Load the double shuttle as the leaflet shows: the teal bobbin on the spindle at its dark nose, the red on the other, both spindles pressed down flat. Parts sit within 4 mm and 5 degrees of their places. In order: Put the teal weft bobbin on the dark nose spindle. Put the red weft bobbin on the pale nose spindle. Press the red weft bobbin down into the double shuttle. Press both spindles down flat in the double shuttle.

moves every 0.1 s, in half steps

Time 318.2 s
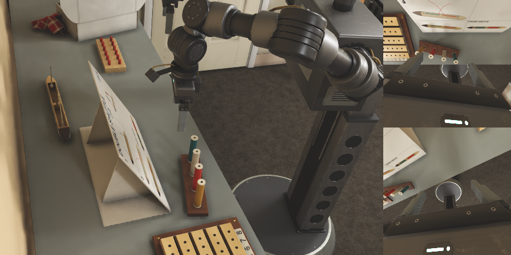C539 R498665579500600500489500599110e545592623 L512683485500600500489500599110e566601458

hold
B502500504
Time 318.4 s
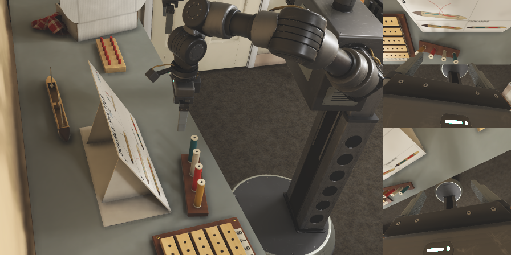C539 R498665579500600500488500599110e545592623 L512683485500600500489500599110e566601458

B508500515
B517500530
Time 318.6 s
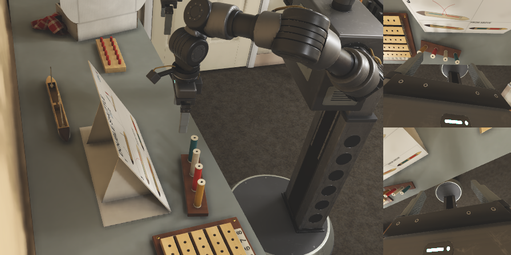C539 R496665575500600500486500599110e542592621 L512683481500600500486500599110e567601456

R495502495 L497504495 B524501543
R494504492 L496506493 B530502555
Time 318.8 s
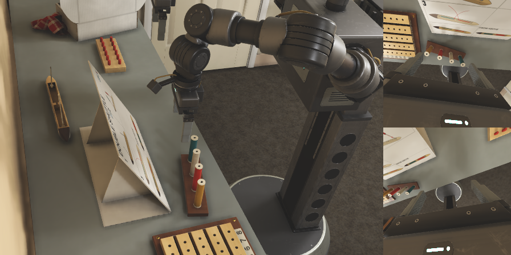C539 R489665563500600500478500598110e534592613 L513683470500600500478500598110e569601451

B535502563
R502500494 L501500496 B539502567
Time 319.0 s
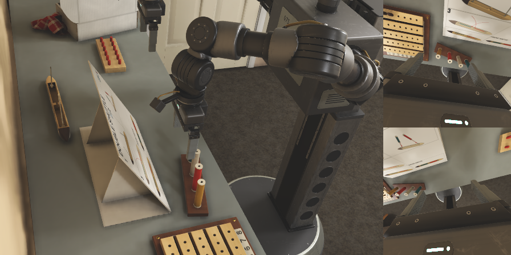C539 R483665545500600500468500595110e523592601 L516684456500600500469500595110e574601442

B540502570
L502498501 B539503571
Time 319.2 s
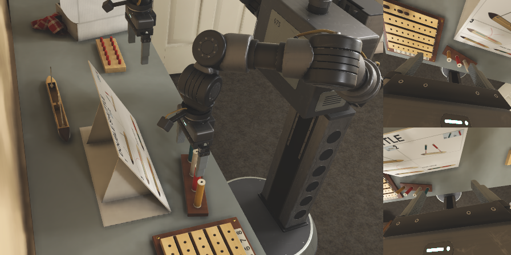C539 R479665531500600500461500592110e511592586 L519683445500600500461500592110e579601434

B537502567
B533502558
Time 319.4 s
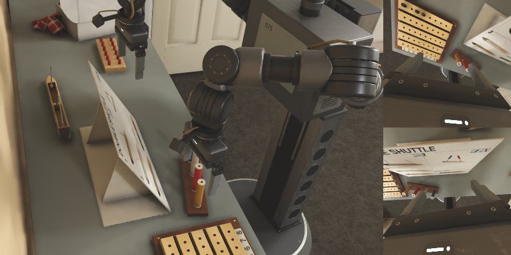C539 R475665508500600500449500586110e502592571 L525684428500600500450500586110e586601427

B528501549
R502496507 L501496506 B522501539
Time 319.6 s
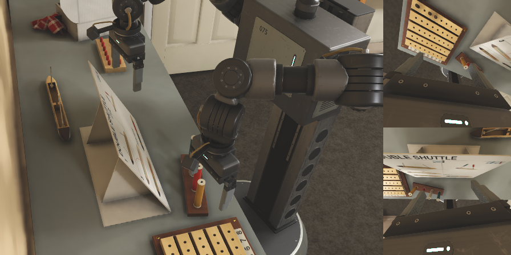C539 R474665495500600500443500582110e496592559 L530684419500600500443500582110e591601422

B513501524
R500498506 B505500510
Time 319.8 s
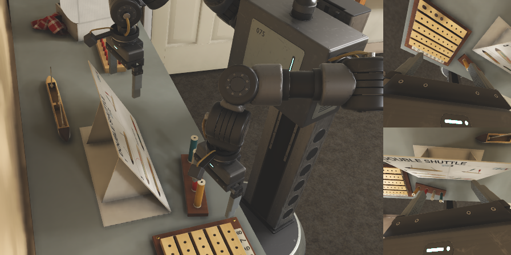C539 R474665490500600500441500581110e493592552 L532684415500600500441500581110e594601419

R502498507 L500496506
hold
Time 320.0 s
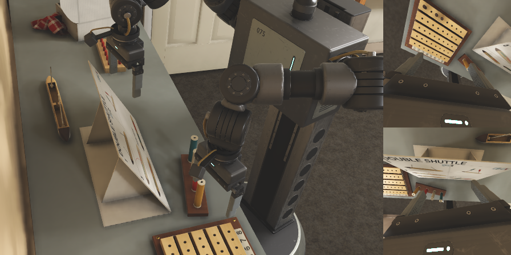C539 R474665491500600500441500581110e493592552 L532683416500600500441500581110e594601419

hold
R499500499
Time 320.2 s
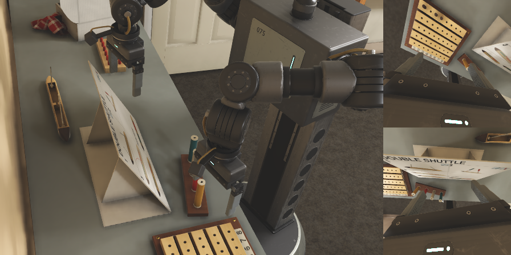C539 R474665491500600500441500581110e493592552 L532683416500600500441500581110e593601420

hold
hold
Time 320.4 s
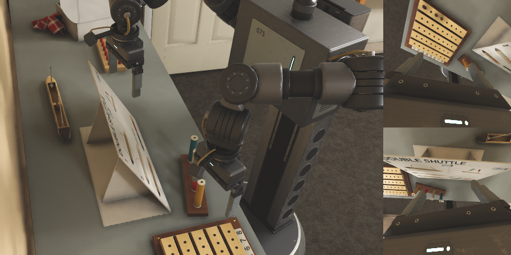C539 R474665491500600500441500581110e493592552 L532684416500600500441500581110e593601420

hold
hold
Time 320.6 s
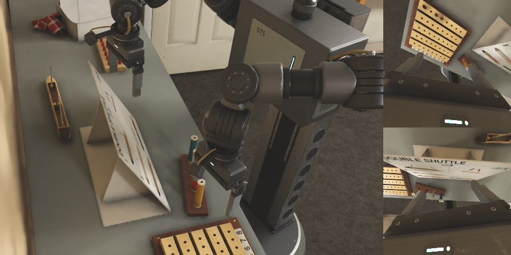C539 R474665491500600500441500581110e493592552 L532683416500600500441500581110e593601420

hold
hold
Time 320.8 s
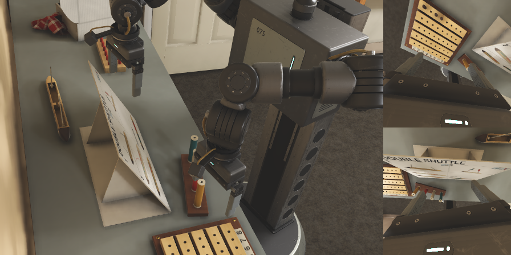C539 R474665491500600500441500581110e493592552 L532683416500600500441500581110e593601420

R510506501500494500460
R523516505500488500460
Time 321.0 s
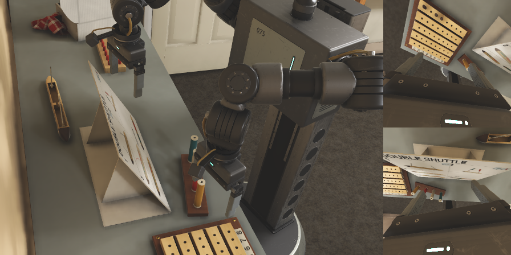C539 R475666491500600500438500579108e493592553 L532683416500600500441500581110e593601420

R538526509500480500460
R551534510500474500460
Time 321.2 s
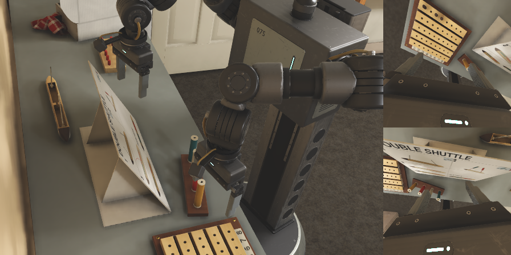C539 R480669492500600500432500574079e491592554 L532683416500600500441500581110e593601420

R561540512500470500460
R567544512500466500470
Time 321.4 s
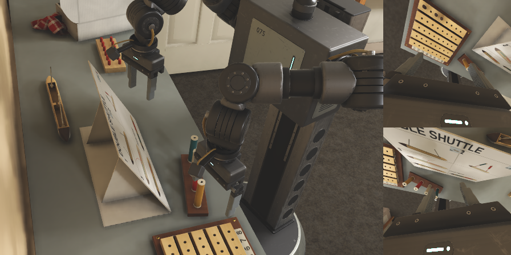C539 R486674493499600500424500565053e489593556 L532683416500600500441500581110e593601420

R568546513499466499500
R570548514500466497500e492510500
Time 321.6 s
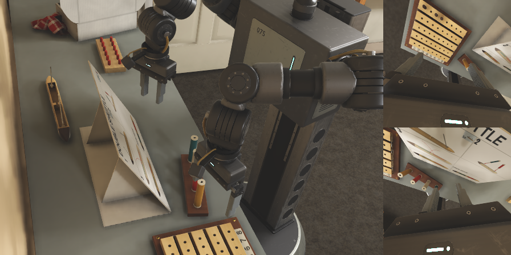C539 R494679495500600500416500555041e488595556 L532683416500600500441500581110e593601420

R570548514501466499500
R570550514500464500500
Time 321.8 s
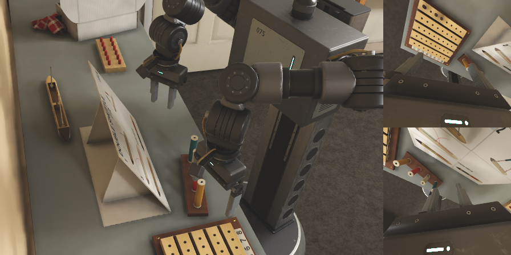C539 R501684496500600500410500543041e487596555 L532683416500600500441500581110e593601420

R571552513500466500500
R571554513500466500500
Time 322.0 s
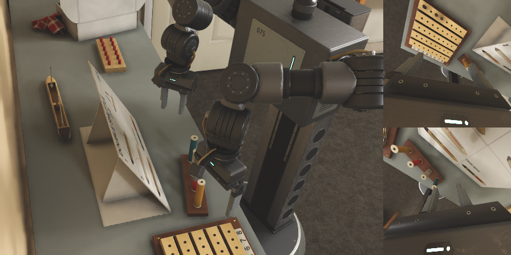C539 R509690498499600500405499531041e487598553 L532683416500600500441500581110e593601420

R568556513500466500500
R567558514500466497500e508524463
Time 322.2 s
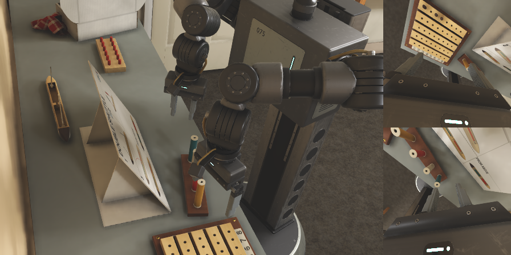C539 R516696499499600500402499519041e488600549 L532683416500600500441500581110e593601420

R560560513500472497500
R551560510500480500500
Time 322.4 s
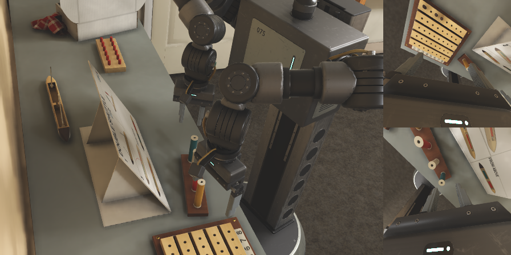C539 R521701500500600500401500511041e488603545 L532683416500600500441500581110e593601420

R535548506500488500500
R518532504
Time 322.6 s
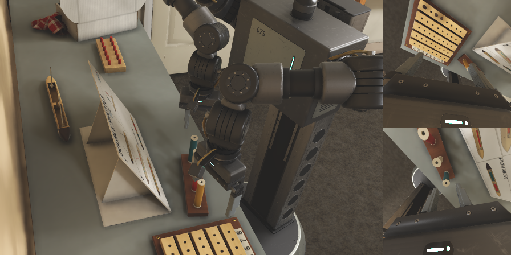C539 R526708501500600500400500506041e489607541 L532683416500600500441500581110e593601420

R509518503
hold
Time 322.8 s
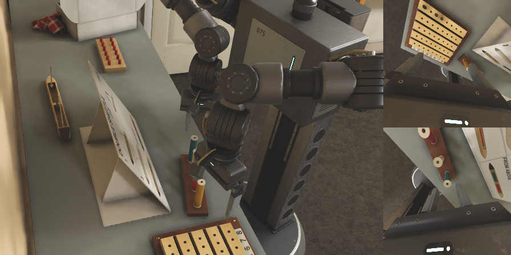C539 R526709501500600500400500506041e489608540 L532683416500600500441500581110e593601419

hold
hold
hold
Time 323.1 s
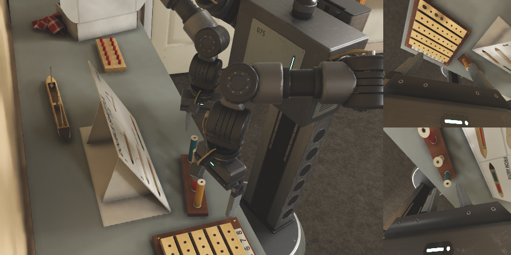C539 R526709501500600500400500506041e489608540 L532683416500600500441500581110e593601420

R500514500
R500528500
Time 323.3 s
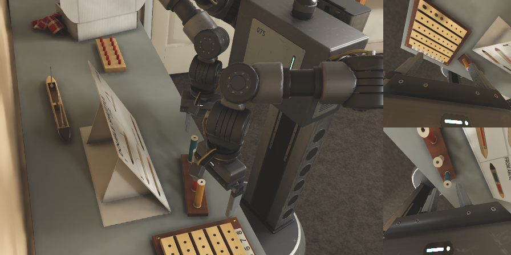C539 R527711501500600500400500506041e489609539 L532683416500600500441500581110e593601420

R500540500
R500548500e498532482
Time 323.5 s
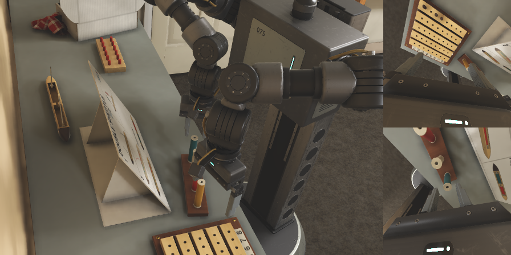C539 R526716501500600500400500506041e488612538 L532683416500600500441500581110e593601420

R500550500e498534482
R500548500e497534483
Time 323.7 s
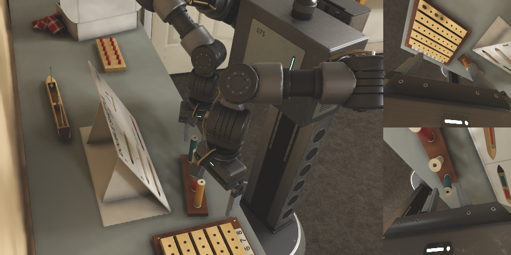C539 R526720501500600500400500506041e488616536 L532683416500600500441500581110e593601420

R500538500
R500528503
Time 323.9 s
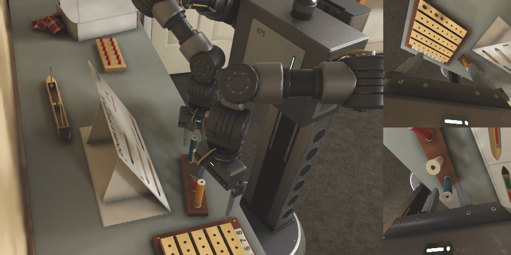C539 R526725501500600500400500506041e488620534 L532683416500600500441500581110e593601420

R499514501
hold
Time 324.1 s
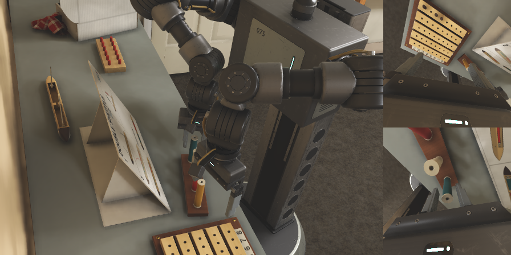C539 R526726501500600500400500506041e488621534 L532683416500600500441500581110e593601420

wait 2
R500500500500500500460
hold
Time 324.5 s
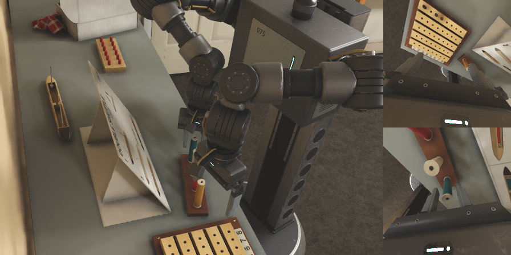C539 R526726501500600500400500506038e488621534 L532683416500600500441500581110e593601420

hold
hold
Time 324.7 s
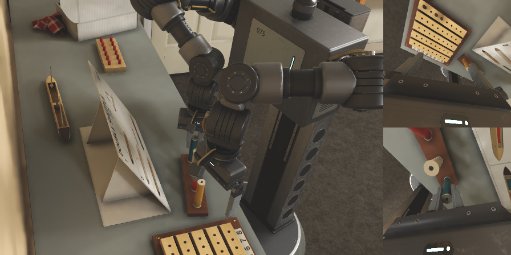C539 R526726501500600500400500506020e488621534 L532683416500600500441500581110e593601420

hold
hold
R500490500
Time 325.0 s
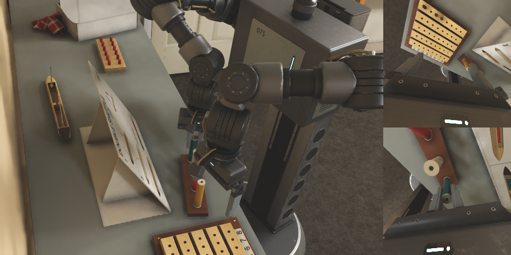C539 R526726501500600500400500506019e488621534 L532683416500600500441500581110e593601420

R500472500
R500450500
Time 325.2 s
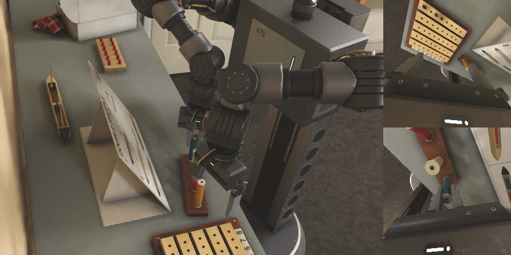C539 R526724501500600500400500506019e488619534 L532683416500600500441500581110e593601420

R501428501
R501410501
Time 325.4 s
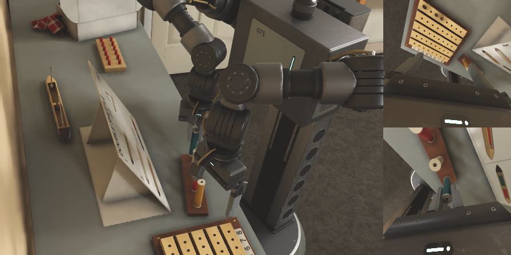C539 R526716501500600500400500506019e488614537 L532683416500600500441500581110e593601420

R500402500e515426539
R493402502e514426546
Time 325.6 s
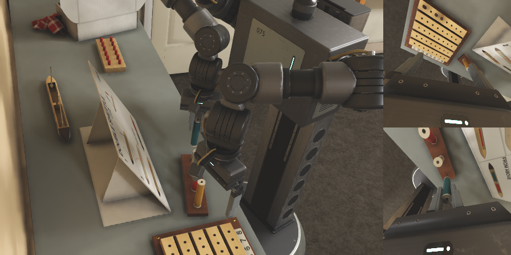C539 R526706501500600500400500506019e490606541 L532683416500600500441500581110e593601420

R484400502500502500500e509432554
R470404505499508499500e501444562
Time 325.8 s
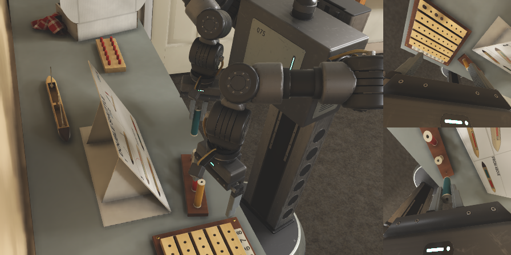C539 R525698501500600500400500506019e491598547 L532683416500600500441500581110e593601420

R455410509497512497500e493452571
R438418512497514497500
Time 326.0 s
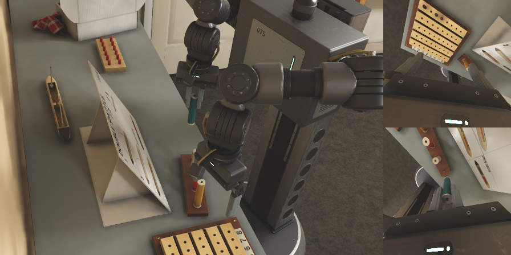C539 R522687502500600499400501510019e490593555 L532683416500600500441500581110e593601420

R424430515496518499500
R418438516494520497500
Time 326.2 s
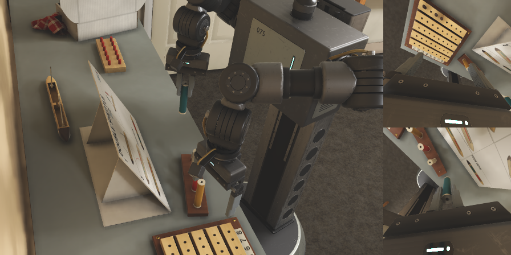C539 R512677504502600497402502517019e488590563 L532683416500600500441500581110e593601420

R413440516494520497500
R411444517494520497500
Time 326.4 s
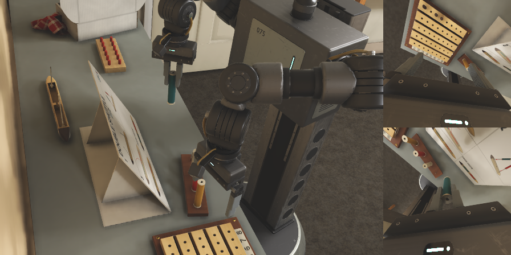C539 R503671505503600494403504525019e486589570 L532683416500600500441500581110e593601420

R410448519493520499500e491488558
R406454520491522497500e492490554
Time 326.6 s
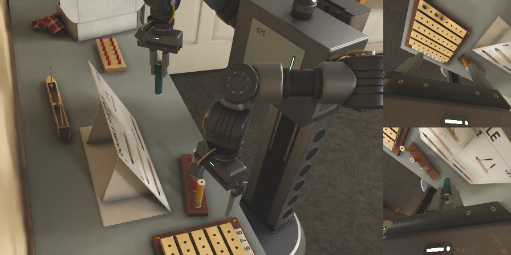C539 R496666507503600492405506530019e485588577 L532683416500600500441500581110e593601420

R404458521490522499500
R401464524489520500500
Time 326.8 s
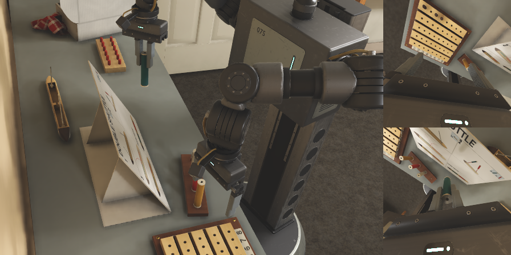C539 R483660510504599487408509539019e484587582 L532683416500600500441500581110e593601419

R401470524489520500500
R400474523487520499500
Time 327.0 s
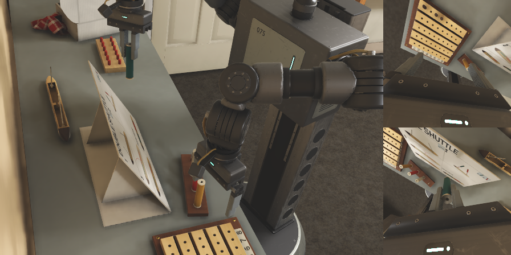C539 R472657512503598483411511545019e482588587 L532683416500600500441500581110e593601419

R399480524484518499500
R400490529484520499500
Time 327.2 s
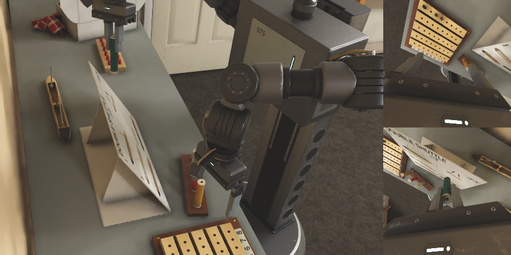C539 R461654515503597477415514550019e480590591 L532683416500600500441500581110e593601419

R399498533486522497500e482522536
R399510536487522496500e481524529
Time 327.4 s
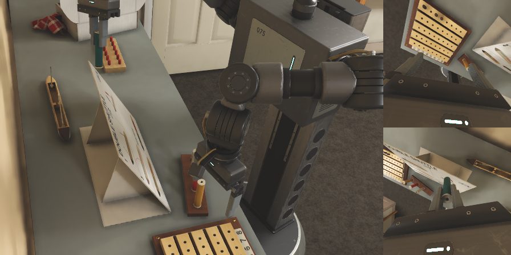C539 R450654519502596472420518556019e478593595 L532683416500600500441500581110e593601419

R406524537490524493500
R413540541494526489500
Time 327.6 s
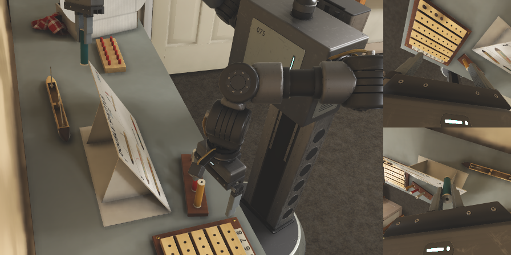C539 R440656523502595468425523562019e475596597 L532683416500600500441500581110e593601419

R422554544497528486500
R433566544500528483500
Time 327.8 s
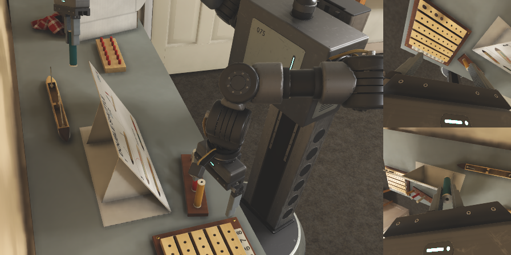C539 R431662527504594466433528569019e472601598 L532683416500600500441500581110e593601419

R441576546504528482500
R448580545504526482500
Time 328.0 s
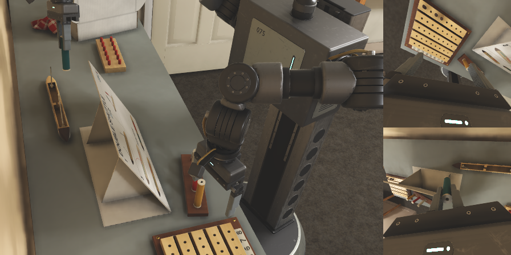C539 R425670532507594467443531576019e469606598 L532683416500600500441500581110e593601419

R454582542505524483500
R460582539505520486500
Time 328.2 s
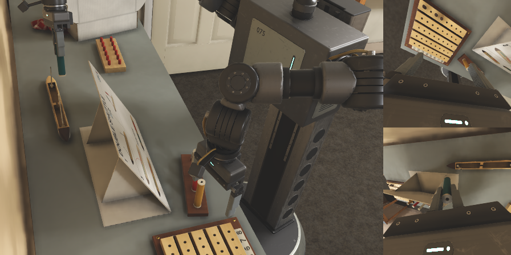C539 R420679537511594467452534581019e466612596 L532683416500600500441500581110e593601419

R467578535504514490500
R475566526501508496500
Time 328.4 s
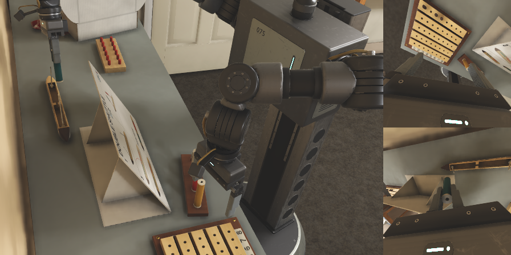C539 R416687541513594468458534584019e463618595 L532683416500600500441500581110e593601419

R486546517
R493526510
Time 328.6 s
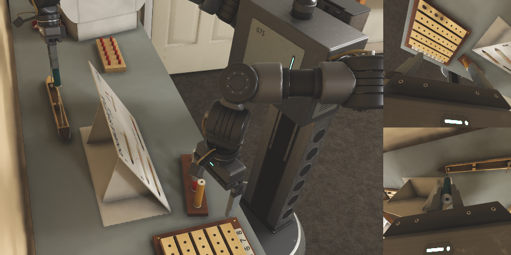C539 R414693543513594468460534585019e462621596 L532683416500600500441500581110e593601419

R499510504
hold
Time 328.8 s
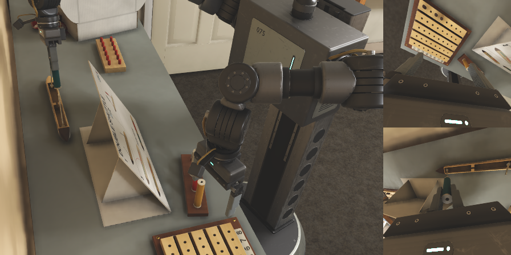C539 R414695543513594468460534585019e462622596 L532683416500600500441500581110e593601419

hold
R500500500
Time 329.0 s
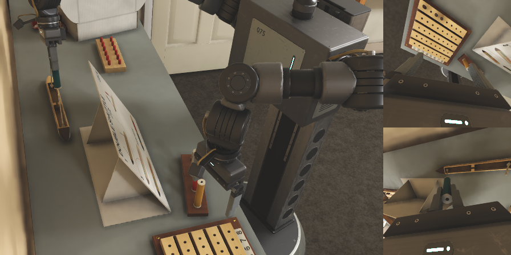C539 R414695543513594468460534585019e462622596 L532683416500600500441500581110e593601419

hold
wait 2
R501502499
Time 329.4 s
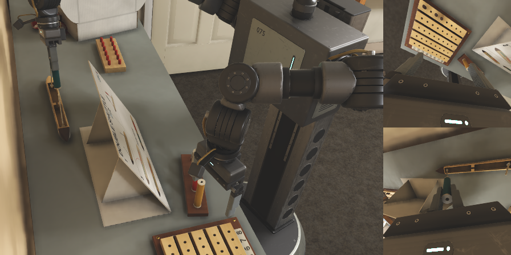C539 R414695543513594468460534585019e462622596 L532683416500600500441500581110e593601419

R503506497
R501508496
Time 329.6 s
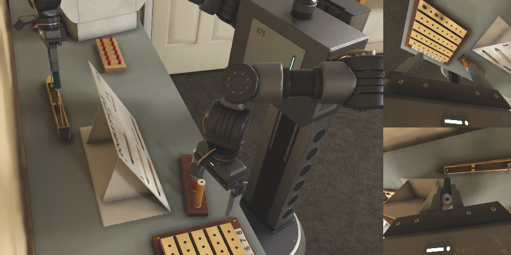C539 R414695543513594468459534585019e462623596 L532683416500600500441500581110e593601419

R500508497
R500510497
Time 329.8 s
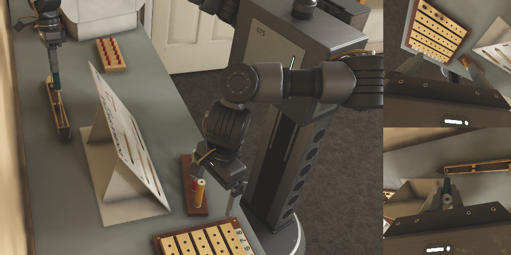C539 R414696542513594468459534585019e461623596 L532683416500600500441500581110e593601419

R501510496
R503510497
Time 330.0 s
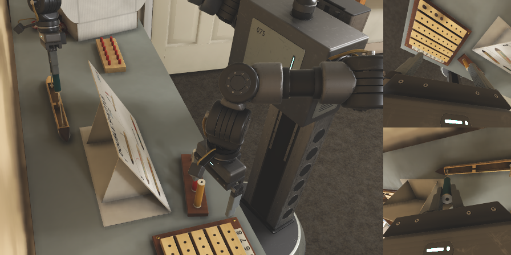C539 R414698542513594468460534585019e461624596 L532683416500600500441500581110e593601419

R501508499
R500508497
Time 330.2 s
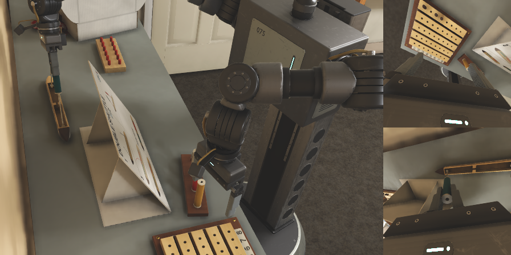C539 R414699542513594468460534585019e461624596 L532683416500600500441500581110e593601419

R501508496
R501510496
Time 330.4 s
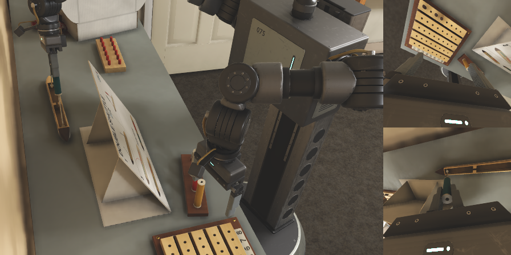C539 R414700541513594468460534585019e461625596 L532683416500600500441500581110e593601419

R503510497
R501508499
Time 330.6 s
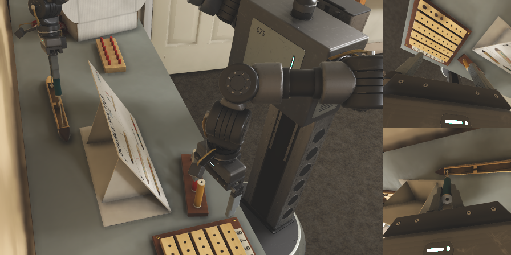C539 R414701541513594468459534585019e461626596 L532683416500600500441500581110e593601419

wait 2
R500498500
hold
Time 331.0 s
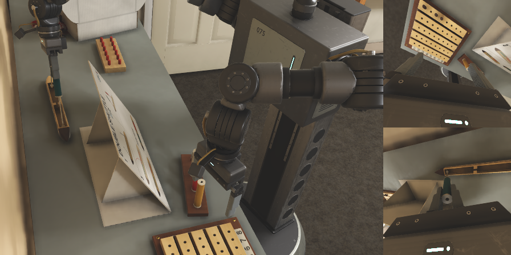C539 R414701541513594468460534585019e460626596 L532683416500600500441500581110e593601419

hold
R503514494
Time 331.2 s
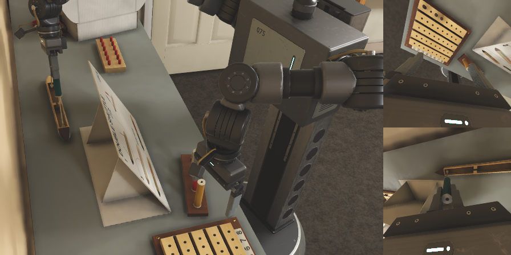C539 R414701541513594468460534585019e461626596 L532683416500600500441500581110e593601419

R504530490
R507546484
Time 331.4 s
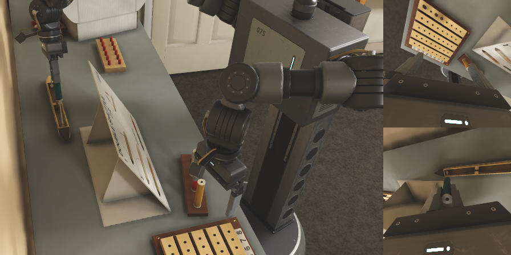C539 R415705540513594468460534585019e460628596 L532683416500600500441500581110e593601419

R508554483
R510558481
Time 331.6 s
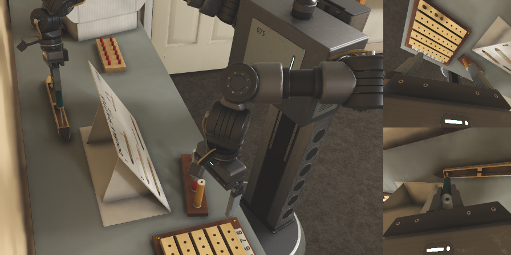C539 R416711537513594468459534585019e459632595 L532683416500600500441500581110e593601419

R507556481
R507554481
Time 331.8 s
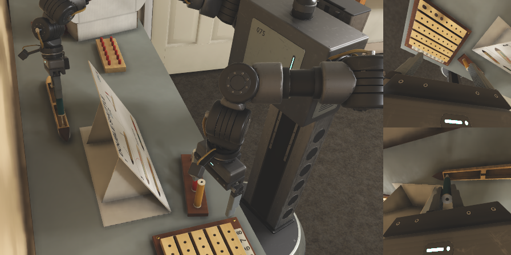C539 R417717535513594468460534585019e458635594 L532683416500600500441500581110e593601419

R508550483
R507540487
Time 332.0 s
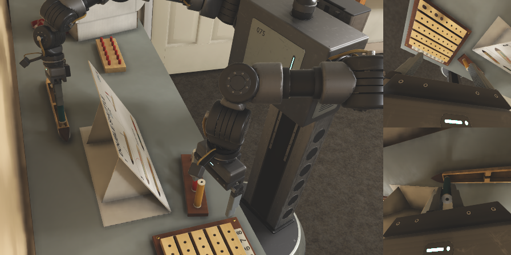C539 R417723534513594468460534585019e458639593 L532683416500600500441500581110e593601419

R506526491
R503512494
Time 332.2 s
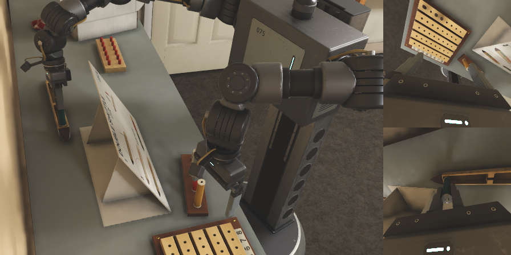C539 R418725533513594468460534585019e458641593 L532683416500600500441500581110e593601419

hold
hold
hold
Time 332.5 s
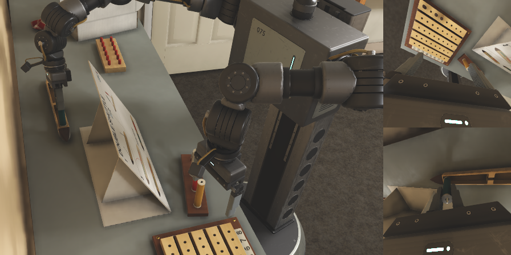C539 R418725533513594468460534585019e458641593 L532683416500600500441500581110e593601419

R500500500500500500522
hold
hold
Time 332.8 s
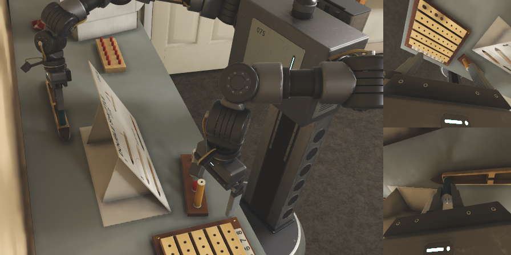C539 R418725533513594468460534585025e458641593 L532683416500600500441500581110e593601419

hold
R500500500
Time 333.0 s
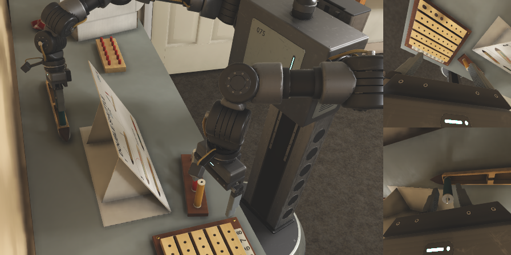C539 R418725533513594468460534585041e458641593 L532683416500600500441500581110e593601419

hold
R497490503
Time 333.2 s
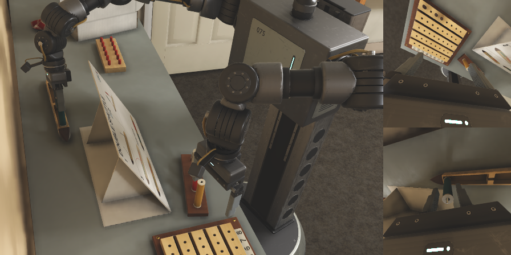C539 R418725533513594468460534585041e458641593 L532683416500600500441500581110e593601419

R493474507
R487452513e504466504
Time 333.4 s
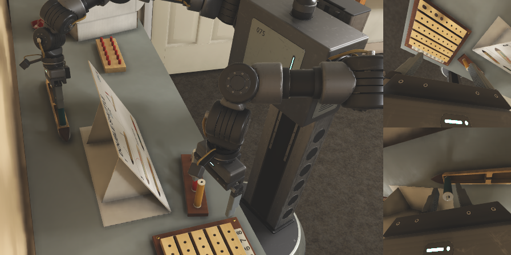C539 R417722534513594468460534585041e458640593 L532683416500600500441500581110e593601419

R485432519e507454501
R488416516500498500500e510448498
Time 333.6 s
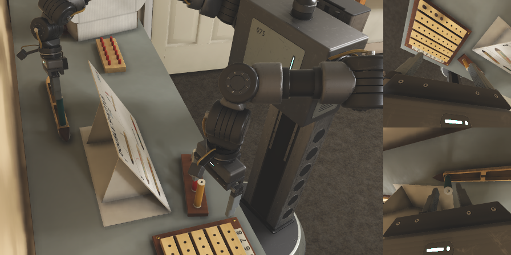C539 R415714536512594468460534585041e458635593 L532683416500600500441500581110e593601420

R495408511500494503500
R510406496499486504500
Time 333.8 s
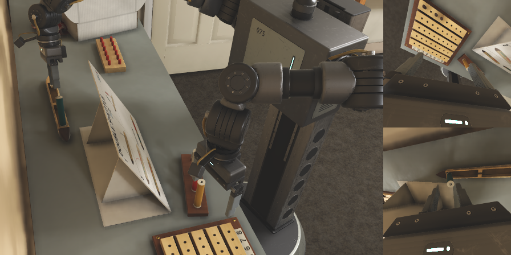C539 R415703537512594468456534583041e460629593 L532683416500600500441500581110e593601420

R529410475499478507500
R543414458497474509500
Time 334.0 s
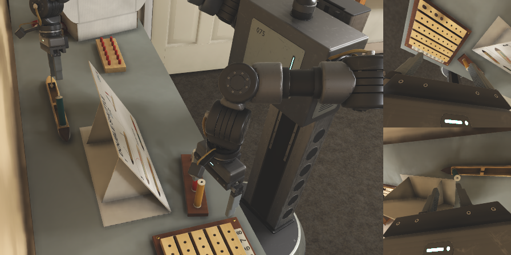C539 R417696535512594468450534580041e461623593 L532683416500600500441500581110e593601420

R553416451499470510500
R560420447499468510500
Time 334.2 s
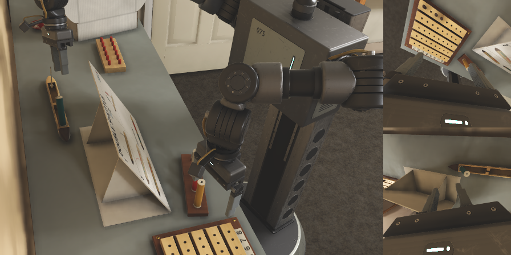C539 R423687529512594469441532574041e464617592 L532683416500600500441500581110e593601420

R564426445496468510500e525444485
R570436445496468510500e525448488
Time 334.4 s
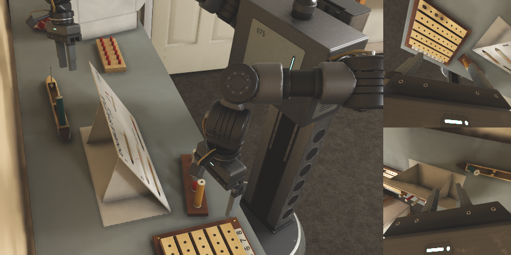C539 R431678522512594469429530564041e466611591 L532684416500600500441500581110e593601420

R577444443497466511500
R584456442497466511500
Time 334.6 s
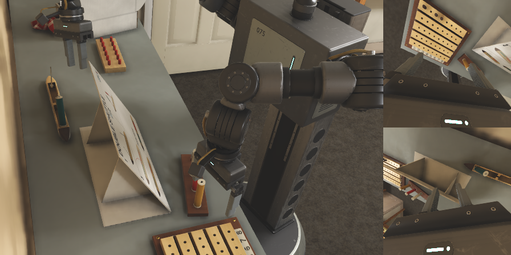C539 R440672516511595470420527554041e469606589 L532683416500600500441500581110e593601420

R588468443496466510500
R592482445496466510500
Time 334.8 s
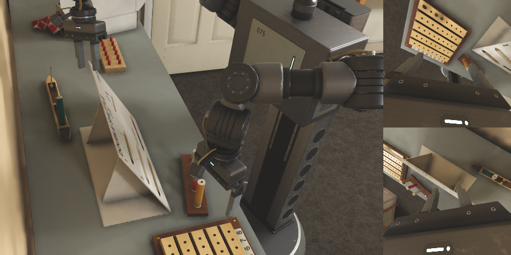C539 R450669509511595470413524543041e471604588 L532683416500600500441500581110e593601420

R597492446497468509500e512482481
R597504449497470509500e511486477
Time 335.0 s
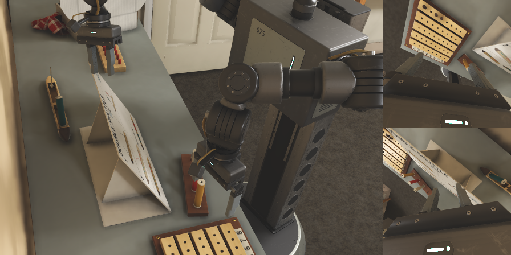C539 R457669505511595471409522535041e472602586 L532683416500600500441500581110e593601420

R598512450496468510500e508494472
R597522452497468509500e508500466
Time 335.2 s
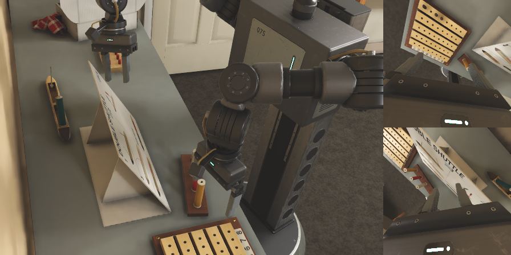C539 R468670500511595471405518524041e473601583 L532683416500600500441500581110e593601420

R595530453497470509500e508502457
R593536456496472507500e506506453
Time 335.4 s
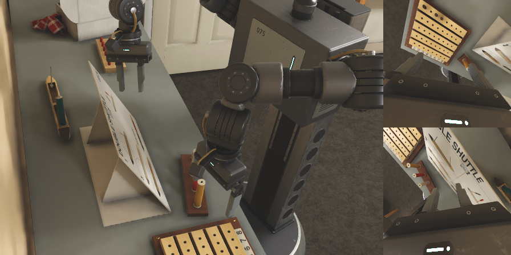C539 R481674493511595471401514510041e474601578 L532683416500600500441500581110e593601420

R594544457496470507500
R591550460497472509500
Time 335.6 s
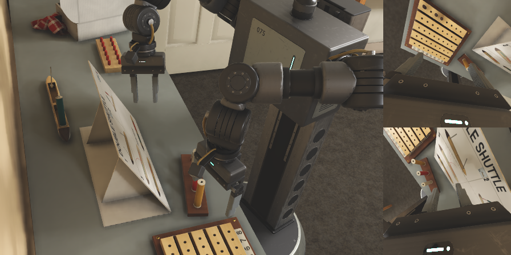C539 R491679489511595471401511499041e475602572 L532683416500600500441500581110e593601419

R587554462497472509500
R586558463496472507500
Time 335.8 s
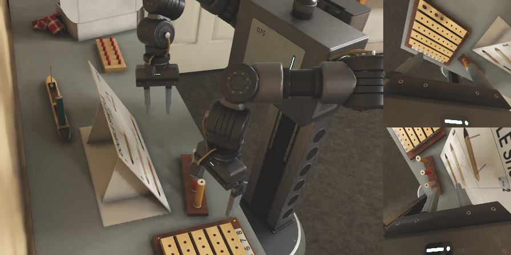C539 R500685485511595472401508488041e476604565 L532683416500600500441500581110e593601419

R586564466496474507500e520522430
R583562466497476509500
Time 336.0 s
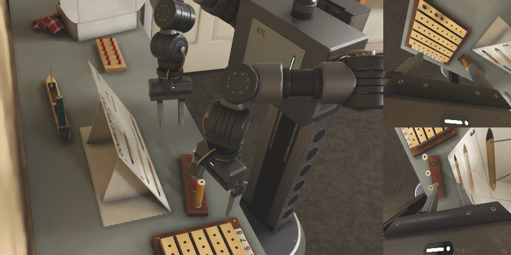C539 R507690482511595472402506481041e478606558 L532683416500600500441500581110e593601419

R581562467499476507500
R580562469497478506500
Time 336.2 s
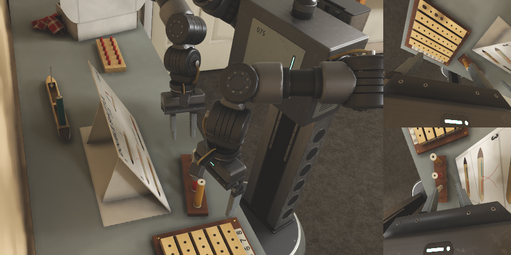C539 R516697478511595472404503472041e481609549 L532683416500600500441500581110e593601419

R569560472499484504500
R555552478499488501500
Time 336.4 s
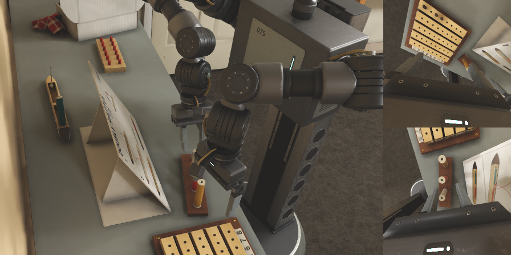C539 R525705474511596473406501465041e484613542 L532683416500600500441500581110e593601419

R536538482499494501500
R520522491
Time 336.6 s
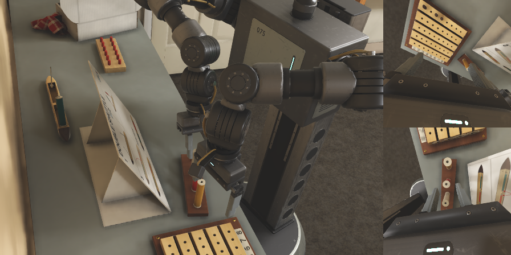C539 R528709473511596473407500463041e486616538 L532683416500600500441500581110e593601419

R510508498e508500491
R503502500
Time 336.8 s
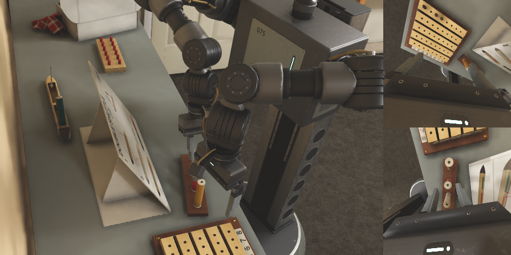C539 R529709473511596472407500464041e487617536 L532683416500600500441500581110e593601419

hold
hold
hold
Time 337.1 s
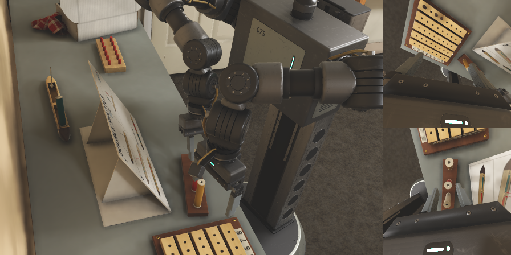C539 R529709472511595472407500464041e487616536 L532683416500600500441500581110e593601419

R501512499
R503526497
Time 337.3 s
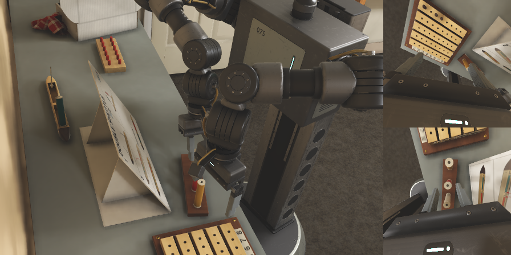C539 R529710472511595472407500464041e487617536 L532683416500600500441500581110e593601419

R503538494
R503548491
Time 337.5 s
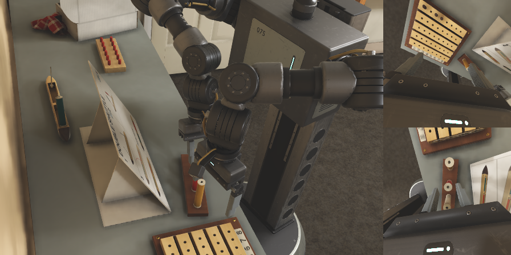C539 R529714472511595472407500464041e487620534 L532683416500600500441500581110e593601419

R503550491
R504546493
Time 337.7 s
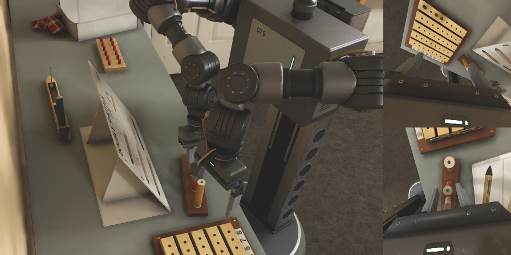C539 R530720471511596473407500464041e487625532 L532683416500600500441500581110e593601419

R503536494e504522487
R501526499
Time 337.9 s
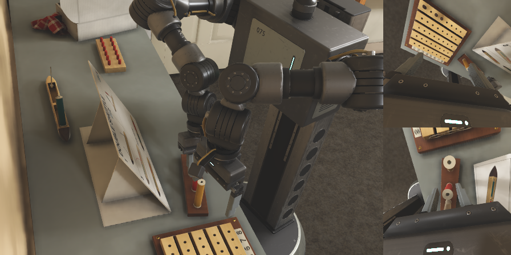C539 R530723470511596473407500464041e488628531 L532683416500600500441500581110e593601419

R500514500
hold
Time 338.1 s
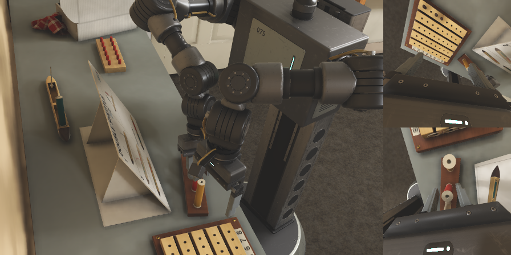C539 R530726470511595472407500464041e488629530 L532683416500600500441500581110e593601419

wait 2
R500500500500500500460
hold
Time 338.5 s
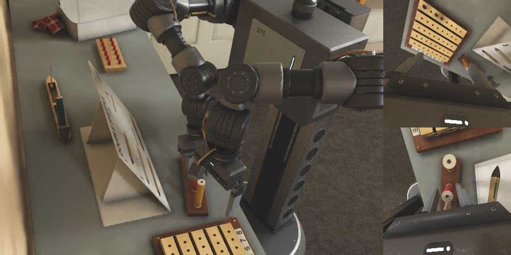C539 R530726470511595472407500464041e488629530 L532683416500600500441500581110e593601419

hold
hold
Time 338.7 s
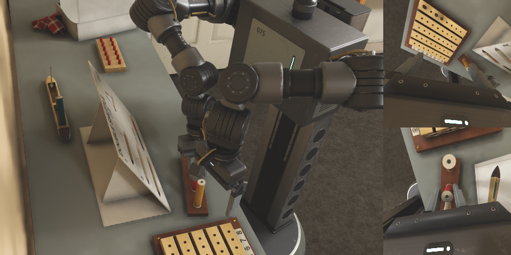C539 R530726470511595472407500464029e488629530 L532683416500600500441500581110e593601419

hold
hold
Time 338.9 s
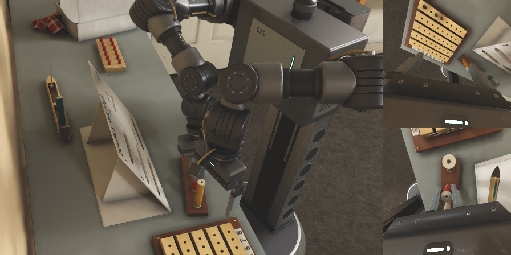C539 R530726470511595472407500464021e488629530 L532683416500600500441500581110e593601419

R500488500
R500472500
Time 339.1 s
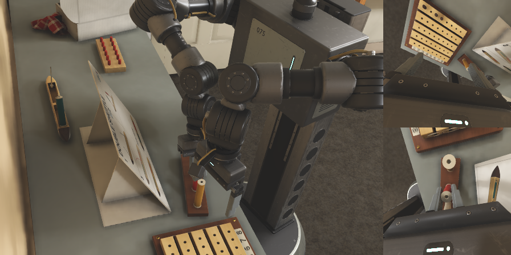C539 R530725470511595472407500464021e488628530 L532683416500600500441500581110e593601419

R501450501
R501426501
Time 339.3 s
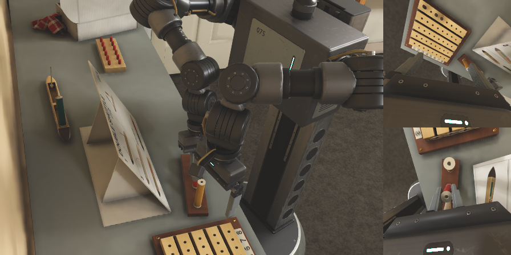C539 R530720470511595472407500464021e488625532 L532683416500600500441500581110e593601419

R497408506e508432527
R490402513503502500500e508426535
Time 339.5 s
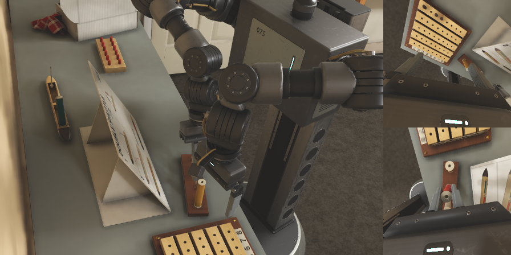C539 R530713470511595472407500464021e488618534 L532683416500600500441500581110e593601420

R481406529504506501500e499430547
R468418547506512500500e488438558
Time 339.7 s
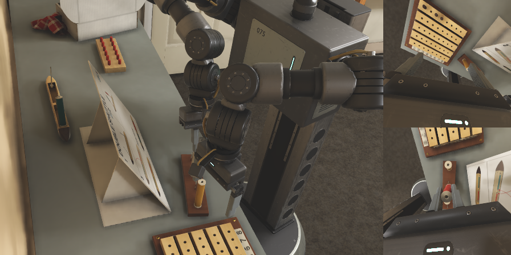C539 R528700473510596473406500466021e489610539 L532683416500600500441500581110e593601420

R454434564507516501500
R443452579509520503500
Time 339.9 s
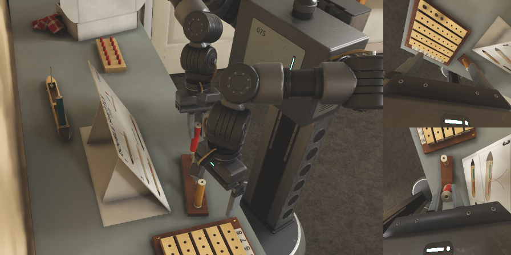C539 R524693479508596475404500471021e486604547 L532683416500600500441500581110e593601419

R436464586510522504500
R435470587510522504500e476468582
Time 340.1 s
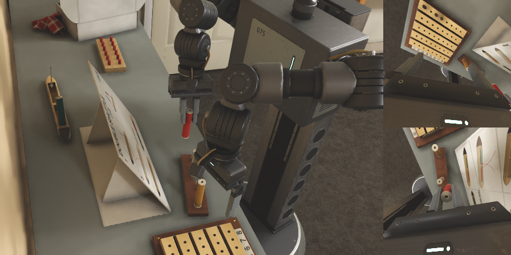C539 R517688489505597477402500479021e483601555 L532683416500600500441500581110e593601419

R435474587509524503500e479472582
R434476589507524504500e479478585
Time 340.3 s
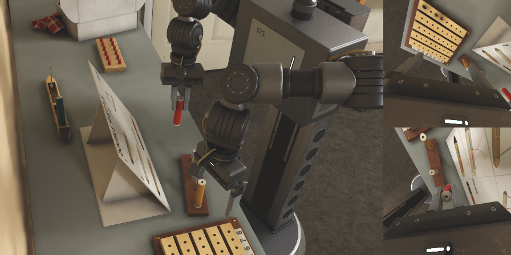C539 R510686498502598480401499488021e481598564 L532683416500600500441500581110e593601420

R432478590507524504500e480484587
R431482589507524504500e483490587
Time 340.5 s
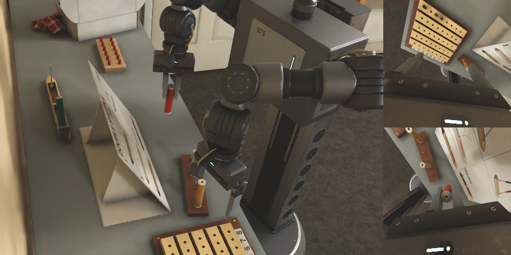C539 R503683507499598482400498496021e479596574 L532683416500600500441500581110e593601419

R428486586504526504500e485496588
R427490585504526504500e486502589
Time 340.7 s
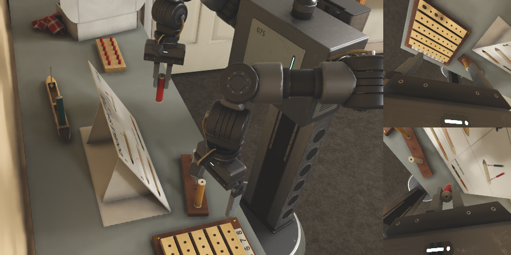C539 R497682514496598483400497503021e477595584 L532683416500600500441500581110e593601419

R425494583503526503500e486508589
R422498583501526504500e486514589
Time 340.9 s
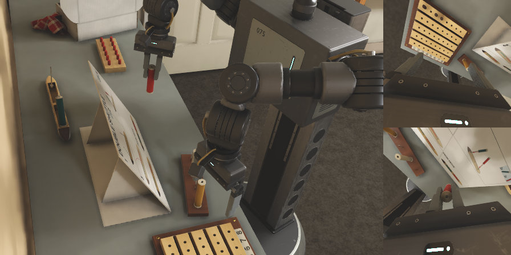C539 R489681523494599485401496513021e475596594 L532683416500600500441500581110e593601420

R421502579500524506500e489520584
R419508578500526503500e490526582
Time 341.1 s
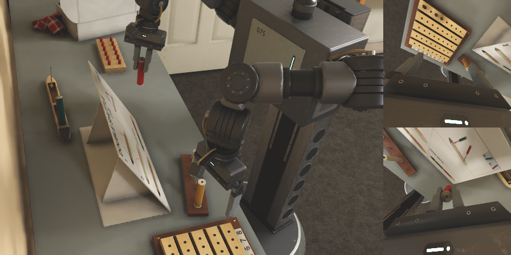C539 R481681532491598485403494522021e474598603 L532683416500600500441500581110e593601419

R416510572500528503500e493528574
R411510567502528507500e494526558
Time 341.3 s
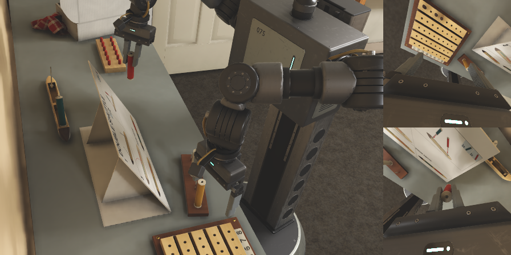C539 R472681540489598486405494531021e473602612 L532683416500600500441500581110e593601419

R408512561503526508500e494526544
R403514554504528510500e493522530
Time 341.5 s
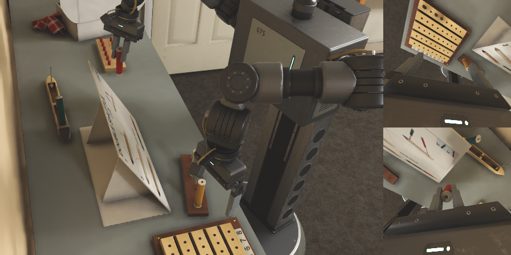C539 R460683549485598488410491543021e472604617 L532683416500600500441500581110e593601419

R399518547506528511500e493520513
R395518543509528511500e490516496
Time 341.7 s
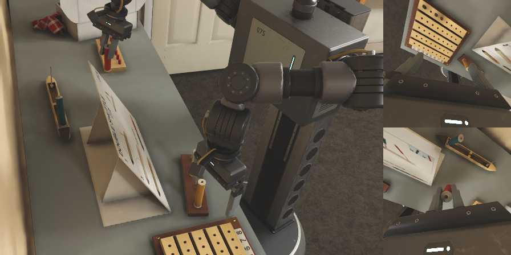C539 R450685554480598492415487552021e471607619 L532683416500600500441500581110e593601419

R392520534509528511500e487514482
R392520529509528514500e485512469
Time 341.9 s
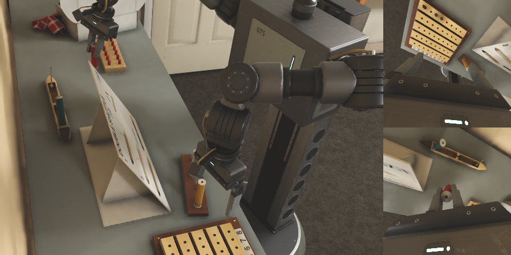C539 R441686557478597496420484558021e470608617 L532683416500600500441500581110e593601420

R392522526509528517500
R391520523510526518500
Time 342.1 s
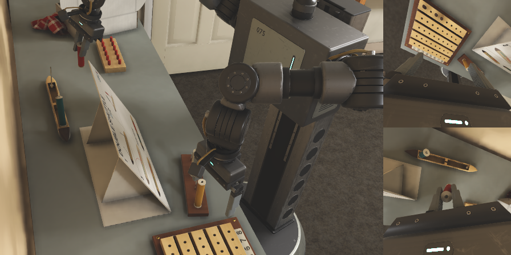C539 R429689561473596502427479565021e468610614 L532683416500600500441500581110e593601419

R397518520509524517500
R404518519506520514500
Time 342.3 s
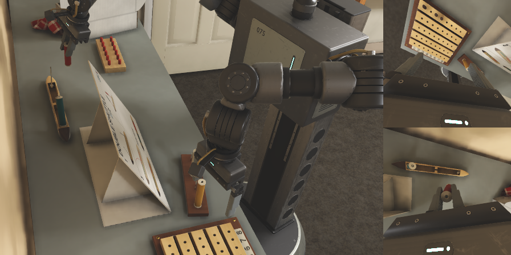C539 R415691564467594509437471572021e466612609 L532683416500600500441500581110e593601419

R422516514504512510500
R446514509502506507500
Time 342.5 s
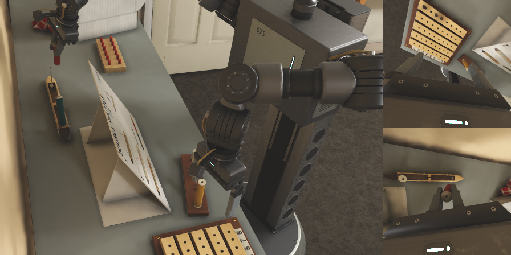C539 R407693566465593513442468575021e465615605 L532683416500600500441500581110e593601419

R469508503
R486502500
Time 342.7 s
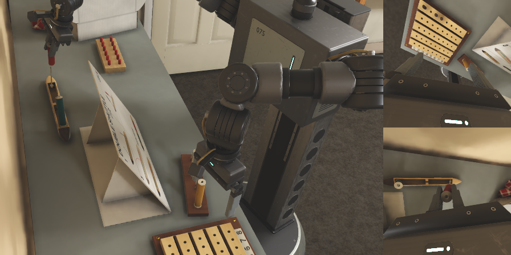C539 R403694567464592513443467576021e464616604 L532683416500600500441500581110e593601419

R496500499
hold
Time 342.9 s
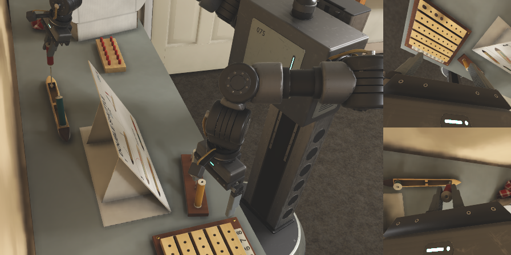C539 R402694567463592513443467575021e464616604 L532683416500600500441500581110e593601419

hold
hold
R500502500
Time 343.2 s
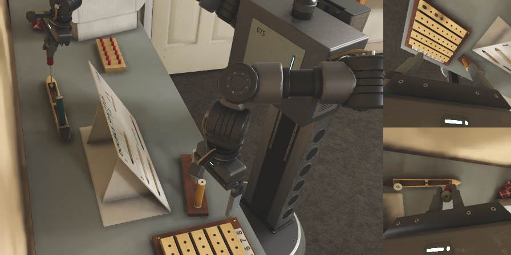C539 R402695567463592513443467575021e464616604 L532683416500600500441500581110e593601419

R499504501
R499508501
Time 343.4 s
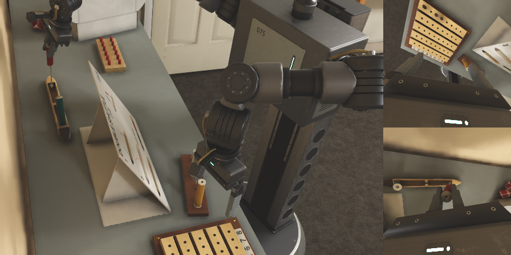C539 R402695567463592513443467575021e464617604 L532683416500600500441500581110e593601419

R497510503
R497510503
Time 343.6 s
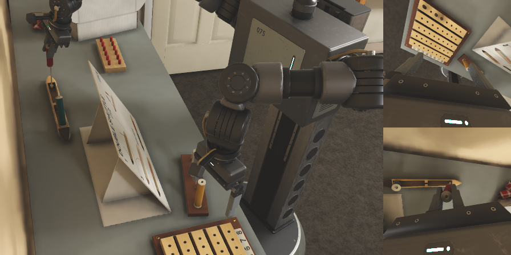C539 R402696567463592513443467575021e464617604 L532683416500600500441500581110e593601419

R497508503e500498494
R500508503
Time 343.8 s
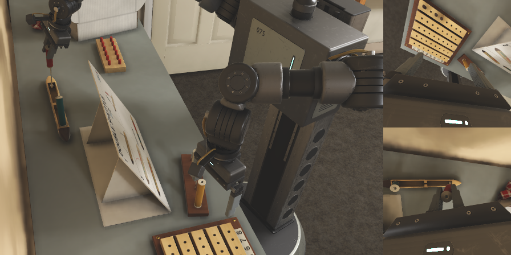C539 R401698567463592513443467575021e464617604 L532683416500600500441500581110e593601419

R500508503
R499508504
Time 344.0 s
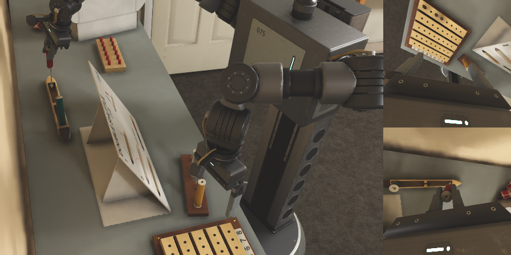C539 R402698568463592513443467575021e464617604 L532683416500600500441500581110e593601420

R497508503
R500510503
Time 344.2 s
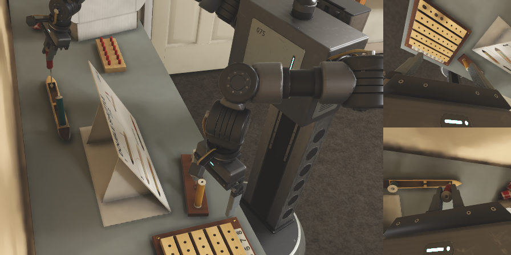C539 R401699568463592513443467575021e464618604 L532683416500600500441500581110e593601420

R500510503
R500506503
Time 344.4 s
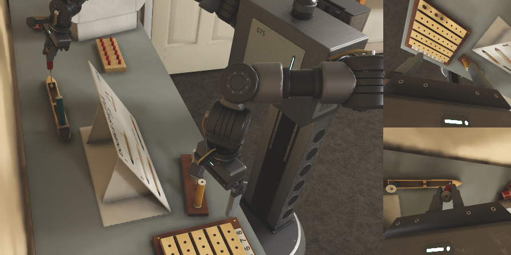C539 R401700568463592513443467575021e463619604 L532683416500600500441500581110e593601420

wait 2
R500500500
hold
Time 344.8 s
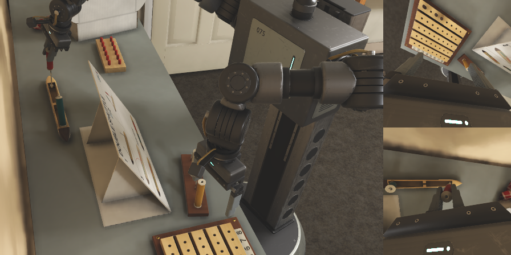C539 R401700568463592513443467575021e463619604 L532683416500600500441500581110e593601420

R499508501
R497522506
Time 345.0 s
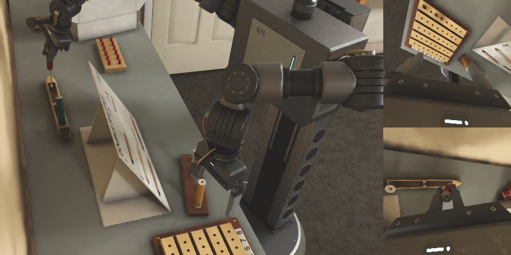C539 R401701568463592513443467575021e463619604 L532683416500600500441500581110e593601420

R496538513e489534512
R493550519e488544519
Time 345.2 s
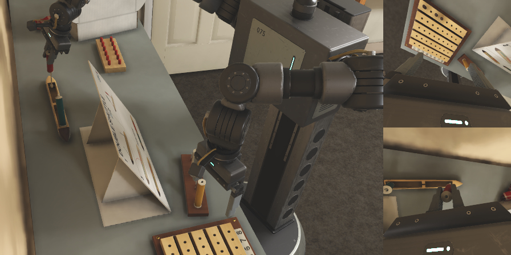C539 R401705569463592513443467575021e462622605 L532683416500600500441500581110e593601420

R490558521e486554520
R492556520
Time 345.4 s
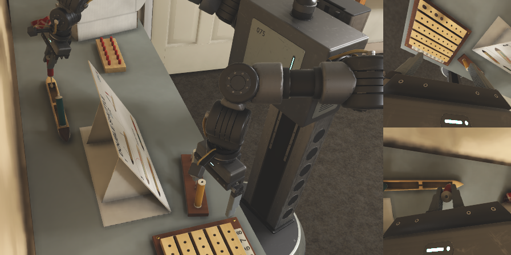C539 R400711572463592513443467575021e461628607 L532683416500600500441500581110e593601420

R493554519
R493552519e492544514
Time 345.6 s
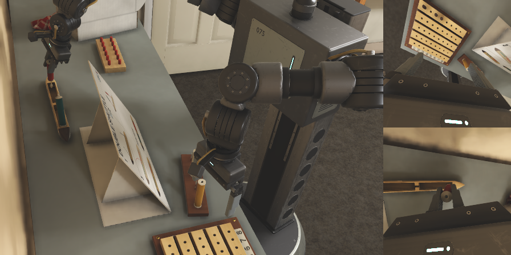C539 R399717574463592513443467575021e460632609 L532683416500600500441500581110e593601420

R495546514e493544513
R495534511e496528507
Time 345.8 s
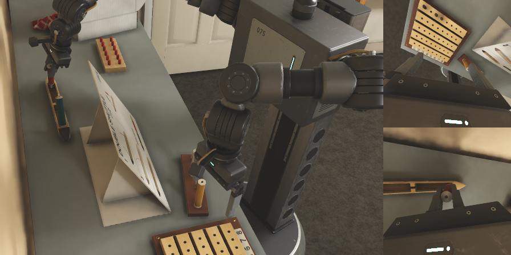C539 R398722576463592513443467575021e459637610 L532683416500600500441500581110e593601419

R496520507
hold
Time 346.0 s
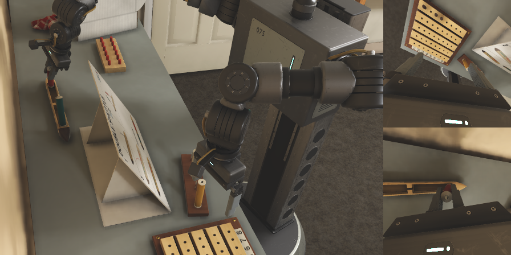C539 R398725576463592513443467575021e459638611 L532683416500600500441500581110e593601419

R503500500
hold
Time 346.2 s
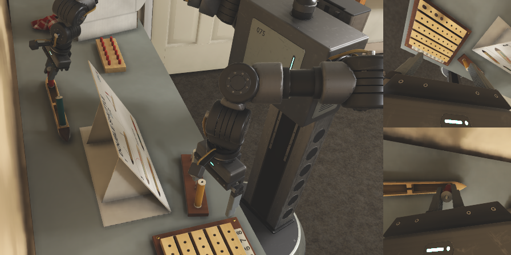C539 R398725576463592513443467575021e459638611 L532683416500600500441500581110e593601419

hold
R500500500500500500521
hold
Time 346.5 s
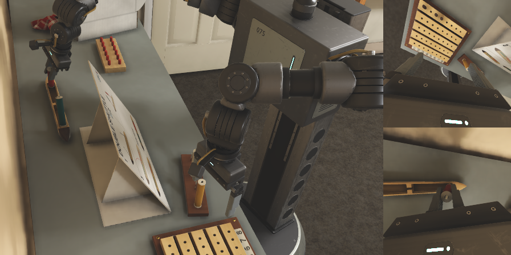C539 R398725576463592513443467575021e459638611 L532683416500600500441500581110e593601419

hold
hold
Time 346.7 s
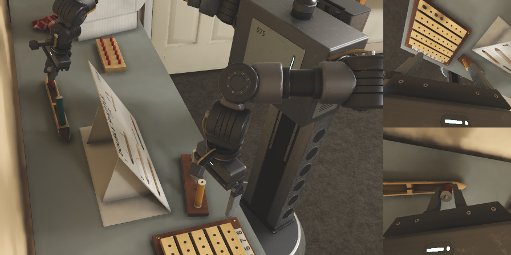C539 R398725576463592513443467575035e459638611 L532683416500600500441500581110e593601420

hold
hold
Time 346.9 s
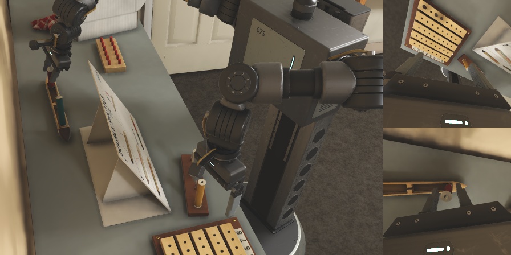C539 R398725576463592513443467575042e459638611 L532683416500600500441500581110e593601420

R503492500
R508478497
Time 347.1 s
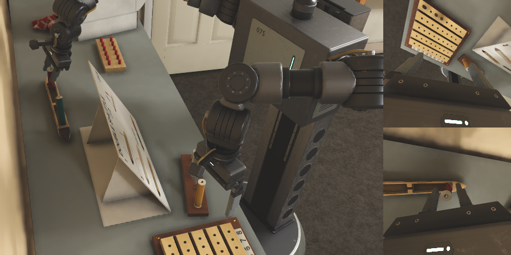C539 R398724576463592513443467575042e459638611 L532683416500600500441500581110e593601420

R515460495
R521446493
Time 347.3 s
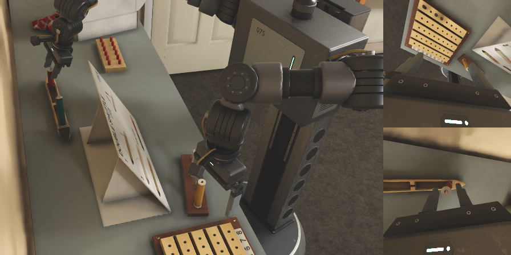C539 R399721576463592513443467575042e460636612 L532683416500600500441500581110e593601420

R521446493
R518458495
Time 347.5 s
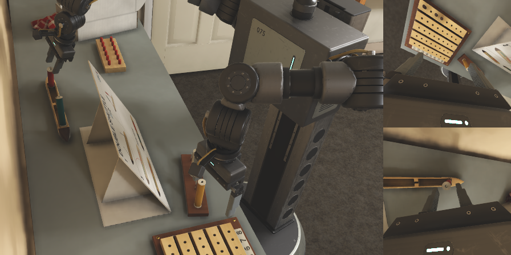C539 R402713575463592513443467575042e460633613 L532683416500600500441500581110e593601420

R511474497
hold
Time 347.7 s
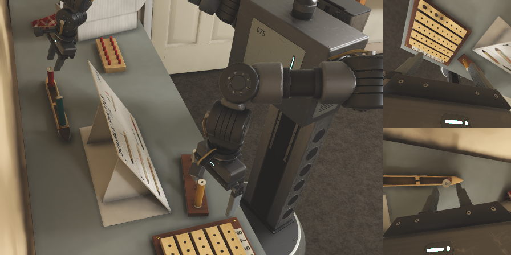C539 R403711575463592513443467575042e461631614 L532683416500600500441500581110e593601420

hold
hold
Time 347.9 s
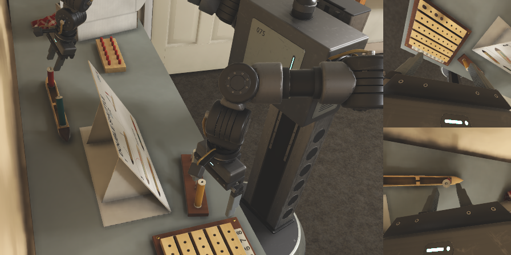C539 R403711575463592513443467575042e461631614 L532683416500600500441500581110e593601420

R493490513497500497460
R483482526493502493460
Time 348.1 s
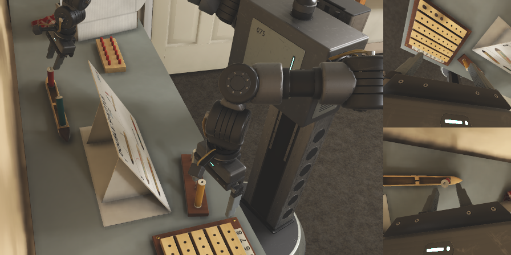C539 R402710576464593512443469576039e461631614 L532683416500600500441500581110e593601420

R472480537486504486460
R471484539483504481468
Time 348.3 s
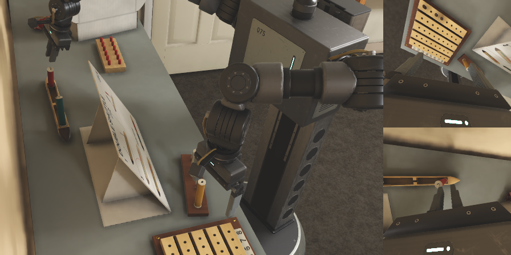C539 R400708579468595508443474578018e462631617 L532683416500600500441500581110e593601419

R478506526483506478500
R490532504486508480500e491512475
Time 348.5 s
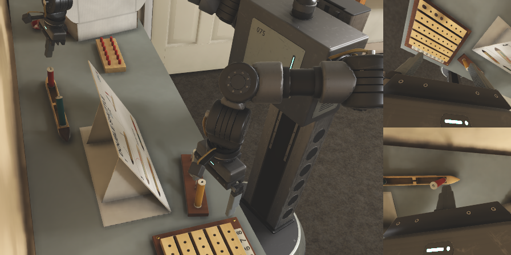C539 R397709583479598501443487581000e461632617 L532683416500600500441500581110e593601419

R497554494493506487500e490524476
R500558489
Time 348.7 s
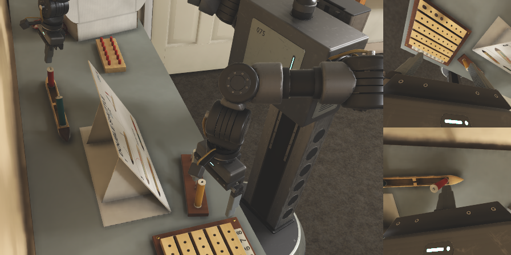C539 R397716582483598500444490582000e460634614 L532683416500600500441500581110e593601419

R507548479
R512532467
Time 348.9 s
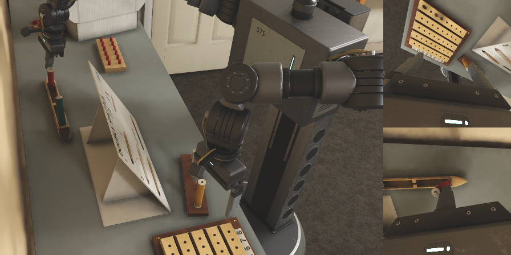C539 R398720579482598500444490582000e459637612 L532683416500600500441500581110e593601419

R518526459
R519530454
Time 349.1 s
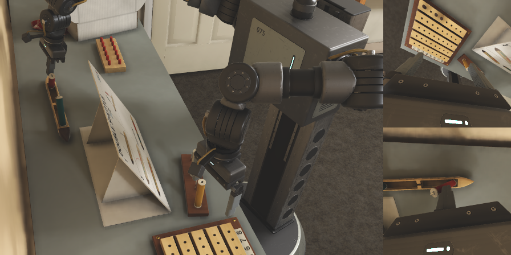C539 R400723574482598500444490582000e459639611 L532683416500600500441500581110e593601419

R518536459
R514540466
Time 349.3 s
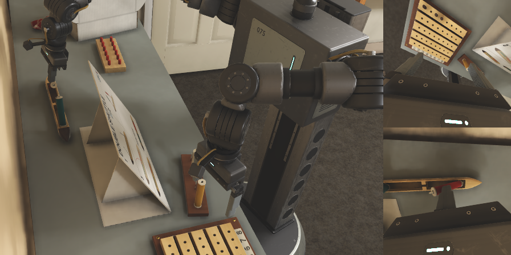C539 R401727570482598500444490582000e458641608 L532683416500600500441500581110e593601419

R511542474
R510542481
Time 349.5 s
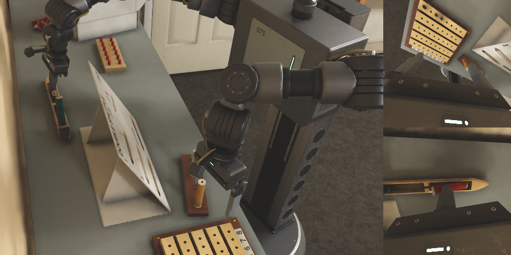C539 R402731568482598500444490582000e458643607 L532683416500600500441500581110e593601419

R507536487
R504530490
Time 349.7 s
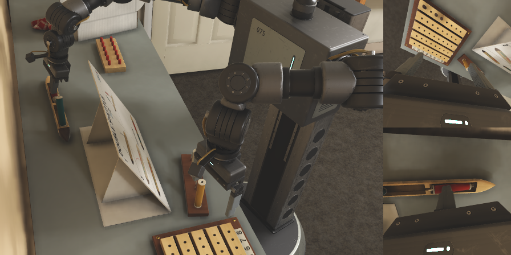C539 R403736566482598500444490582000e458646605 L532683416500600500441500581110e593601419

R503526494
R501520496
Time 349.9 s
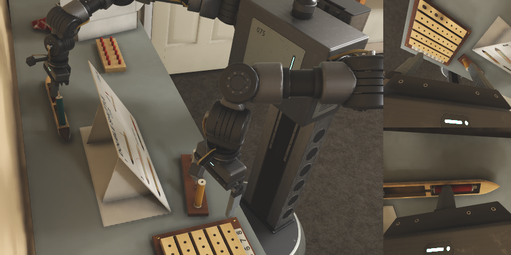C539 R403739566482598500444490582000e457648605 L532683416500600500441500581110e593601419

R501512499
hold
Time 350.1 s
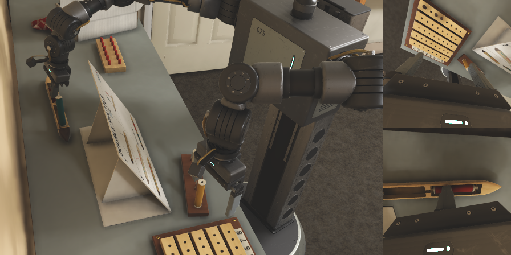C539 R403739565482598499444490582000e457648604 L532683416500600500441500581110e593601419

hold
R500504500
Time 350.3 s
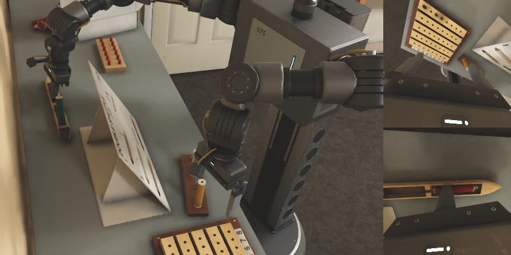C539 R403739565482598499444490582000e457648605 L532683416500600500441500581110e593601419

R500500500
R503484500e501482501
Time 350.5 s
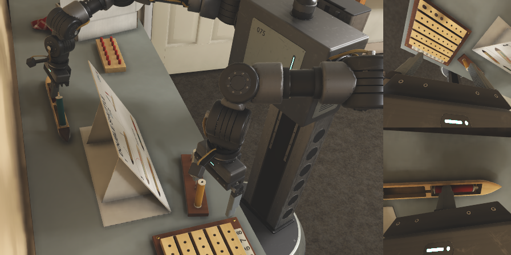C539 R403739565482598499444490582000e457648604 L532683416500600500441500581110e593601419

R504462499
R506432497
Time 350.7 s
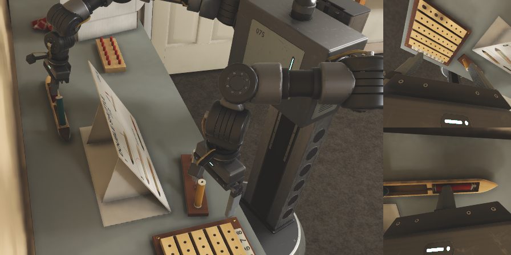C539 R404734565482598499444490582000e458645605 L532684416500600500441500581110e593602420

R510410496499498499500
R514402486496490496500
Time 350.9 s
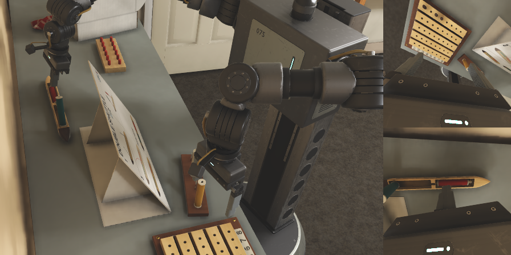C539 R405723564482598498443491582000e458640607 L532683416500600500441500581110e593601420

R516410471493484493500
R523432442493480490500
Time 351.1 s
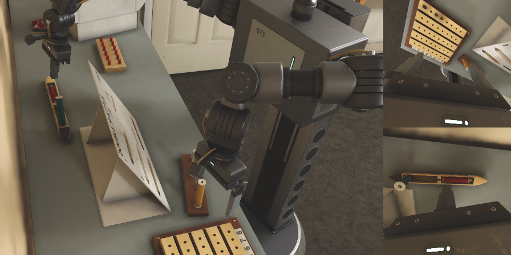C539 R407714560485599494437496578000e459635607 L532683416500600500441500581110e593601420

R530458415493476487500e500472445
R534476399494474486500e500480425
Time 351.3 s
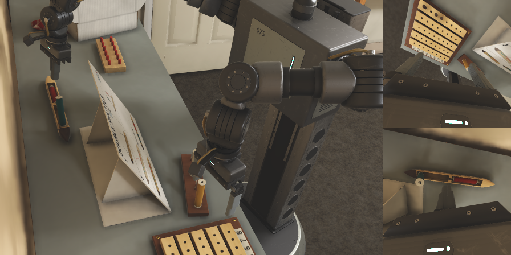C539 R410710550491599490430501571000e459632602 L532683416500600500441500581110e593601420

R536486396497474486500e503488411
R534502410497476483500
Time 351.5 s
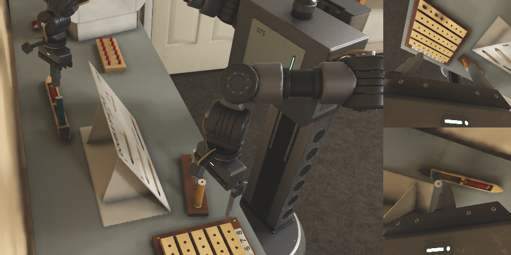C539 R413709542496599489425504566000e459631592 L532683416500600500441500581110e593601419

R528518427497480477500
R522538443497488483500
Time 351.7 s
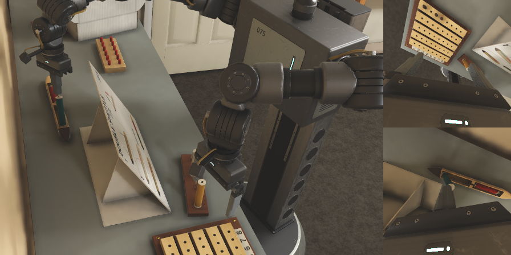C539 R417712532506599488420512559000e460633581 L532683416500600500441500581110e593601420

R516552457498494493500
R507546487
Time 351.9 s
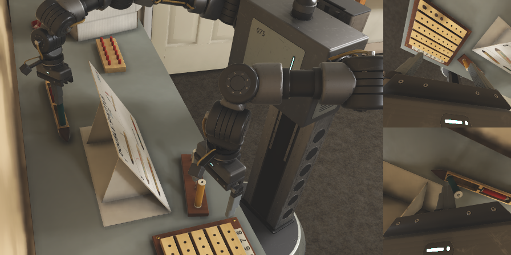C539 R419718528508599488420514558000e460637576 L532684416500600500441500581110e593601420

R493532519500500500500e496512510
R485528538
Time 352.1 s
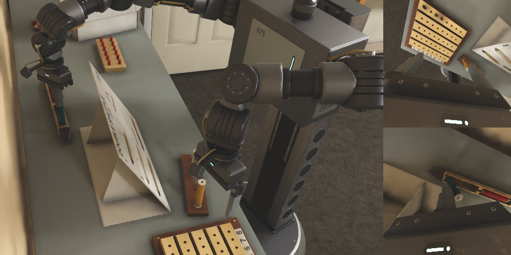C539 R417721531508599488420514558000e460638577 L532683416500600500441500581110e593601420

R482530544
R482536541
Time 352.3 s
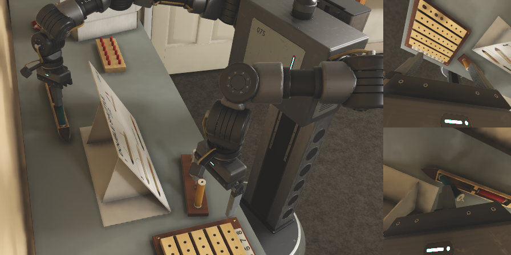C539 R416724536508599488420514558000e459640580 L532683416500600500441500581110e593601420

R484540537
R488542530
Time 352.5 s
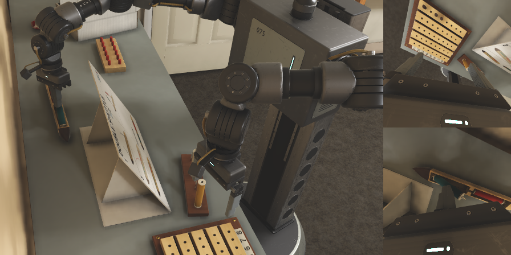C539 R414728539508599488420514558000e459643582 L532683416500600500441500581110e593601419

R492542523
R493536516
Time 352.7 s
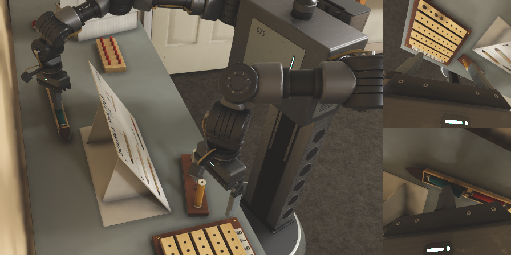C539 R413733542509599488420514558000e458646583 L532683416500600500441500581110e593601419

R495532511
R496526507
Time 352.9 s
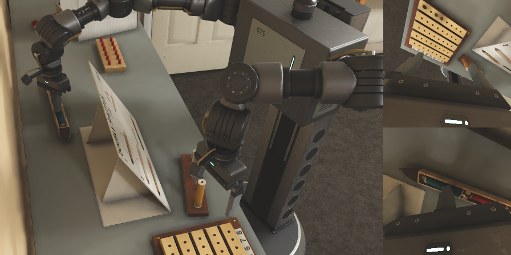C539 R413737543508599488420514558000e458648583 L532683416500600500441500581110e593601419

R499522504
R500512503
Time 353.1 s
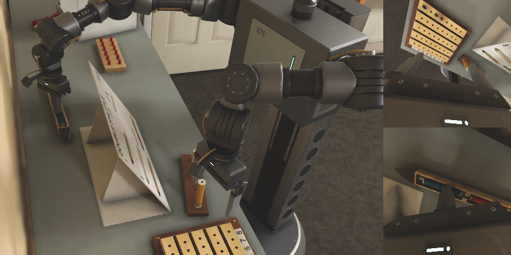C539 R412738543508599488420514558000e458650583 L532683416500600500441500581110e593601419

hold
hold
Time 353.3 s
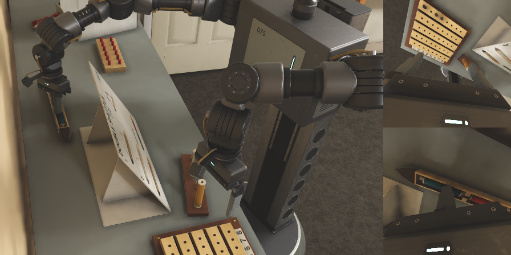C539 R412738543508599488420514558000e458650583 L532683416500600500441500581110e593601419

hold
hold
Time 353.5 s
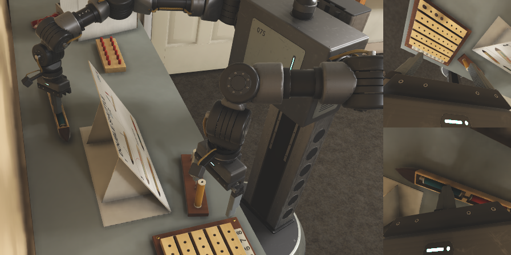C539 R412738543508599487420514558000e458650583 L532683416500600500441500581110e593601419

hold
hold
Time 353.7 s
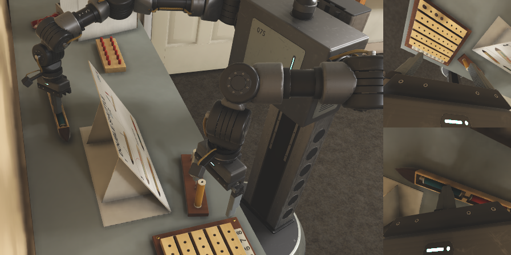C539 R412738543508599487420514558000e458650583 L532683416500600500441500581110e593601419

hold
hold
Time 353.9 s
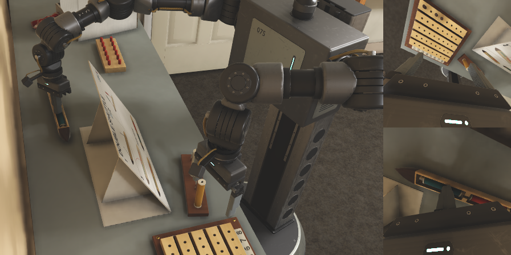C539 R412738543508599487420514558000e458650583 L532683416500600500441500581110e593601419

hold
hold
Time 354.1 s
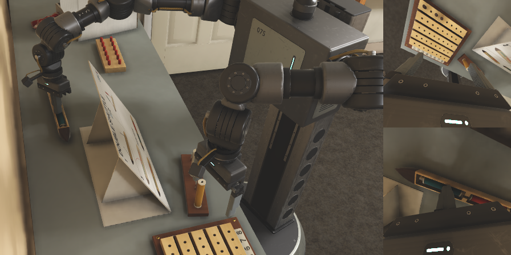C539 R412738543508599487420514558000e458650583 L532683416500600500441500581110e593601419

R501490501
R500474503
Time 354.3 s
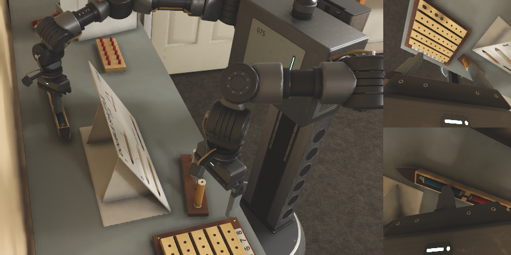C539 R412737544508599488420514558000e458649583 L532683416500600500441500581110e593601419

R499452501
R499436501
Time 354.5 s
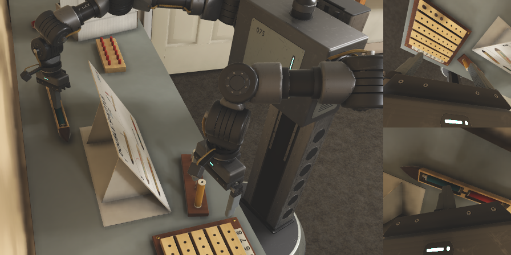C539 R412731544508599488420514558000e458646584 L532683416500600500441500581110e593601420

R497426503
R497426503
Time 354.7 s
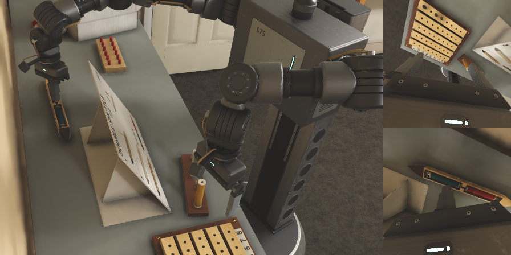C539 R412725544508599488420514558000e458642584 L532683416500600500441500581110e593601420

R497430503
R497434503e508454497
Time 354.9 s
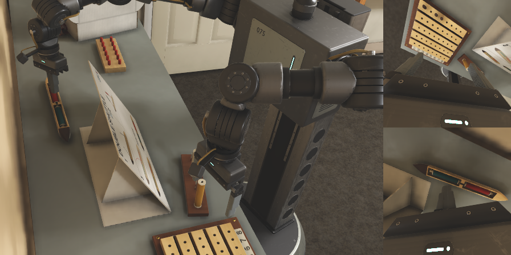C539 R411716544508599488420514558000e459637584 L532683416500600500441500581110e593601420

R499448501
R501466501
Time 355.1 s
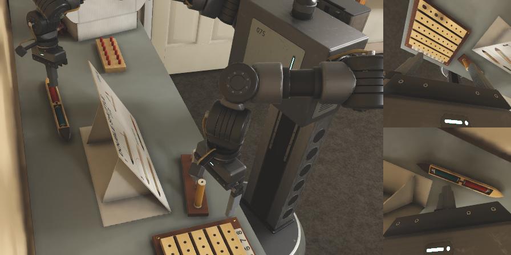C539 R411711544508599488420514558000e460633584 L532683416500600500441500581110e593601420

R501484501
hold
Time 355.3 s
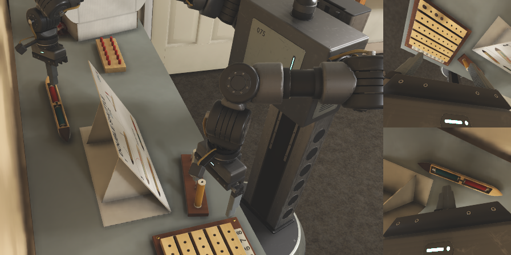C539 R411710545508599488420514558000e460632583 L532683416500600500441500581110e593601420

hold
hold
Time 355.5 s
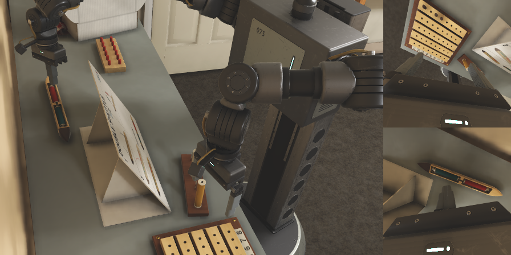C539 R411710545508599488420514558000e460632583 L532683416500600500441500581110e593601420

R500500500499500501540
R500500500499500501540
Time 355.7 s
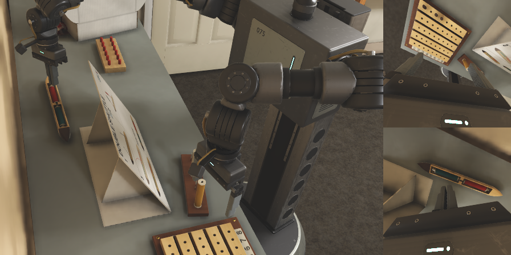C539 R411710545508599487420514558010e460632584 L532683416500600500441500581110e593601420

R500498500500500500539
hold
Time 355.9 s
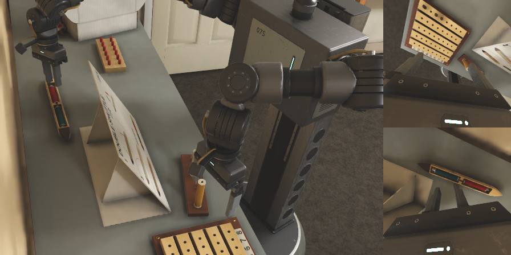C539 R411710545508599487420514558032e460632584 L532683416500600500441500581110e593601420

hold
hold
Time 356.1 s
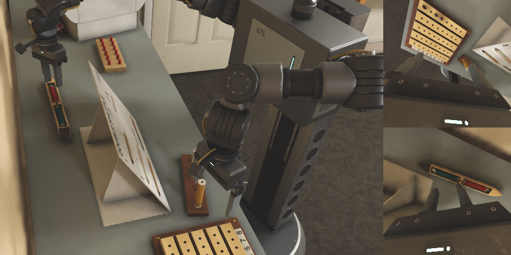C539 R411710545508599487420514558042e460632584 L532683416500600500441500581110e593601420

hold
hold
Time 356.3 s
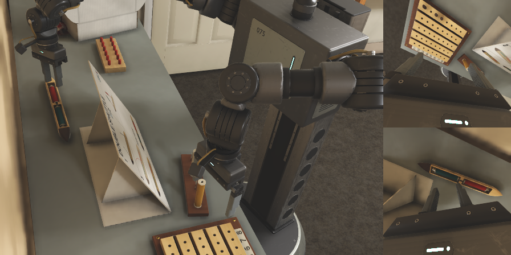C539 R411710545508599487420514558042e460632584 L532683416500600500441500581110e593601420

hold
hold
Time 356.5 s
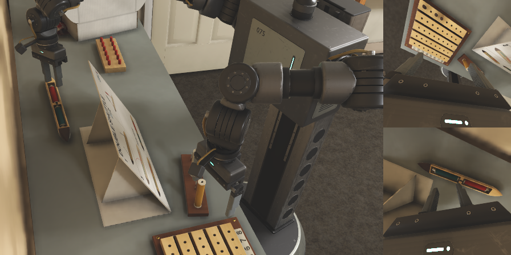C539 R411710545508599487420514558042e460632584 L532683416500600500441500581110e593601420

hold
hold
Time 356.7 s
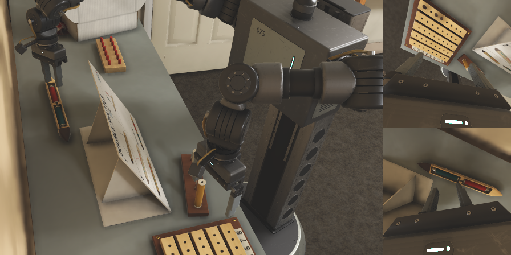C539 R411710545508599487420514558042e460632584 L532683416500600500441500581110e593601420

hold
hold
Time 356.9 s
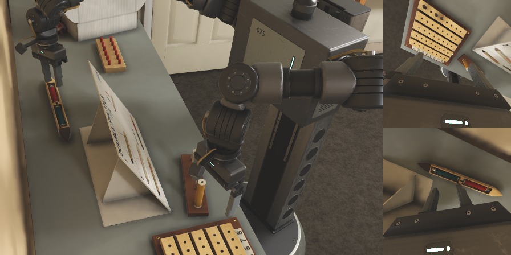C539 R411710545508599487420514558042e460632584 L532683416500600500441500581110e593601420

hold
hold
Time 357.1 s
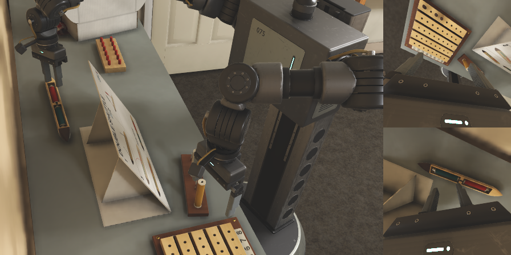C539 R411710545508599487420514558042e460632584 L532683416500600500441500581110e593601420

hold
hold
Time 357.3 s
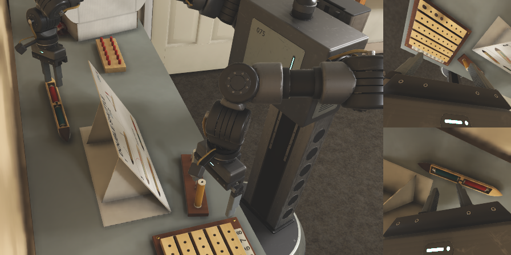C539 R411710545508599487420514558042e460632584 L532683416500600500441500581110e593601420

hold
hold
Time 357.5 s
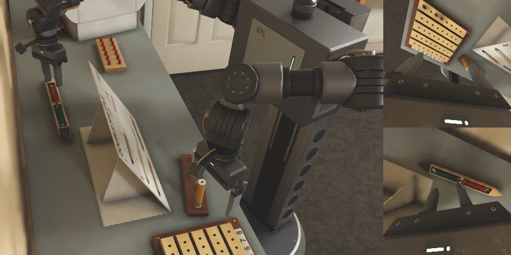C539 R411710545508599487420514558042e460632584 L532683416500600500441500581110e593601420

hold
hold
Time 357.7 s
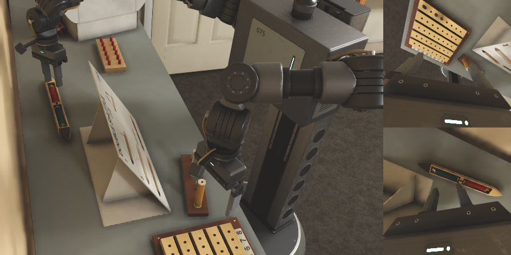C539 R411710545508599487420514558042e460632584 L532683416500600500441500581110e593601420

done
